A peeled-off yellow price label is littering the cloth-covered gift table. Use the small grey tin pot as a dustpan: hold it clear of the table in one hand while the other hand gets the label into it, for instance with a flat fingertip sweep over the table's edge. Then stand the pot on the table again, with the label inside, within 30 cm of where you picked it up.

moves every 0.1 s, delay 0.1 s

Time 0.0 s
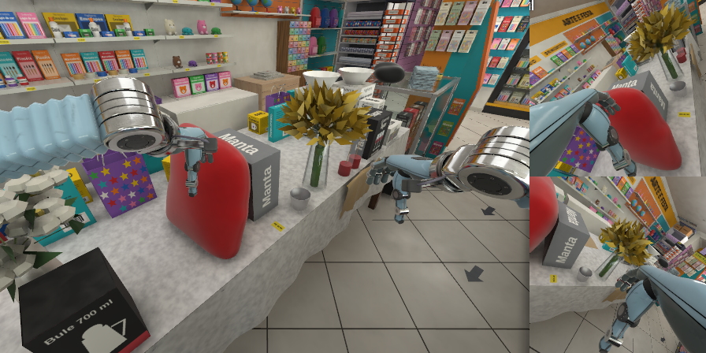C534 R571582349500600500501500600108t516523626i525655627m507655627r489656622l472656603e623554257 L465570357500600500499500400108t516477626i525345627m507345627r489344622l472344603e396536287

hold
Lt507496502i500496499m500499500
Lt536473500i501482492m500487499r500495499l500499499
Lt559442483i502468480m499463490r498480493l496495495
Lt553418456i503462468m498456482r495467484l491490489
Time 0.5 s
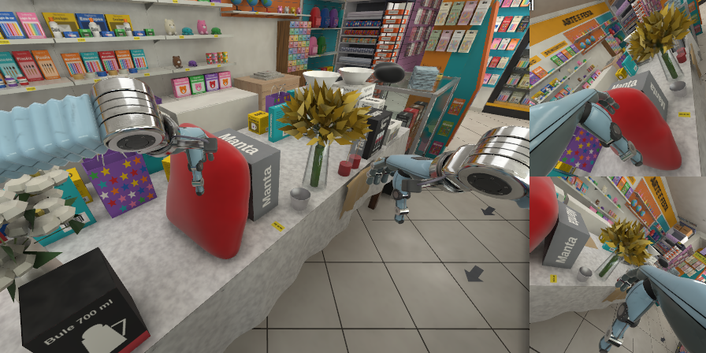C534 R572582349500600500501500600108t516523626i525655627m507655627r489656622l472656603e623554257 L465570357500600500499500400108t540462629i526332623m507336627r489341622l472344603e396536287

Lt513414439i503471469m498456468r493463476l486483479
Lt482438451r494472475l487483477
Lt478470476i501494491m500491489r497489487l493492489
Lt487491494i501500501m500502502r499496493l497498496
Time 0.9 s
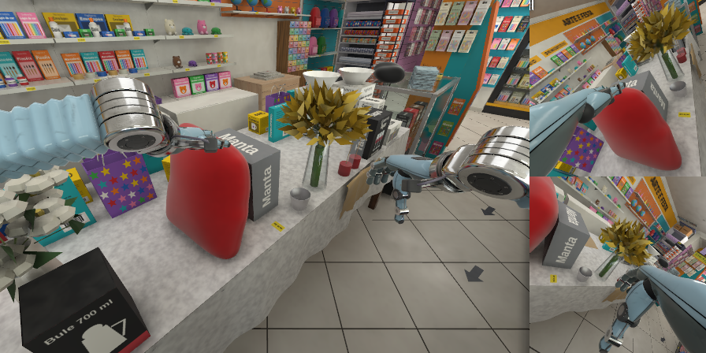C534 R572582349500600500501500600108t516523626i525655627m507655627r489656622l472656603e623554257 L465570357500600500500500400059t569366565i529297589m505285596r481298594l458328584e396536287

Lt493501506i502506510m500533531r500513514l499503503
Lt491508515i502520526m500607536r504572540l504532525
Lt484514519i503525529m501642485r509630512l515586522
Lt479515516i501527526m502608443r509622453l521606479
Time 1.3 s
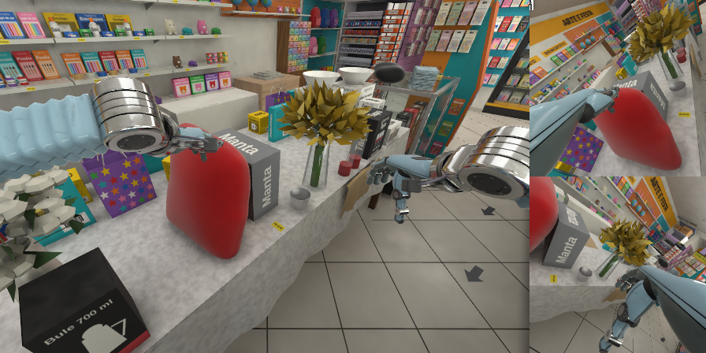C534 R572582349500600500501500600108t516523626i525655627m507655627r489656622l472656603e623554257 L465570357500600500499500400015t556367573i531309606m504363637r483345627l460348604e396536287

Lt483508507i500518514m501542444r506566433l514574446
Lt491505503i499511507l509525455
Lt497503503m500501491r500501489
Rt500501500i500499500m500499500r500499500l500499501 L500500500t498503503i500501501m500500493r499500497l501500497
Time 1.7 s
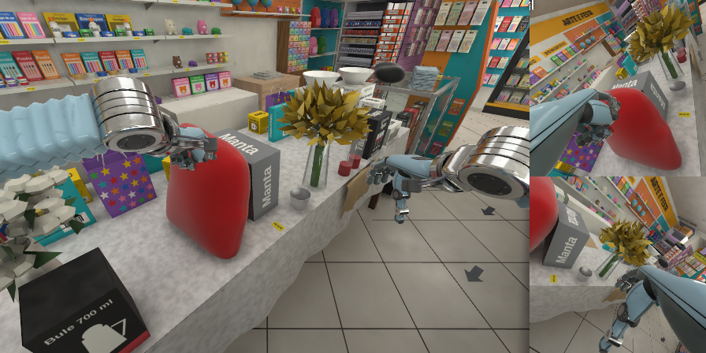C534 R572582349500600500501500600108t516523626i525655627m507655627r489656622l472656603e623554257 L465570357500600500500500400000t536379585i531333626m506438575r491442565l479442562e396536287

R500500502501501502500t500505500i500495500m500495500r500495500l500497502 L505500502t498502501r499500498l501500497
R501501505501502504500i500495500 L513499505t499501499m500500498
R502504510502503507500t500502500i500499500m500499500r500496500l500498501 L524498510r500500499l500500498
R502506515503505511500t500507501i500495501m500497500 L533498515l500500498
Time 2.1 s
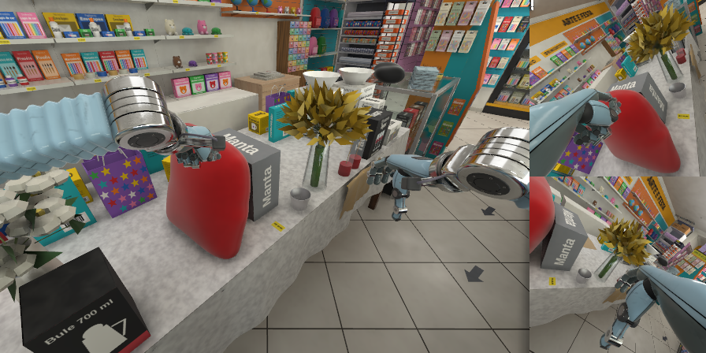C534 R572582351496600501503499600107t516527626i525650627m507651627r489651622l472653605e623555257 L469569358500600500499500400000t535381586i531333627m506438569r490442563l479443559e398536289

R503507519504506514500t500503501i500497501m500498501 L540498519499499500500l500500498
R502507521505507515500t500506501i500494502m500497501 L544498521497499501500l501500498
R502508521506507516500t500497499i500502499m500501500l501498502 L546497522494497501500
R502508521506507516500t500497499m500501499 L546498522490495502500
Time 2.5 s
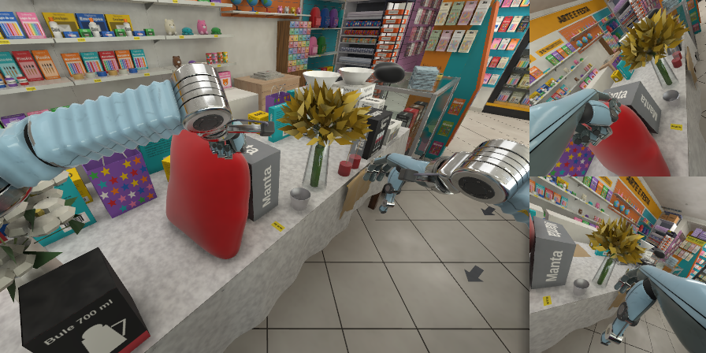C534 R571585360475597508513495599099t516532627i525646629m506649628r489650622l472652605e621562258 L487569367499600495501495400000t535381586i531333627m506438569r491442563l479442557e414537302

R503508521505507516500 L545504523488495503500e563489522
R503508522505508516500l500501500 L543511524488495503500
R502509521506508516500l500502499 L535522523488494503500
R501509521506508516500 L525534521488494502500
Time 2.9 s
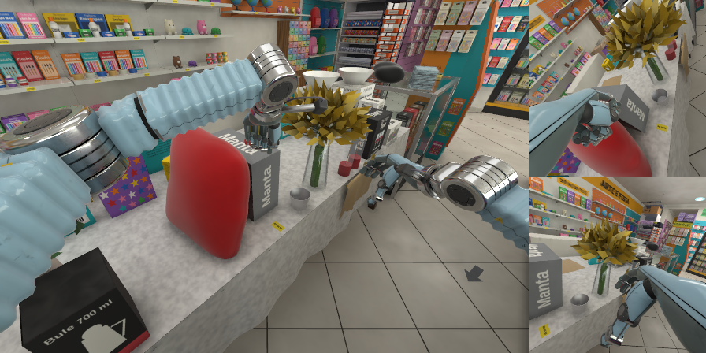C534 R572589370454587519525492596105t516529626i525650627m506650627r489650622l473652606e617572259 L506572376496597476510476403000t535381586i531333627m506438569r491442563l479442557e442533312

R501509521505507516500 L514540516489494502500
R500510521505507516500 L504541512490495502500
R498512520505507514500 L498535508493496502500
R495515518505506512500 L497527505495497501500
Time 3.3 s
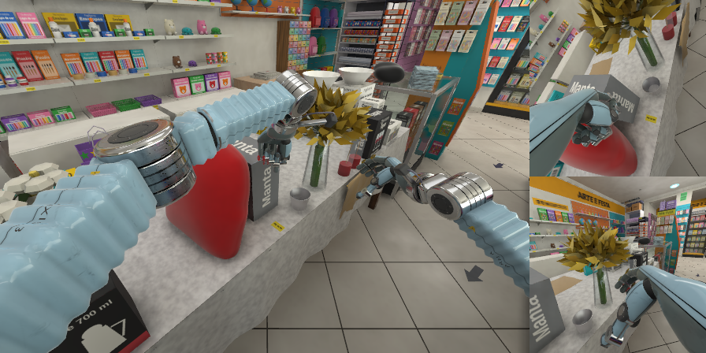C534 R571592380437572531537493593105t516529626i525650627m506650627r489650622l473652606e611583261 L511588381495591458519460410000t535381586i531333627m506438569r491442563l479442557e465538313

R492515515503504508500 L497516503497498501500
R491516511501502503500e483516507 L498506501
R493511507
hold
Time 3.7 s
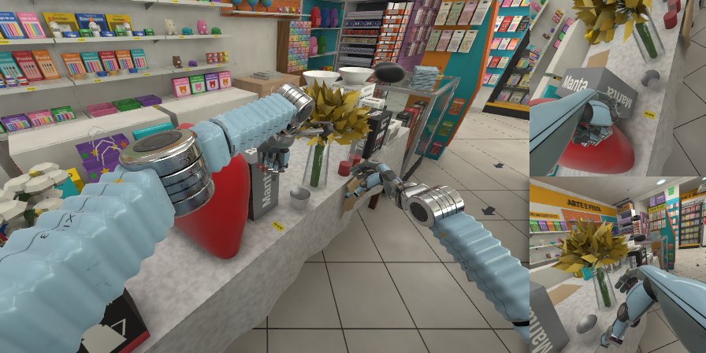C534 R568599386432564536542494591105t516529626i525650627m506650627r489650622l473652606e603591264 L510594382495589454521456413000t535381586i531333627m506438569r491442563l479442557e471540311

hold
L500500500
hold
R499500500
R499505500e503500500 L500504500e500507501
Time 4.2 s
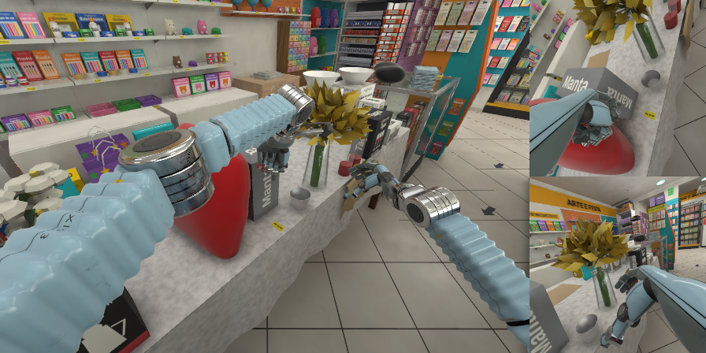C534 R568599387433564536542493590105t516529626i525650627m506650627r489650622l473652606e602592265 L510594382495589455521457412000t535381586i531333627m506438569r491442563l479442557e471540312

R500512500e508503501 L500512500e499518503
R501519500e509509501 L500520500e497528505
R500524500e508514501 L499524501499500500500e497532505
R499525500500500500500e507516501 L499526500e497534505
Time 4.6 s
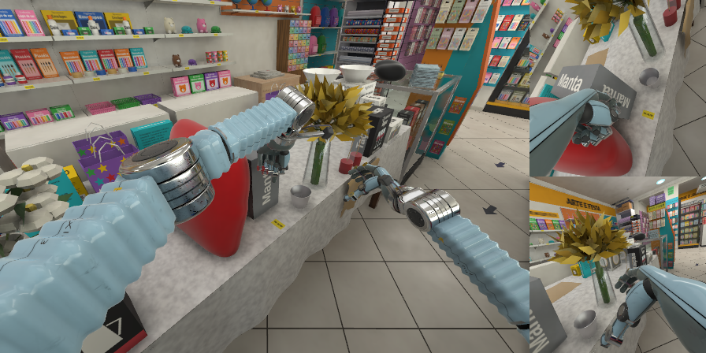C534 R568601385433564536542493590105t516529626i525650627m506650627r489650622l473652606e604589263 L510595381495589455521457412000t535381586i531333627m506438569r491442563l479442557e470542311

R499524500e506517501 L500525499e496533505
R500521500e505517501 L500522500e496530505
R500520500e505517501 L500520500e496528505
R500520499e504518501 L500520499e496528506
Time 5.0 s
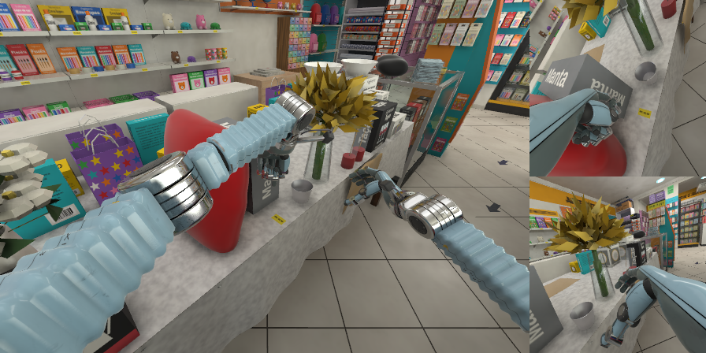C534 R568602382433565536542493590105t516529626i525650627m506650627r489650622l473652606e607587260 L510597378495589454521456413000t535381586i531333627m506438569r491442563l479442557e469547310

R500519499e504518501 L500520499e497529506
R500518500e504517502 L499519499e497528506
R499518500e504517502 L499518500e498528506
R499519500e504517502 L500519500e498529505
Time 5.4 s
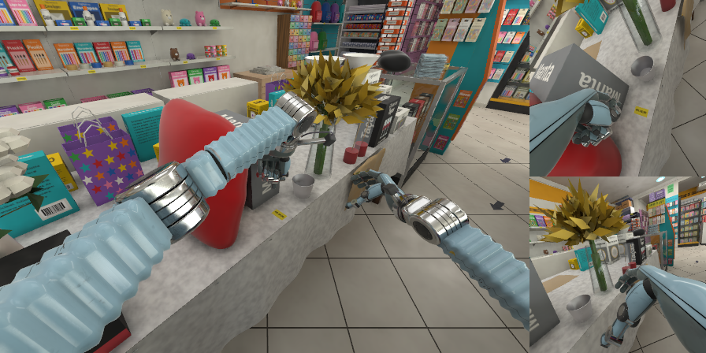C534 R568602379433565536542494590105t516529626i525650627m506650627r489650622l473652606e609586258 L510596375495589454521456413000t535381586i531333627m506438569r491442563l479442557e467551309

R500519499e505517501 L500519499e499530505
R500515499e505516501 L500516499e499529505
R500510499e506514502 L500510499500500500500e500526506
Re505506502 L500503499e502517503
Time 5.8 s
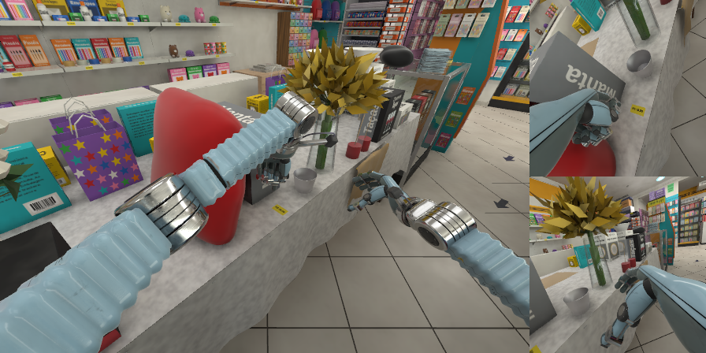C534 R568600375433565536542493590105t516529626i525650627m506650627r489650622l473652606e611584254 L510595371495589454521456413000t535381586i531333627m506438569r491442563l479442557e466555308

R500499500
R499497499501500500500
hold
hold
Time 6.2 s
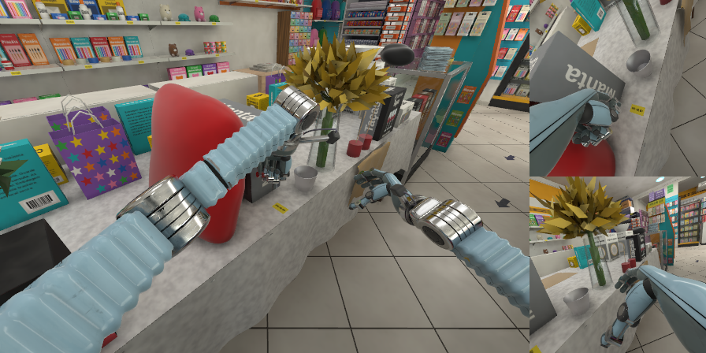C534 R568598374433564537543493590105t516529626i525650627m506650627r489650622l473652606e612584254 L510593370495589454521456413000t535381586i531333627m506438569r491442563l479442557e467557308

R496501507
R491501516 L500500499501500500500
R486501526 L500500500
R482501531 L499500500
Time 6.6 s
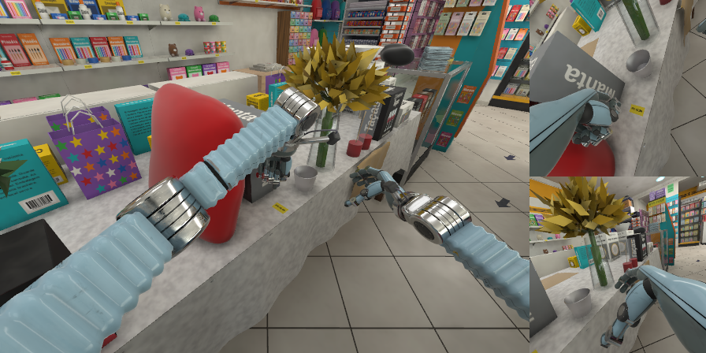C534 R565599379433564537542493590105t516529626i525650627m506650627r489650622l473652606e610585257 L510593370495589455521457412000t535381586i531333627m506438569r491442563l479442557e466557308

R480500535500500500500
R480500536
R482500534
R484501530
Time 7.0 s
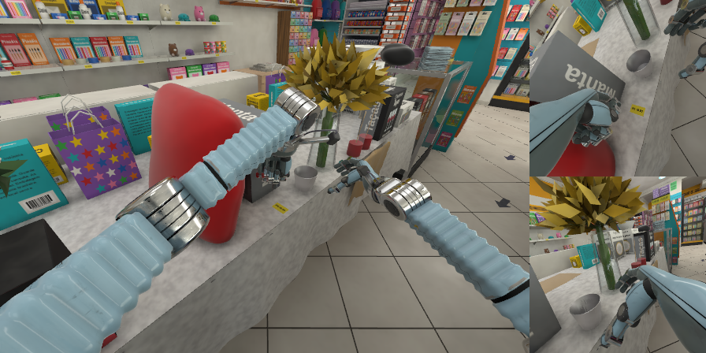C534 R557599394432564536542494591105t516529626i525650627m506650627r489650622l473652606e601585272 L510593370495589455521457412000t535381586i531333627m506438569r491442563l479442557e466557308

R487500523
R491500515
R496500507
hold
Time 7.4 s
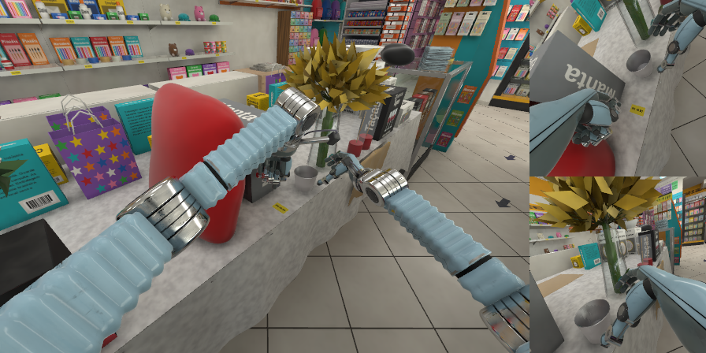C534 R552599403432564536542493591105t516529626i525650627m506650627r489650622l473652606e593584281 L510593370495589455521457412000t535381586i531333627m506438569r491442563l479442557e466557308

hold
L499500500
hold
R497502501
R491508504
R486513507
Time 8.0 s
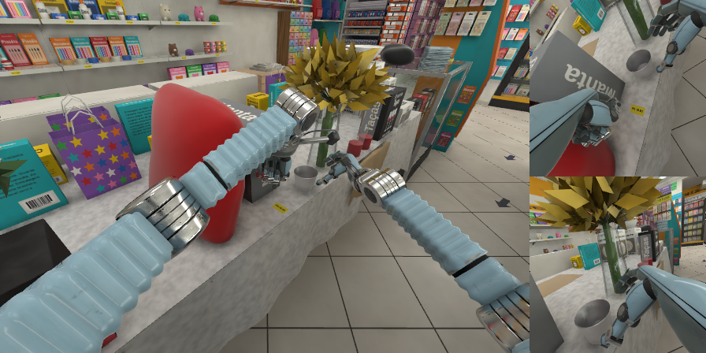C534 R552600404432564536542493590105t516529626i525650627m506650627r489650622l473652606e592584282 L510593370495589455521457412000t535381586i531333627m506438569r491442563l479442557e466557308

R482515509
R481516509
R481517509
R484515508
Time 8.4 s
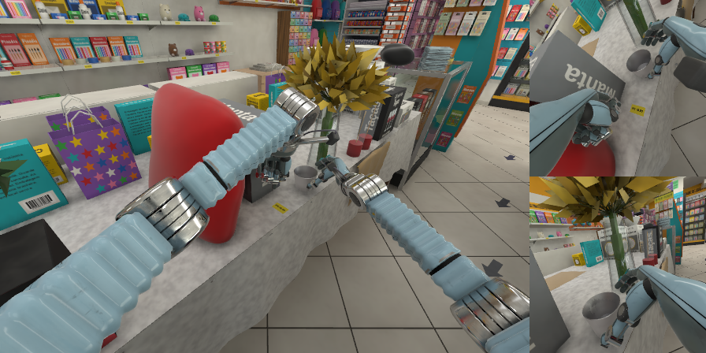C534 R545606407432564536542493590105t516529626i525650627m506650627r489650622l473652606e584587285 L510593370495589455521457412000t535381586i531333627m506438569r491442563l479442557e466557308

R487512507
R491508504
hold
R499500500
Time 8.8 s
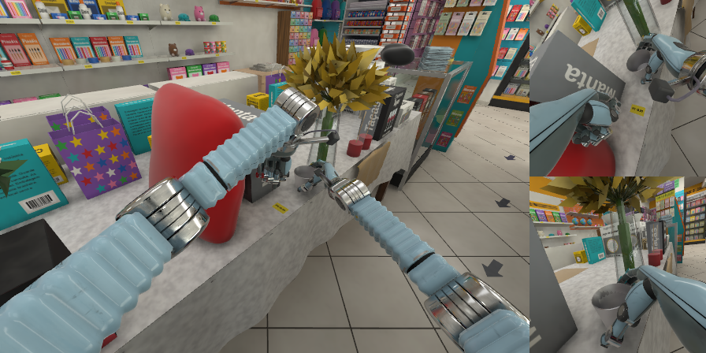C534 R539612411432564536542493590105t516529626i525650627m506650627r489650622l473652606e578588288 L510593370495589455521457412000t535381586i531333627m506438569r491442563l479442557e466557308

hold
Rt500503502i500495500m500495500r500495500l500495500
Rt500504501
Rt500504500i500495500m500495500r500495500l499496499
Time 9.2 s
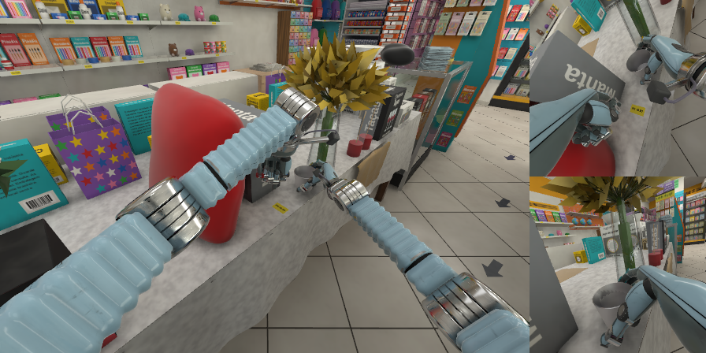C534 R539612411433564536542493590101t516530627i525647627m506647627r489647622l473648607e577588288 L510593370495589455521457412000t535381586i531333627m506438569r491442563l479442557e466557308

Rt500505499i500495500m500495500r500495500l499496499
Ri500495500m500495500r500495500l500495500
Rt500504498i500495500m500495500r500495500l500495500
Rt500504499i500494500m500495500r500495500l500495500
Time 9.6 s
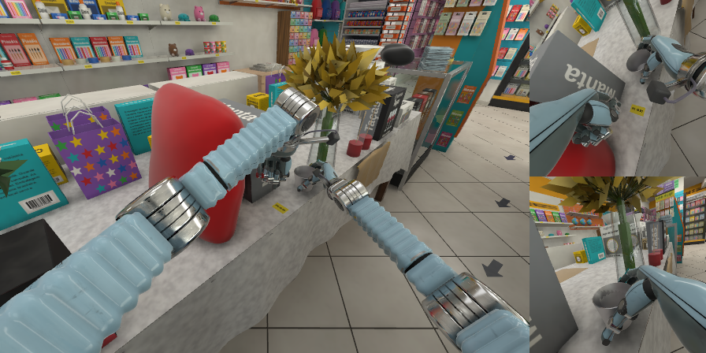C534 R539612411433564536542493590090t516534627i525640627m506641627r489641622l472642606e577588288 L510593370495589455521457412000t535381586i531333627m506438569r491442563l479442557e466557308

Rt500503500i500494500m500495500r500495500l500496500
Rt500505500i500494500m500495500r500495500l500496500
Rt500501500i500500501m500495500r500495500l500496500
Rt500499500m500495501r500495500l500496500
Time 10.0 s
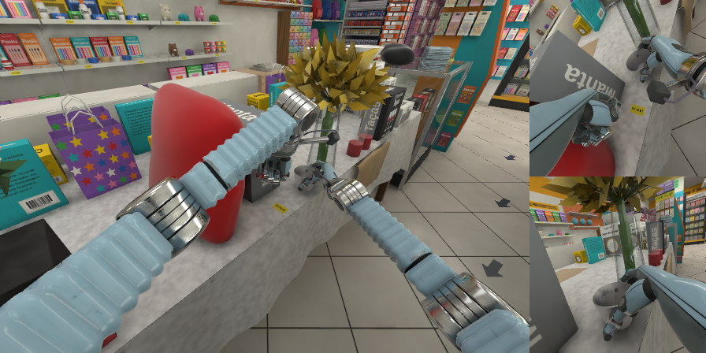C534 R539612411433564536542493590079t516539627i525635627m506634627r489635622l473636607e577588288 L510593370495589455521457412000t535381586i531333627m506438569r491442563l479442557e466557308

Rt500501500i500498500m500500501r500495500l500496500
Rt500505501i500496500m501500500
Rt500509501i500494500m500499499
Rt500509501i500493500m500497499
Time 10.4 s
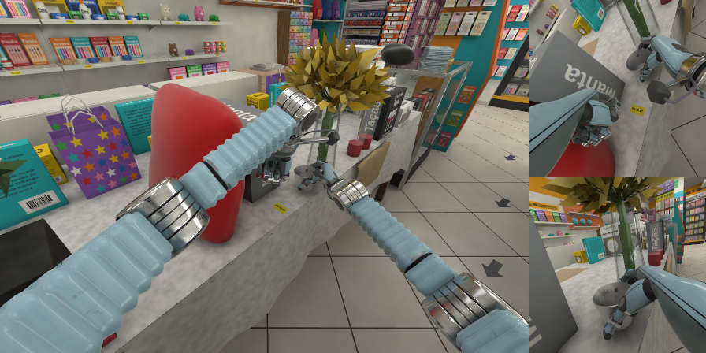C534 R539612411433564537542493590078t516540628i525635627m507634627r489629622l472632607e577588288 L510593370495589455521457412000t535381586i531333627m506438569r491442563l479442557e466557308

Ri499493501m500496500
Rt500506501i499491501m500495500r500499500
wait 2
R502490496 L499502500
R504482490 L499504501
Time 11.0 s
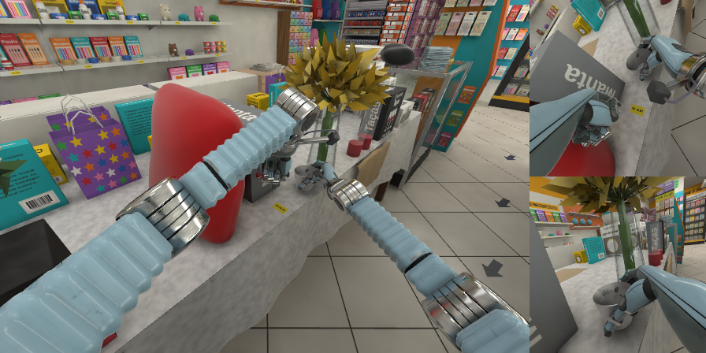C534 R539612411433564537542493590074t516544628i525635628m507633627r489628622l472632607e577588288 L510593370495589455521457412000t535381586i531333627m506438569r491442563l479442557e466557308

R502483476500497500500 L498506501
R499490462500494500500 L498507501
R497496454500492500500 L497508502
R496499451500491500500 L497508502500499500500
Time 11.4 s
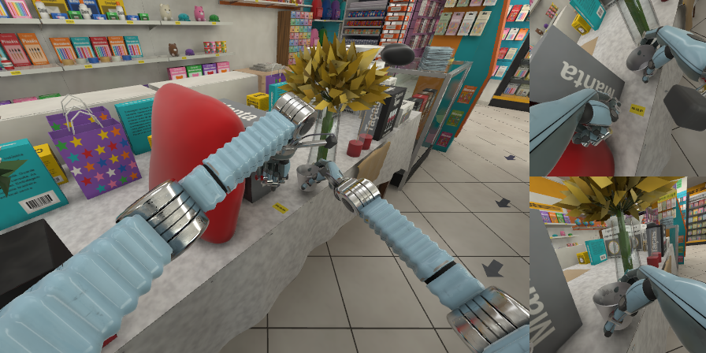C534 R539606401431564534539493592074t516544628i525635628m507633627r489628622l472632607e586590281 L509596371495589455521457412000t535381586i531333627m506438569r491442563l479442557e466559308

R495500450500491501500 L498509502
R495500449500492501500e526504465 L498509501
R495502449499493500500e521505464 L498509501
R495505452499495500500e517506465 L498509501
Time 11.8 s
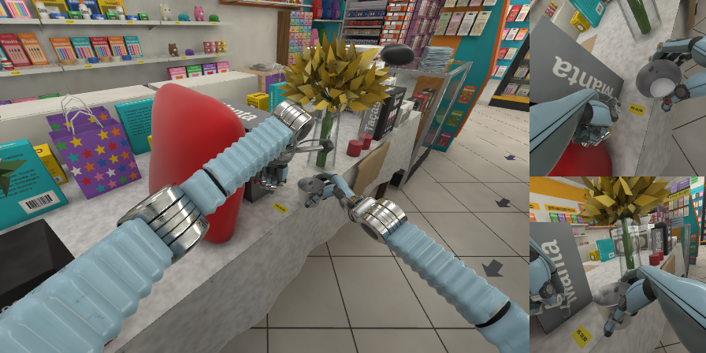C534 R537606379428564527529492595074t516544628i525635628m507633627r489628622l472632607e598593266 L508600372495589454522456413000t535381586i531333627m506438569r491442563l479442557e466560307

R494515462 L499509500
R495526473e496519473 L499509500
R496532487e485524478 L499508501
R496533497e478525484 L499507500
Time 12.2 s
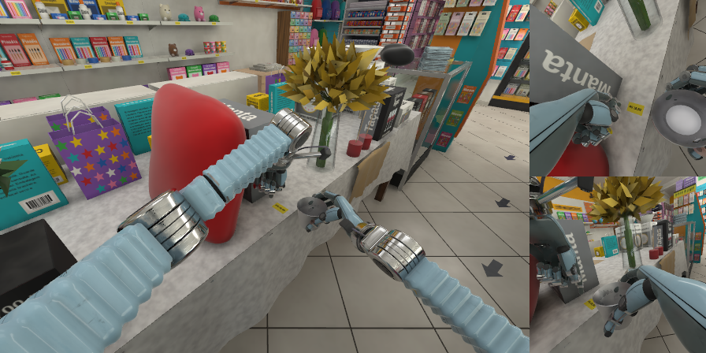C534 R535612363427564524525493596074t516544628i525635628m507633627r489628622l472632607e601598253 L508604372495589455522456413000t535381586i531333627m506438569r491442563l479442557e465562307

R497533501500499500500e476523488 L500505500
R498532501e476521489 L500504500
R499527501e479516491 Le498498501
R499519501e483512494
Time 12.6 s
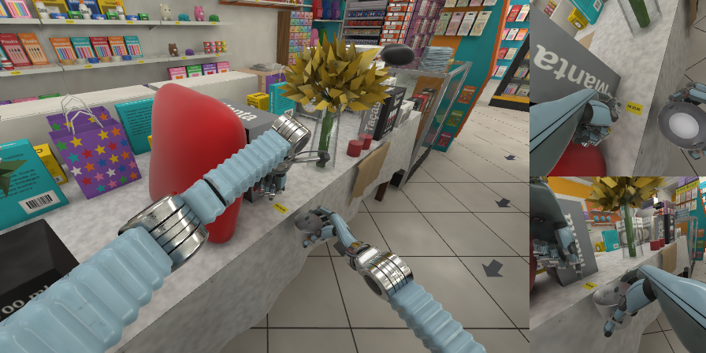C534 R534627362427564523524493597074t516544628i525635628m507633627r489628622l472632607e591608247 L508607372495589455522457413000t535381586i531333627m506438569r491442563l479442557e465564306

R499510500
L500500499
L500500499
hold
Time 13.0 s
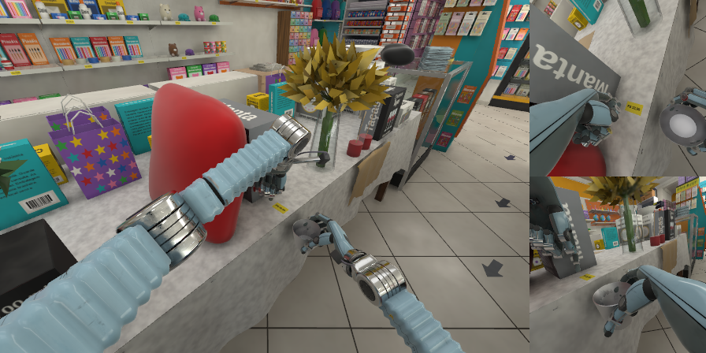C534 R534632362427564523524493597074t516544628i525635628m507633627r489628622l472632607e587611245 L508607372495589455522457413000t535381586i531333627m506438569r491442563l479442557e465563307

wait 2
L500500500
L500502500
L500503499
L500504499
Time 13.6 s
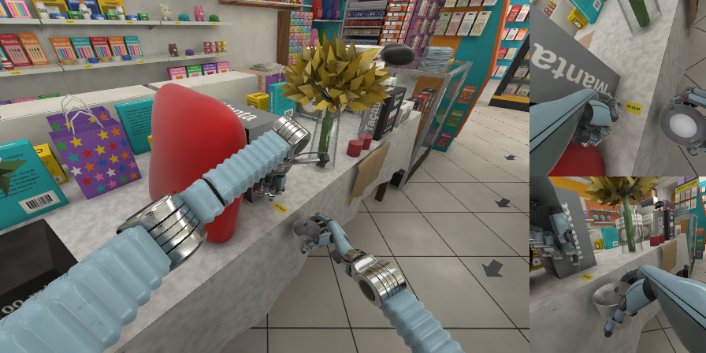C534 R534632362427564523524493597074t516544628i525635628m507633627r489628622l472632607e586611245 L508608372495589455522457413000t535381586i531333627m506438569r491442563l479442557e465563307

L500504500
L500504500
L500504499
L500504499
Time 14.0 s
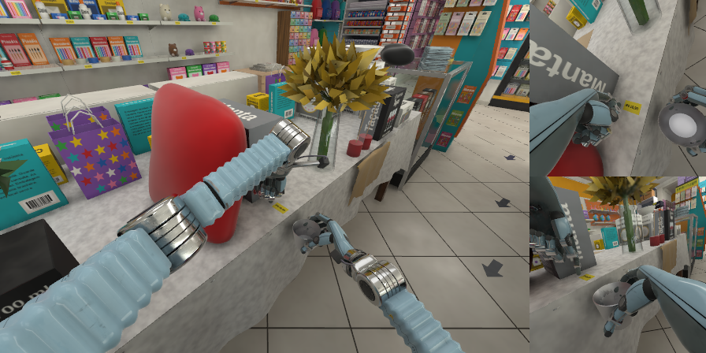C534 R534632362427564523524493597074t516544628i525635628m507633627r489628622l472632607e586611245 L508609372495589455522457413000t535381586i531333627m506438569r491442563l479442557e465564306

L500505499
L500506499
L499500500
L499499500i502500500
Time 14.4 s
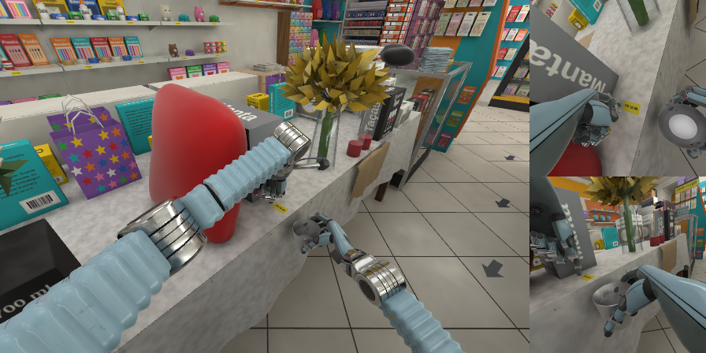C534 R534632363427564523524493597074t516544628i525635628m507633627r489628622l472632607e587611246 L508610372495590456522458412000t535381586i530333627m506438569r491442563l479442557e465565306

Li502500500
hold
hold
hold
L501501498
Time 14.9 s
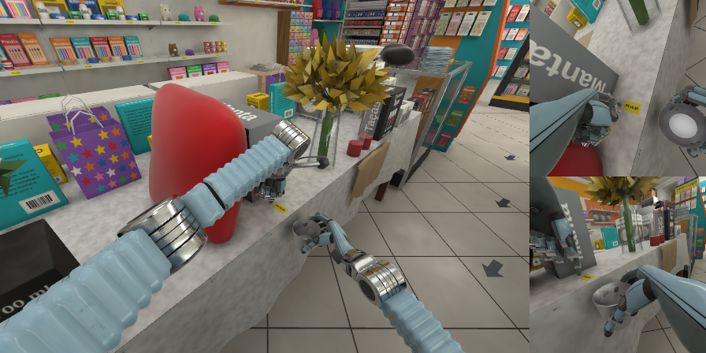C534 R534632363427564523524493597074t516544628i525635628m507633627r489628622l472632607e586611245 L508610372495589455522457412000t535381586i532333627m506438569r491442563l479442557e465565306

L503502496
L504502495
L505502494
L505502494i500502502
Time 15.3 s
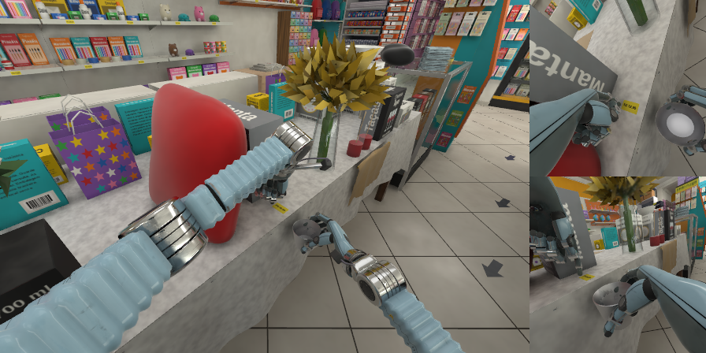C534 R534632363427564523524493597074t516544628i525635628m507633627r489628622l472632607e587611245 L509610371495589456522457412000t535381586i532332626m506438569r491442563l479442557e465565306

L505501494e500498501
L504501494i500503502e499496501
L504502495e499497501
Rt501504500i500491501m499496500 L504501495i501503502
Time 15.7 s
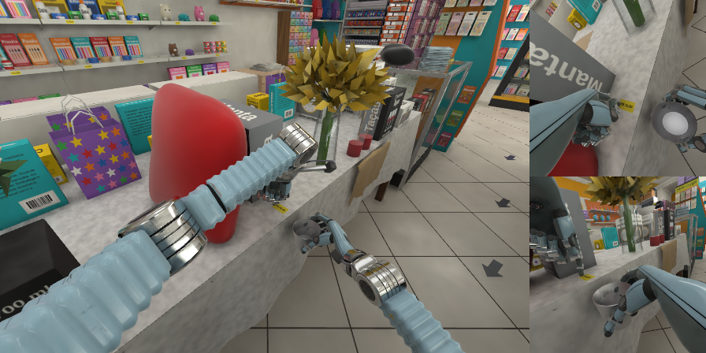C534 R534632363427564523524493597074t516544628i525635628m507633627r489628622l472632607e587612245 L511610369495590456522458412000t535381586i531330625m506438569r491442563l479442557e465565306

L505501495i502505503
L504501495
Li502509505
R500499500 L503500497i502511506
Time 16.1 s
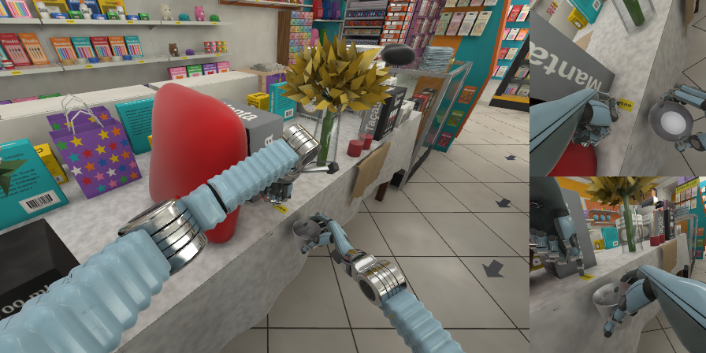C534 R534632362427564523524493597075t516543628i525635628m506633627r489628622l472632607e587611245 L512610368495590456523458412000t535381586i531327623m506438569r491442563l479442557e465565306

R500499499 Li502512507
L504500496i503512507
L505500495i503513507
L506500494i503514508
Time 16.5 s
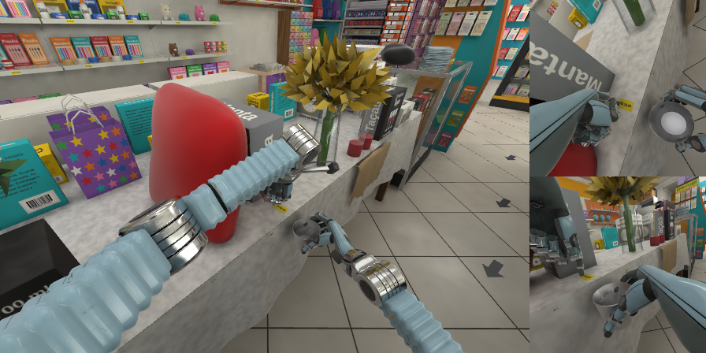C534 R534632362427564523524493597075t516543628i525635628m506633627r489628622l472632607e587611245 L512610368495590456524458412000t535381586i531328624m506438569r491442563l479442557e465565306

L506500494i503515508
Li503516509
R501499499 Li503517509
Li504518510
Li504519510
Li504520511
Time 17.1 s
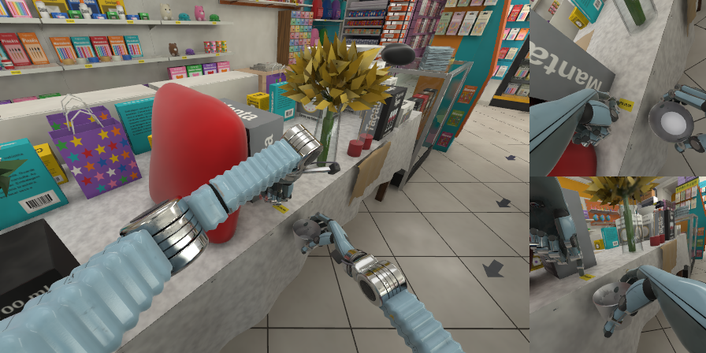C534 R534632362427564523524493597075t516543628i525635628m506633627r489628622l472632607e587611245 L512610368495590456525459412000t535381586i531328623m506438569r491442563l479442557e466565306

L505499495i503521511
hold
Li503522512
Li502523512
Li502524512
L505500494i502525512
L505499495i502526512
L504499495i501527512
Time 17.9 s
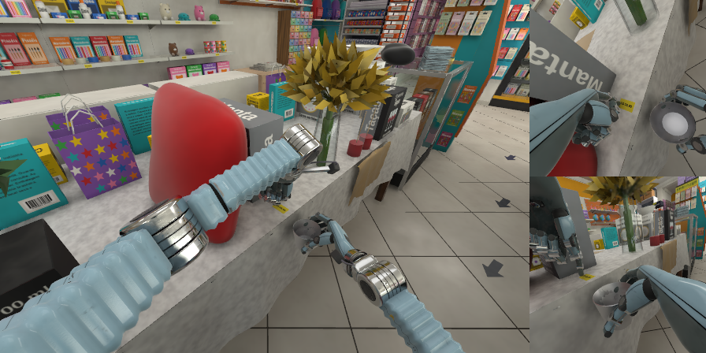C534 R534632362427564523524493597075t516543628i525635628m506633627r489628622l472632607e587611245 L511610368495590456525459412000t535381586i532329625m506438569r491442563l479442557e466564306

R500499499 Li501527512
hold
Li500526512
Li500527512
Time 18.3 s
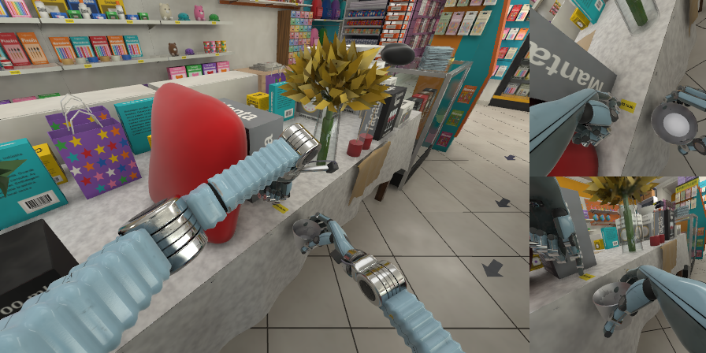C534 R534632362427564523524493597075t516543628i525635628m506633627r489628622l472632607e587611245 L511610369495590457525459412000t535381586i533332626m506438569r491442563l479442557e465564306

hold
L505500493i500527512
L505500494
Li499522510
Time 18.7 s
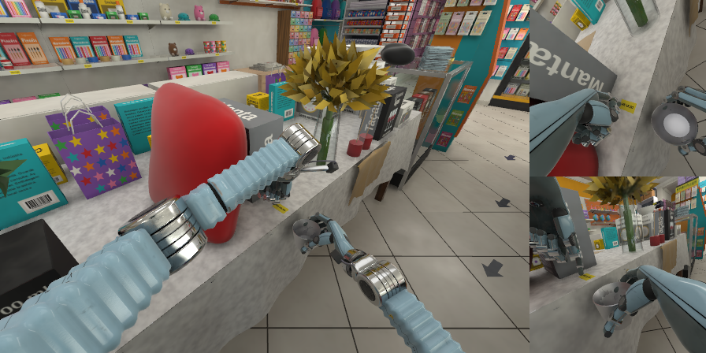C534 R534632362427564523524493597075t516543628i525635628m506633627r489628622l472632607e587611245 L511609369495590457525459412000t535381586i533334627m506438569r491442563l479442557e465564306

Li499497499
Li500492498
Li500490496
Li499488495
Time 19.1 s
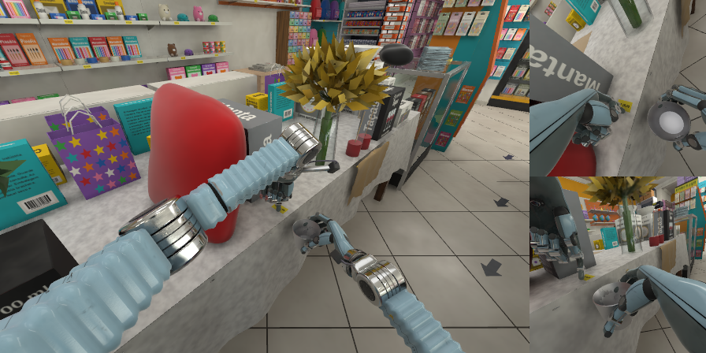C534 R534632362427564523524493597075t517543628i525635628m506633627r489628622l472632607e587612245 L512609368495589455522457412000t535381586i532353636m506438569r491442563l479442557e465564306

L496499502i499487494
L494493503498499500500i499488495
L493490506497500499500i500486492
L492492509496500499500i501494496
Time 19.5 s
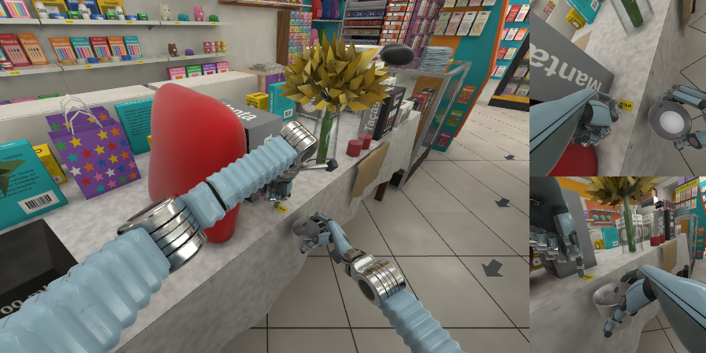C534 R533632363427564523524493597075t517543628i525635628m506633627r489628622l472632607e586611245 L511608368496589454522456413000t535381586i531338630m506438569r491442563l479442557e465563306

L491497511495500499500i501498499
L492500510496500499500
L494501506i500501501
Li500501500
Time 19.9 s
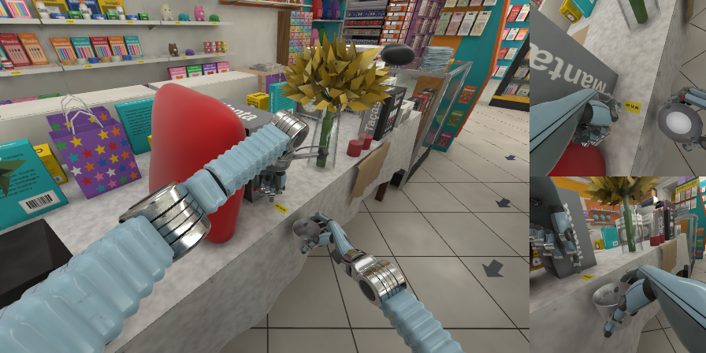C534 R534632362427564523524493597075t517543628i525635628m506633627r489628622l472632607e586611245 L508606372497585448521450416000t535381586i532332627m506438569r491442563l479442557e467558307

L498500501
hold
Rt499505500m501496500 L500500500
L501500500
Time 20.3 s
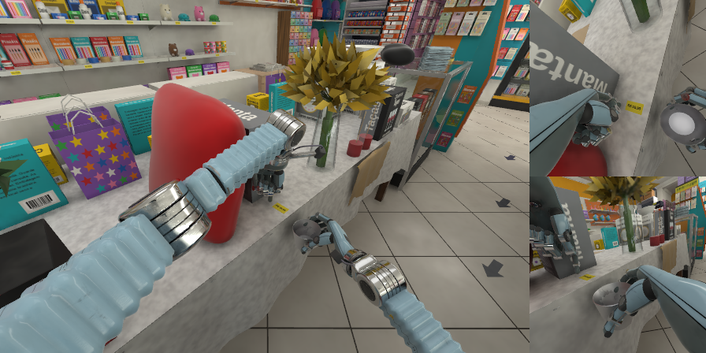C534 R534632362427564523524493597075t517543628i525635628m506633627r489628622l472632607e587611245 L507607373497585448521450416000t535381586i532333627m506438569r491442563l479442557e467558308

L502502501
L503503501
L502503500
L500504499
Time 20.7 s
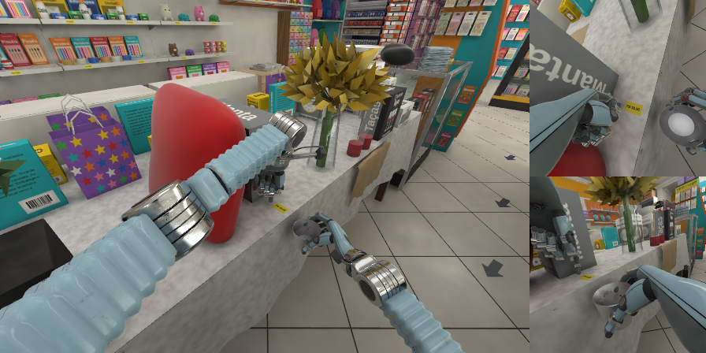C534 R534632362427564523524493597075t515543628i525635628m507633627r489628622l472632607e587611245 L508608373497585448521450416000t535381586i532333627m506438569r491442563l479442557e468558307

L500505499
L500505500
L500500500
L499499499
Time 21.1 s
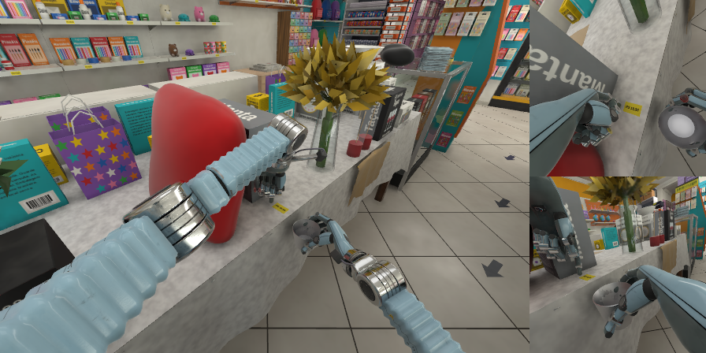C534 R534632363427564523524493597075t515543628i525635628m507633627r489628622l472632607e587611246 L508609374497586449521451416000t535381586i531334628m506438569r491442563l479442557e468559308

hold
hold
hold
hold
Rt501506501m499496500 L501501498
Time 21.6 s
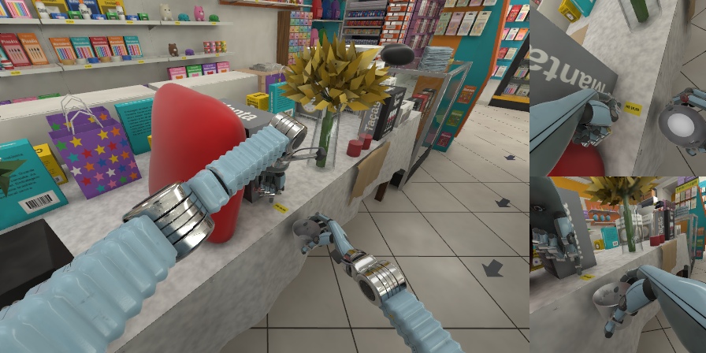C534 R534632362427564523524493597075t515543628i525635628m507633627r489628622l472632607e586611245 L508608374497586448521450416000t535381586i532333627m506438569r491442563l479442557e468558307

L503502496
L505502495499500500500i501500500
L505502494
L506502493
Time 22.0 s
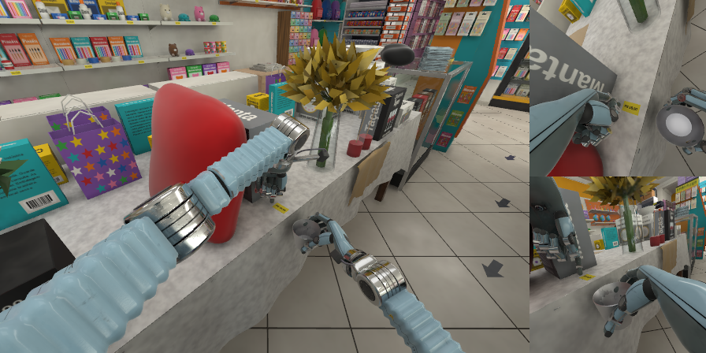C534 R534632362427564523524493597074t516544628i525635628m506633628r489628622l472632607e587611245 L509608373497586449522450416000t535381586i531332626m506438569r491442563l479442557e469559307

L505502494i501502502
L505501494i501503502
L505501494
L505502494i501503502
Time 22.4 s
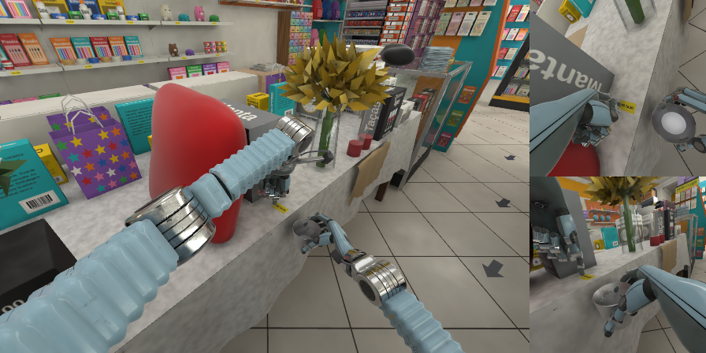C534 R534632362427564523524493597074t516544628i525635628m506633628r489628622l472632607e587611245 L511608370497586449522451416000t535381586i532331626m506438569r491442563l479442557e469560307

L505502495i501505503
L504501496
Li503507504
Li503508505
L503501497i503509505
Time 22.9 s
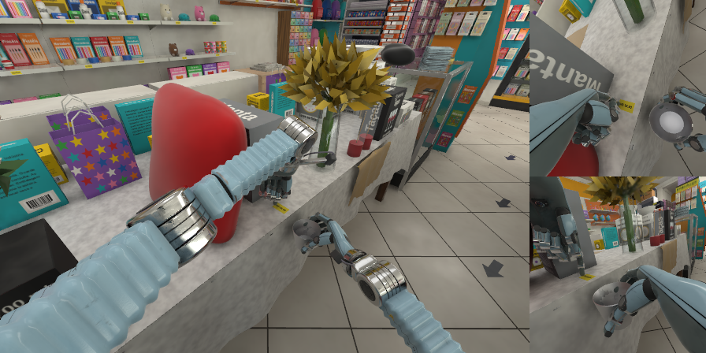C534 R534632362427564523524493597074t516544628i525635628m506633628r489628622l472632607e587611245 L512608370497586449523451416000t535381586i531329624m506438569r491442563l479442557e469560307

hold
L505501495i503510506
L506501494i503512507
hold
Li504514508
Li504515508
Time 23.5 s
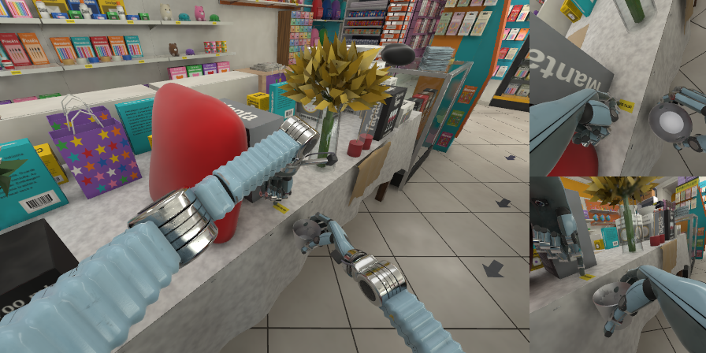C534 R534632362427564523524493597074t516544628i525635628m506633628r489628622l472632607e587611245 L512609369497586449524452416000t535381586i531328624m506438569r491442563l479442557e470561306

Li504516509
Li504517509
Li503518509
L506501494
Li503519510
Li503520510
hold
Li503521511
Li503522511
L505500494i503523511
Li503524512
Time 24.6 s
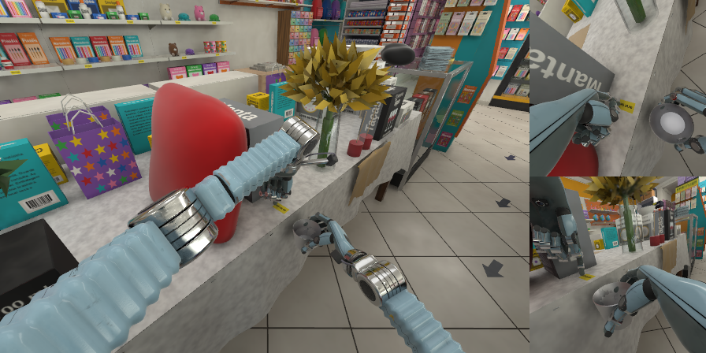C534 R534632362427564523524493597074t516544628i525635628m506633628r489628622l472632607e587611245 L512609369497587450525452416000t535381586i532330625m506438569r491442563l479442557e470561306

hold
Li502524512
L506500493i502525512
hold
L506500493i502526512
L506500493
L505500494
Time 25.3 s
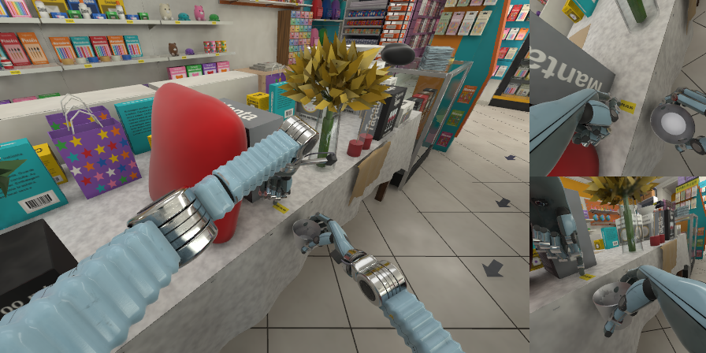C534 R534632362427564523524493597074t516544628i525635628m506633628r489628622l472632607e587611245 L512608370497587450525452416000t535381586i533331626m506438569r491442563l479442557e470560306

Li501526511
Li500526511
L506500493
hold
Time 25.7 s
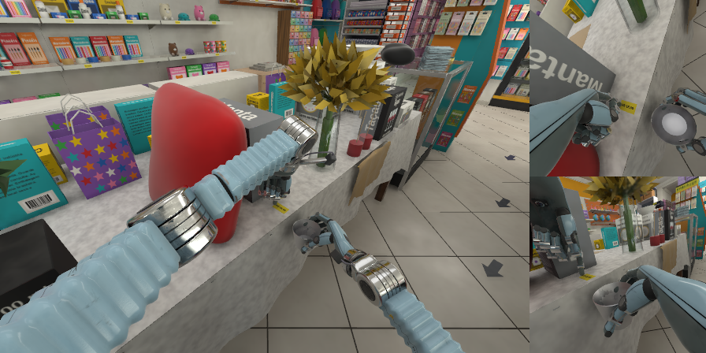C534 R534632362427564523524493597074t516544628i525635628m506633628r489628622l472632607e587611245 L511608370497587450525452416000t535381586i533333627m506438569r491442563l479442557e470560306

hold
L506499493
L505499494i499525511
hold
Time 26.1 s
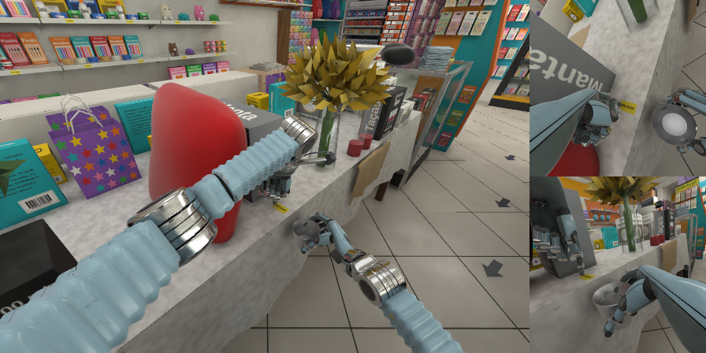C534 R534632362427564523524493597074t516544628i525635628m506633628r489628622l472632607e587611245 L511608370497587450525452416000t535381586i533334627m506438569r491442563l479442557e470560306

hold
hold
L505501494i500523509
Li500522509
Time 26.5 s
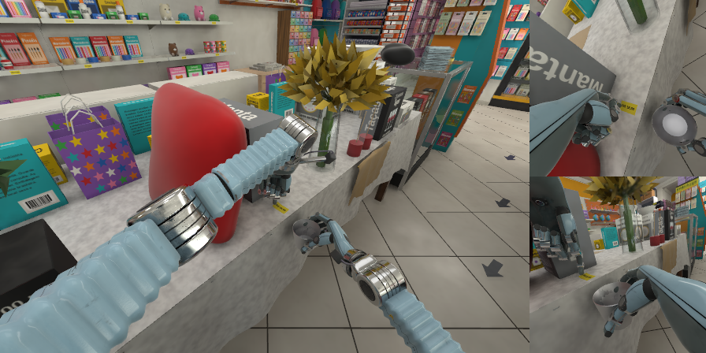C534 R534632362427564523524493597074t516544628i525635628m506633628r489628622l472632607e587611245 L511608371497587450524453415000t535381586i532335628m506438569r491442563l479442557e470560306

L505501494i501521509
hold
Li501519508
hold
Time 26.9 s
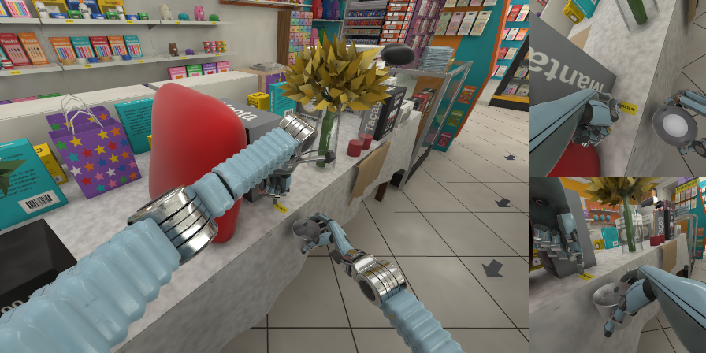C534 R534632362427564523524493597074t516544628i525635628m506633628r489628622l472632607e587611245 L511608371497587450524453415000t535381586i531337629m506438569r491442563l479442557e470559307

Li501518508
L504502495i501517508
L503501496
L500500498i501500500
Li499488495
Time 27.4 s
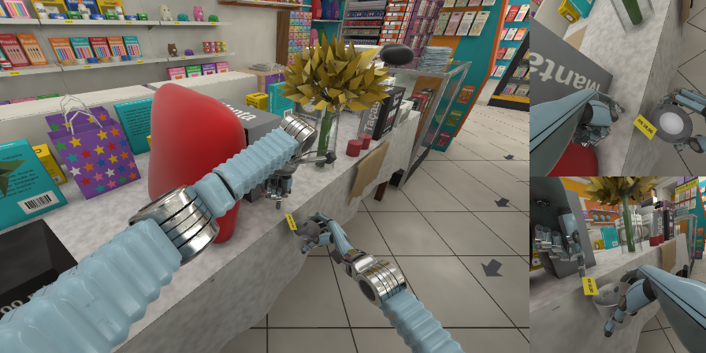C534 R534632362427564523524493597074t516544628i525635628m506633628r489628622l472632607e586611245 L512608370497586449522450416000t535381586i532352636m506438569r491442563l479442557e470560307

Li499486494
Li499493497
Li499494497
Li500495497
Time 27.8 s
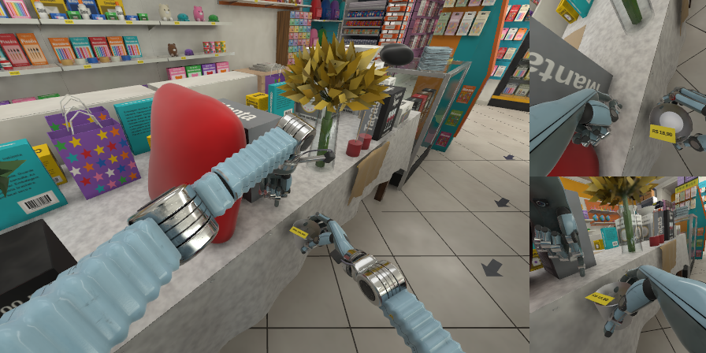C534 R534632362427564523524493597074t516544628i525635628m506633628r489628622l472632607e587611245 L512608370497585448521450416000t535381586i532339631m506438569r491442563l479442557e470559307

L497499500i500494496
hold
Li500499499
hold
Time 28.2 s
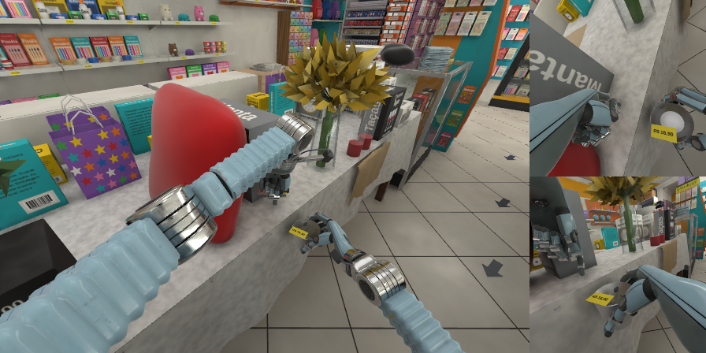C534 R534632362427564523524493597074t516544628i525635628m506633628r489628622l472632607e587611245 L511608370497585448522449416000t535381586i531332627m506438569r491442563l479442557e469559307

hold
L503497491e493501501
L505494481501500500500e486504501
L506495471503500501500e482512499
L507497464504501501500e483518497
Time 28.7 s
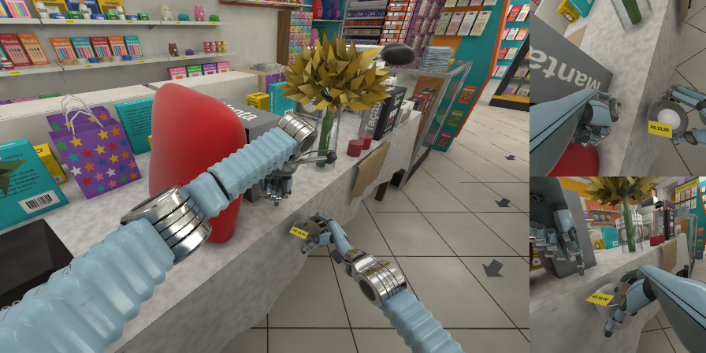C534 R534632362427564523524493597074t516544628i525635628m506633628r489628622l472632607e587611245 L512607366497586449522450416000t535381586i531333627m506438569r491442563l479442557e466560307

L508499460504501501500e485517497
L509500459504501501500e487508499
L509503461503501501500e489501500
L508507465502500501500e492497501
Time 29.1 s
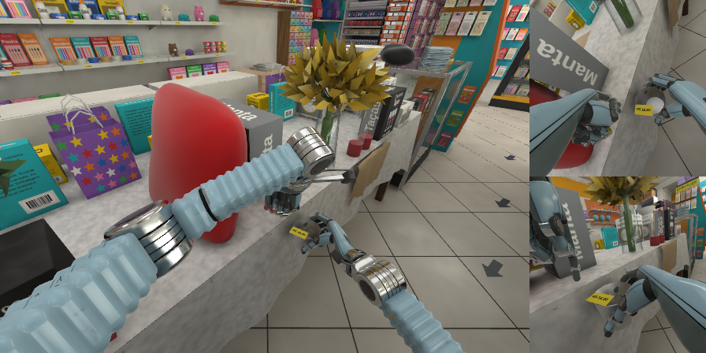C534 R534632362427564523524493597074t516544628i525635628m506633628r489628622l472632607e587611245 L516606350495590456521458412000t535381586i531333627m506438569r491442563l479442557e459567306

L504514478501500501500e494496502
L501519490e495497501
L500518497e496495501
L500514499e497494502
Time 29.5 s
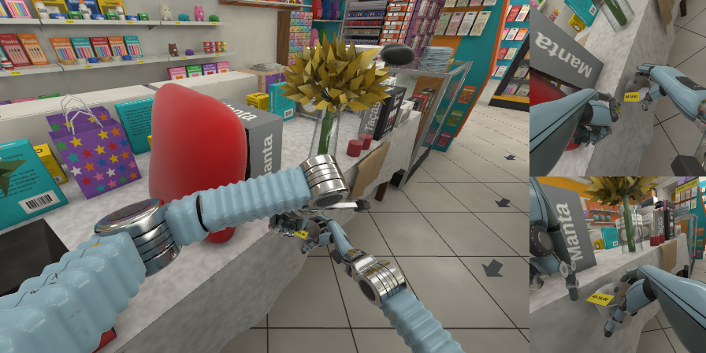C534 R534632362427564523524493597074t516544628i525635628m506633628r489628622l472632607e587611245 L518612340494591459521461411000t535381586i531333627m506438569r491442563l479442557e455566306

L500508500e498496502
hold
Rt502505501i499491501m501496500
hold
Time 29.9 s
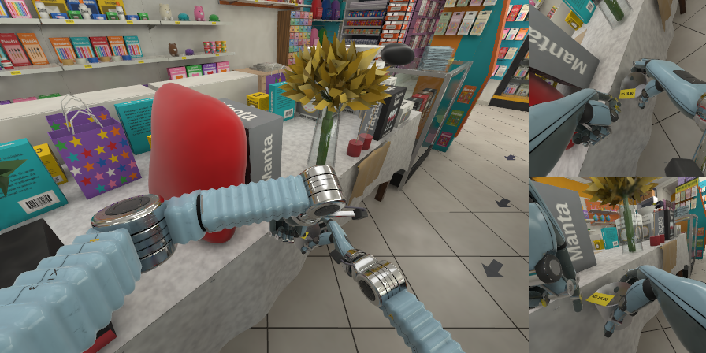C534 R534632362427564523524493597074t516544628i525635628m506633628r489628622l472632607e587611245 L518616340494590458521460411000t535381586i531333627m506438569r491442563l479442557e455564307

hold
hold
hold
L501500500
hold
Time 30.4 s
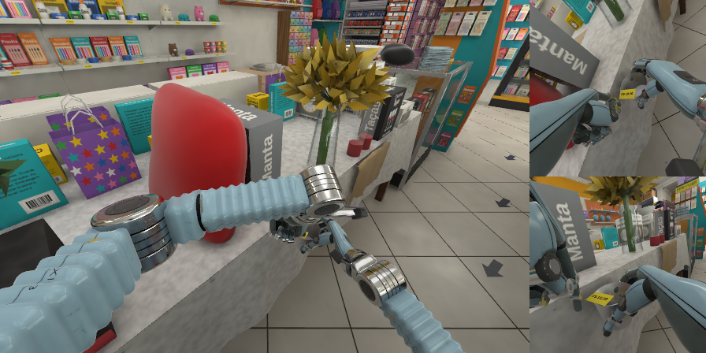C534 R534632362427564523524493597073t518544629i525634628m507633628r489628622l472632607e587611245 L518616340494591458521460411000t535381586i531333627m506438569r491442563l479442557e455564307

hold
Rt499504500
hold
L501499500
L504499502
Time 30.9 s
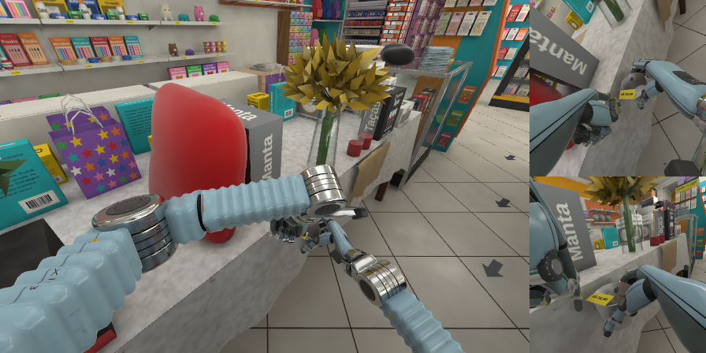C534 R534632362427564523524493597074t517543629i525634628m507633628r489628622l472632607e587611245 L518616340494591458521460411000t535381586i531333627m506438569r491442563l479442557e455564307

L506500503
L506500503
L506500503
L505499503
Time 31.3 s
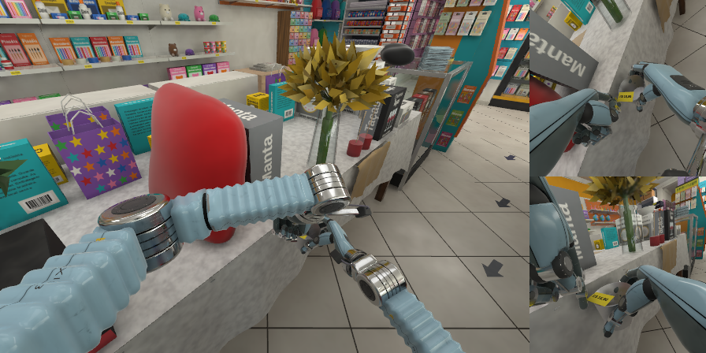C534 R534632362427564523524493597074t516543628i525634628m507633628r489628622l472632607e587611245 L520616342494590458521460411000t535381586i531333627m506438569r491442563l479442557e457564307

L504500502
hold
hold
Li501500500
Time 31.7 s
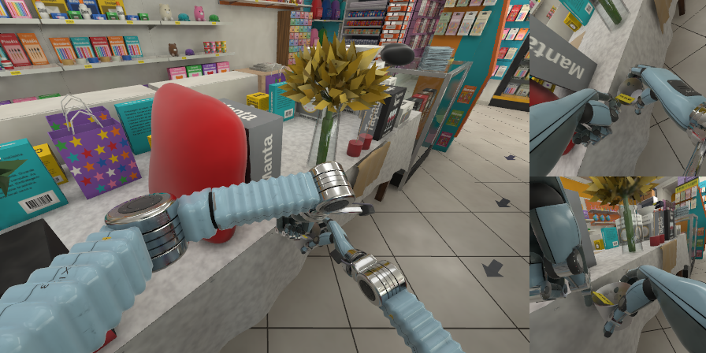C534 R534632362427564523524493597074t516543628i525634628m507633628r489628622l472632607e587611245 L522616343494590458521460411000t535381586i531333627m506438569r491442563l479442557e459563307

hold
R500496499 L496497496501500500500
R500490499 L491491488503500500500e488496501
R501482499 L488485482504501501500e484487504
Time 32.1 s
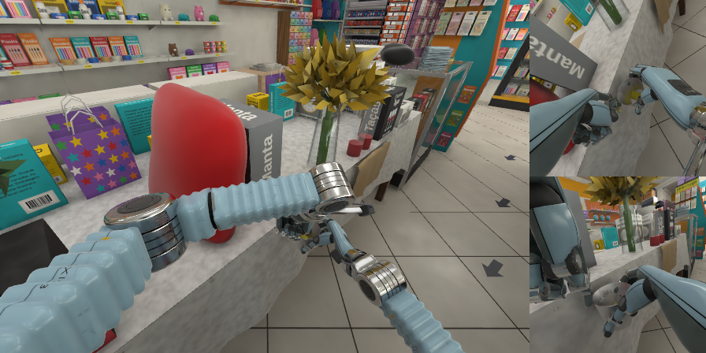C534 R534631362427564523524493597074t516543628i525634628m507633628r489628622l472632607e587611245 L521616342494591458521460411000t535381586i532333627m506438569r491442563l479442557e458563307

R502473498 L488480481505501501500e484476506
R502469497 L489477482505500501500e487468506
R502466498 L491474484504500501500e491463505
R502467502 L494476488503501501500e495465504
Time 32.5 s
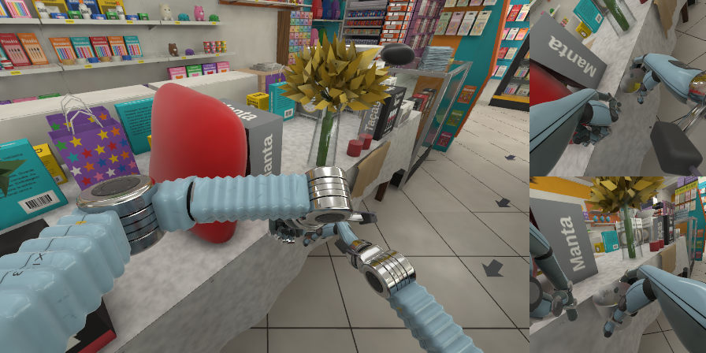C534 R535621362427564523524493597074t516543628i525634628m507633628r489628622l472632607e589610246 L516608335493594466521468407000t535381586i532333627m506438569r491442563l479442557e452554309

R503467509 L496481491502501501500e498470503
R504473521 L497488494501500501500e500479501
R503483533
R504492542
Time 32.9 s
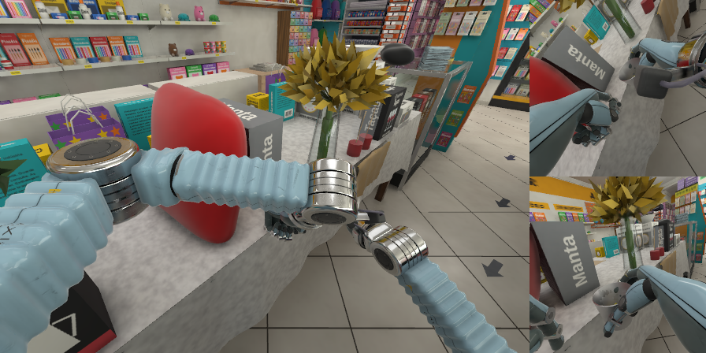C534 R536607366427564523524493597074t516543628i525634628m507633628r489628622l472632607e592605254 L514600331492595471520473406000t535381586i532333627m506438569r491442563l479442557e450542310

R504498545
R504499546 L500499500
R504500546
R504500546e483483535
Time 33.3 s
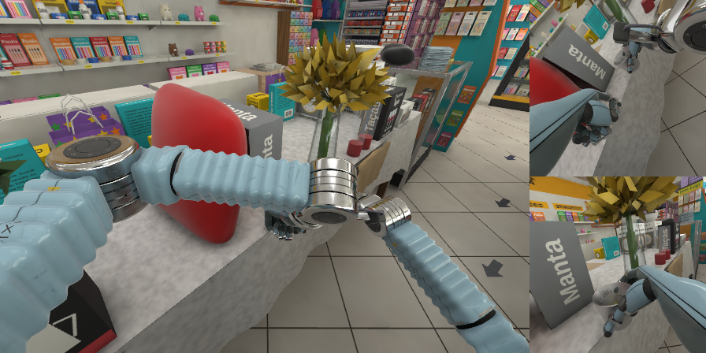C534 R537606385426564522523493597074t516543628i525634628m507633628r489628622l472632607e590597270 L514600331492595470520472406000t535381586i532333627m506438569r491442563l479442557e450542310

R504500546
R503503541
R502509533
R500514522
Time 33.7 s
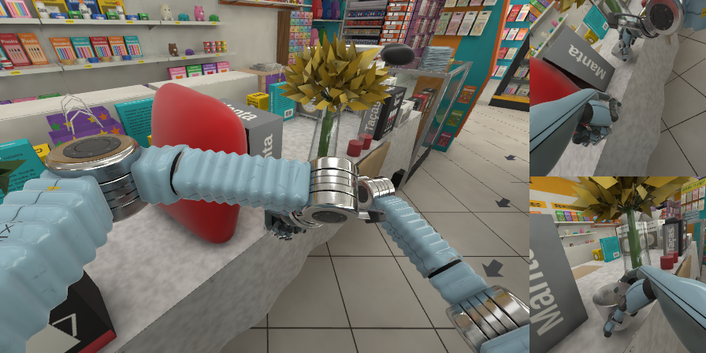C534 R539606404426564522523493597074t516543628i525634628m507633628r489628622l472632607e583588285 L514600331492595470520472406000t535381586i532333627m506438569r491442563l479442557e450542310

R499515511
R499511504
R500506501
hold
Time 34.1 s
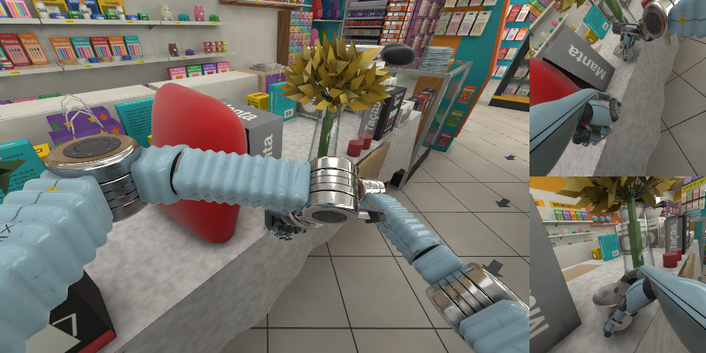C534 R539611411426564522524493597074t516543628i525634628m507633628r489628622l472632607e578585290 L514600331492595470520472406000t535381586i532333627m506438569r491442563l479442557e450542310

hold
R500500499
hold
R500500500
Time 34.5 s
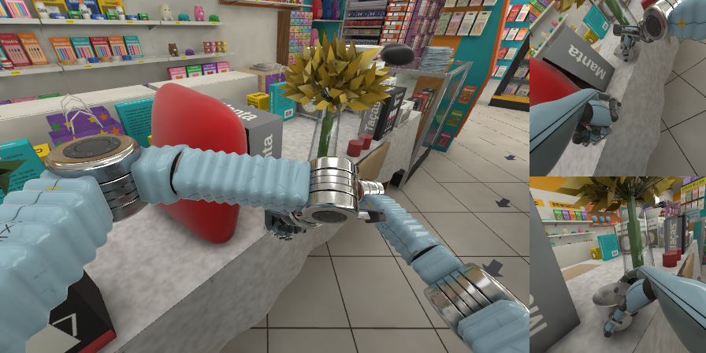C534 R539612411427564523524493597074t516543628i525634628m507633628r489628622l472632607e578585290 L514600331492595470520472406000t535381586i532333627m506438569r491442563l479442557e450542310

R500501500t500503500i500496500m500498500
Rt499500500i500500501m500500501
Rt500498500i500502500m500502500r500502500l500502500
Rt500496500i500504500m500504500r500505500l500505500
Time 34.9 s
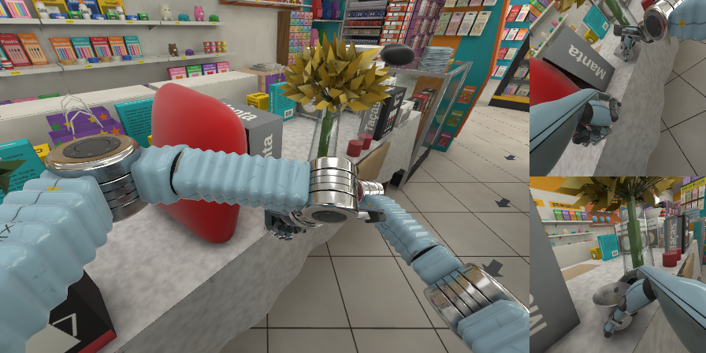C534 R539612411427564523524493597075t516543628i525635628m507633628r489628622l472632607e578585290 L514600331492595470520472406000t535381586i532333627m506438569r491442563l479442557e450542310

Rt500492500i500510499m500513499r500517500l500514500
Rt500484498i500515499m500517499r500520500l500519499
Rt501492498i500510499m500512499
Rt500494498r500507500
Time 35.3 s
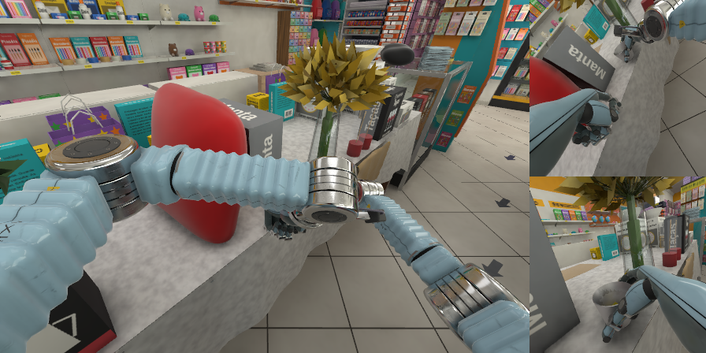C534 R539612411427564523524493597096t516534628i525646628m507646628r489644623l472648607e578585290 L514600331492595470520472406000t535381586i532333627m506438569r491442563l479442557e450542310

hold
hold
hold
hold
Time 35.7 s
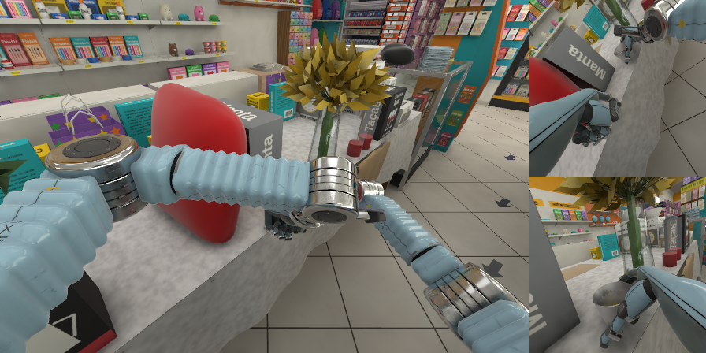C534 R539612411427564523524493597105t516529628i525650627m507651627r489651623l472653605e578585290 L514600331492595470520472406000t535381586i532333627m506438569r491442563l479442557e450542310

R502497498t500499500
R508492497
R514487495
R519482493
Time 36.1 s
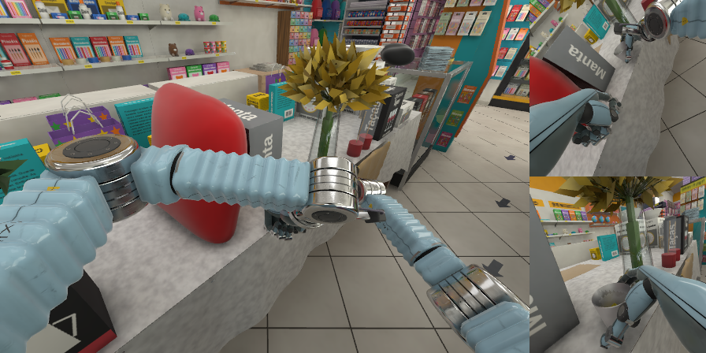C534 R541611410427564523524493597107t516527626i525650627m507651627r489651623l472653606e579585289 L514600331492595470520472406000t535381586i532333627m506438569r491442563l479442557e450542310

R523479492
R525478492
R524478492e517494492
R522479492
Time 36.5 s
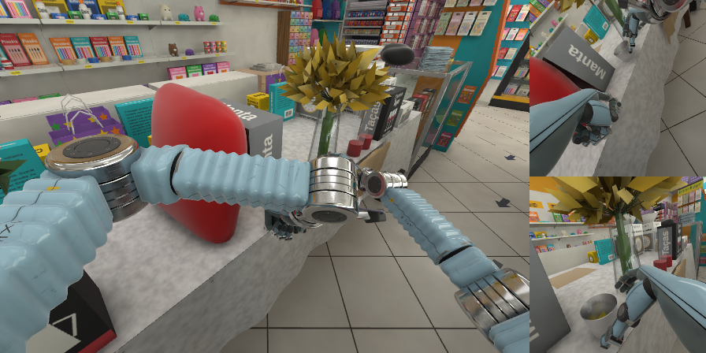C534 R550602407427564523524493597107t516527626i525650627m507651627r489651623l472653606e588582286 L514600331492595470520472406000t535381586i532333627m506438569r491442563l479442557e450542310

R518483494
R513488495
R507493497
hold
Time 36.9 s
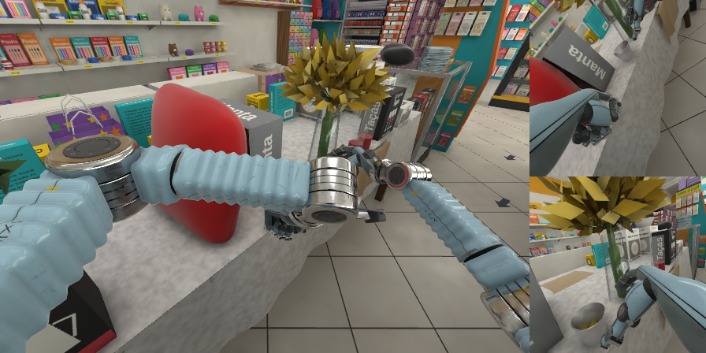C534 R558595405427564523524493597107t516527626i525650627m507651627r489651623l472653606e593580283 L514600331492595470520472406000t535381586i532333627m506438569r491442563l479442557e450542310

hold
hold
hold
hold
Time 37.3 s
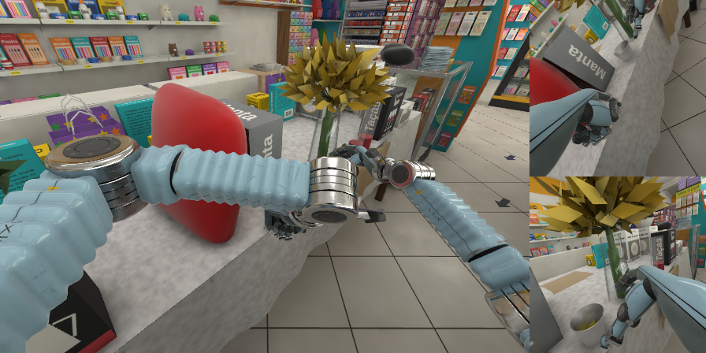C534 R559595404427564523524493597107t516527626i525650627m507651627r489651623l472653606e594579283 L514600331492595470520472406000t535381586i532333627m506438569r491442563l479442557e450542310

hold
hold
hold
hold
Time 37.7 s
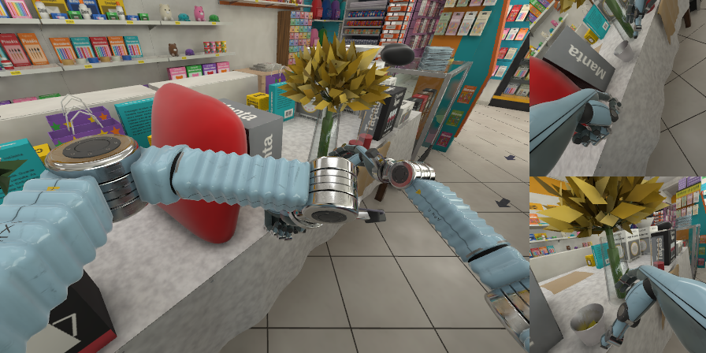C534 R559595404427564523524493597107t516527626i525650627m507651627r489651623l472653606e594579283 L514600331492595470520472406000t535381586i532333627m506438569r491442563l479442557e450542310

done
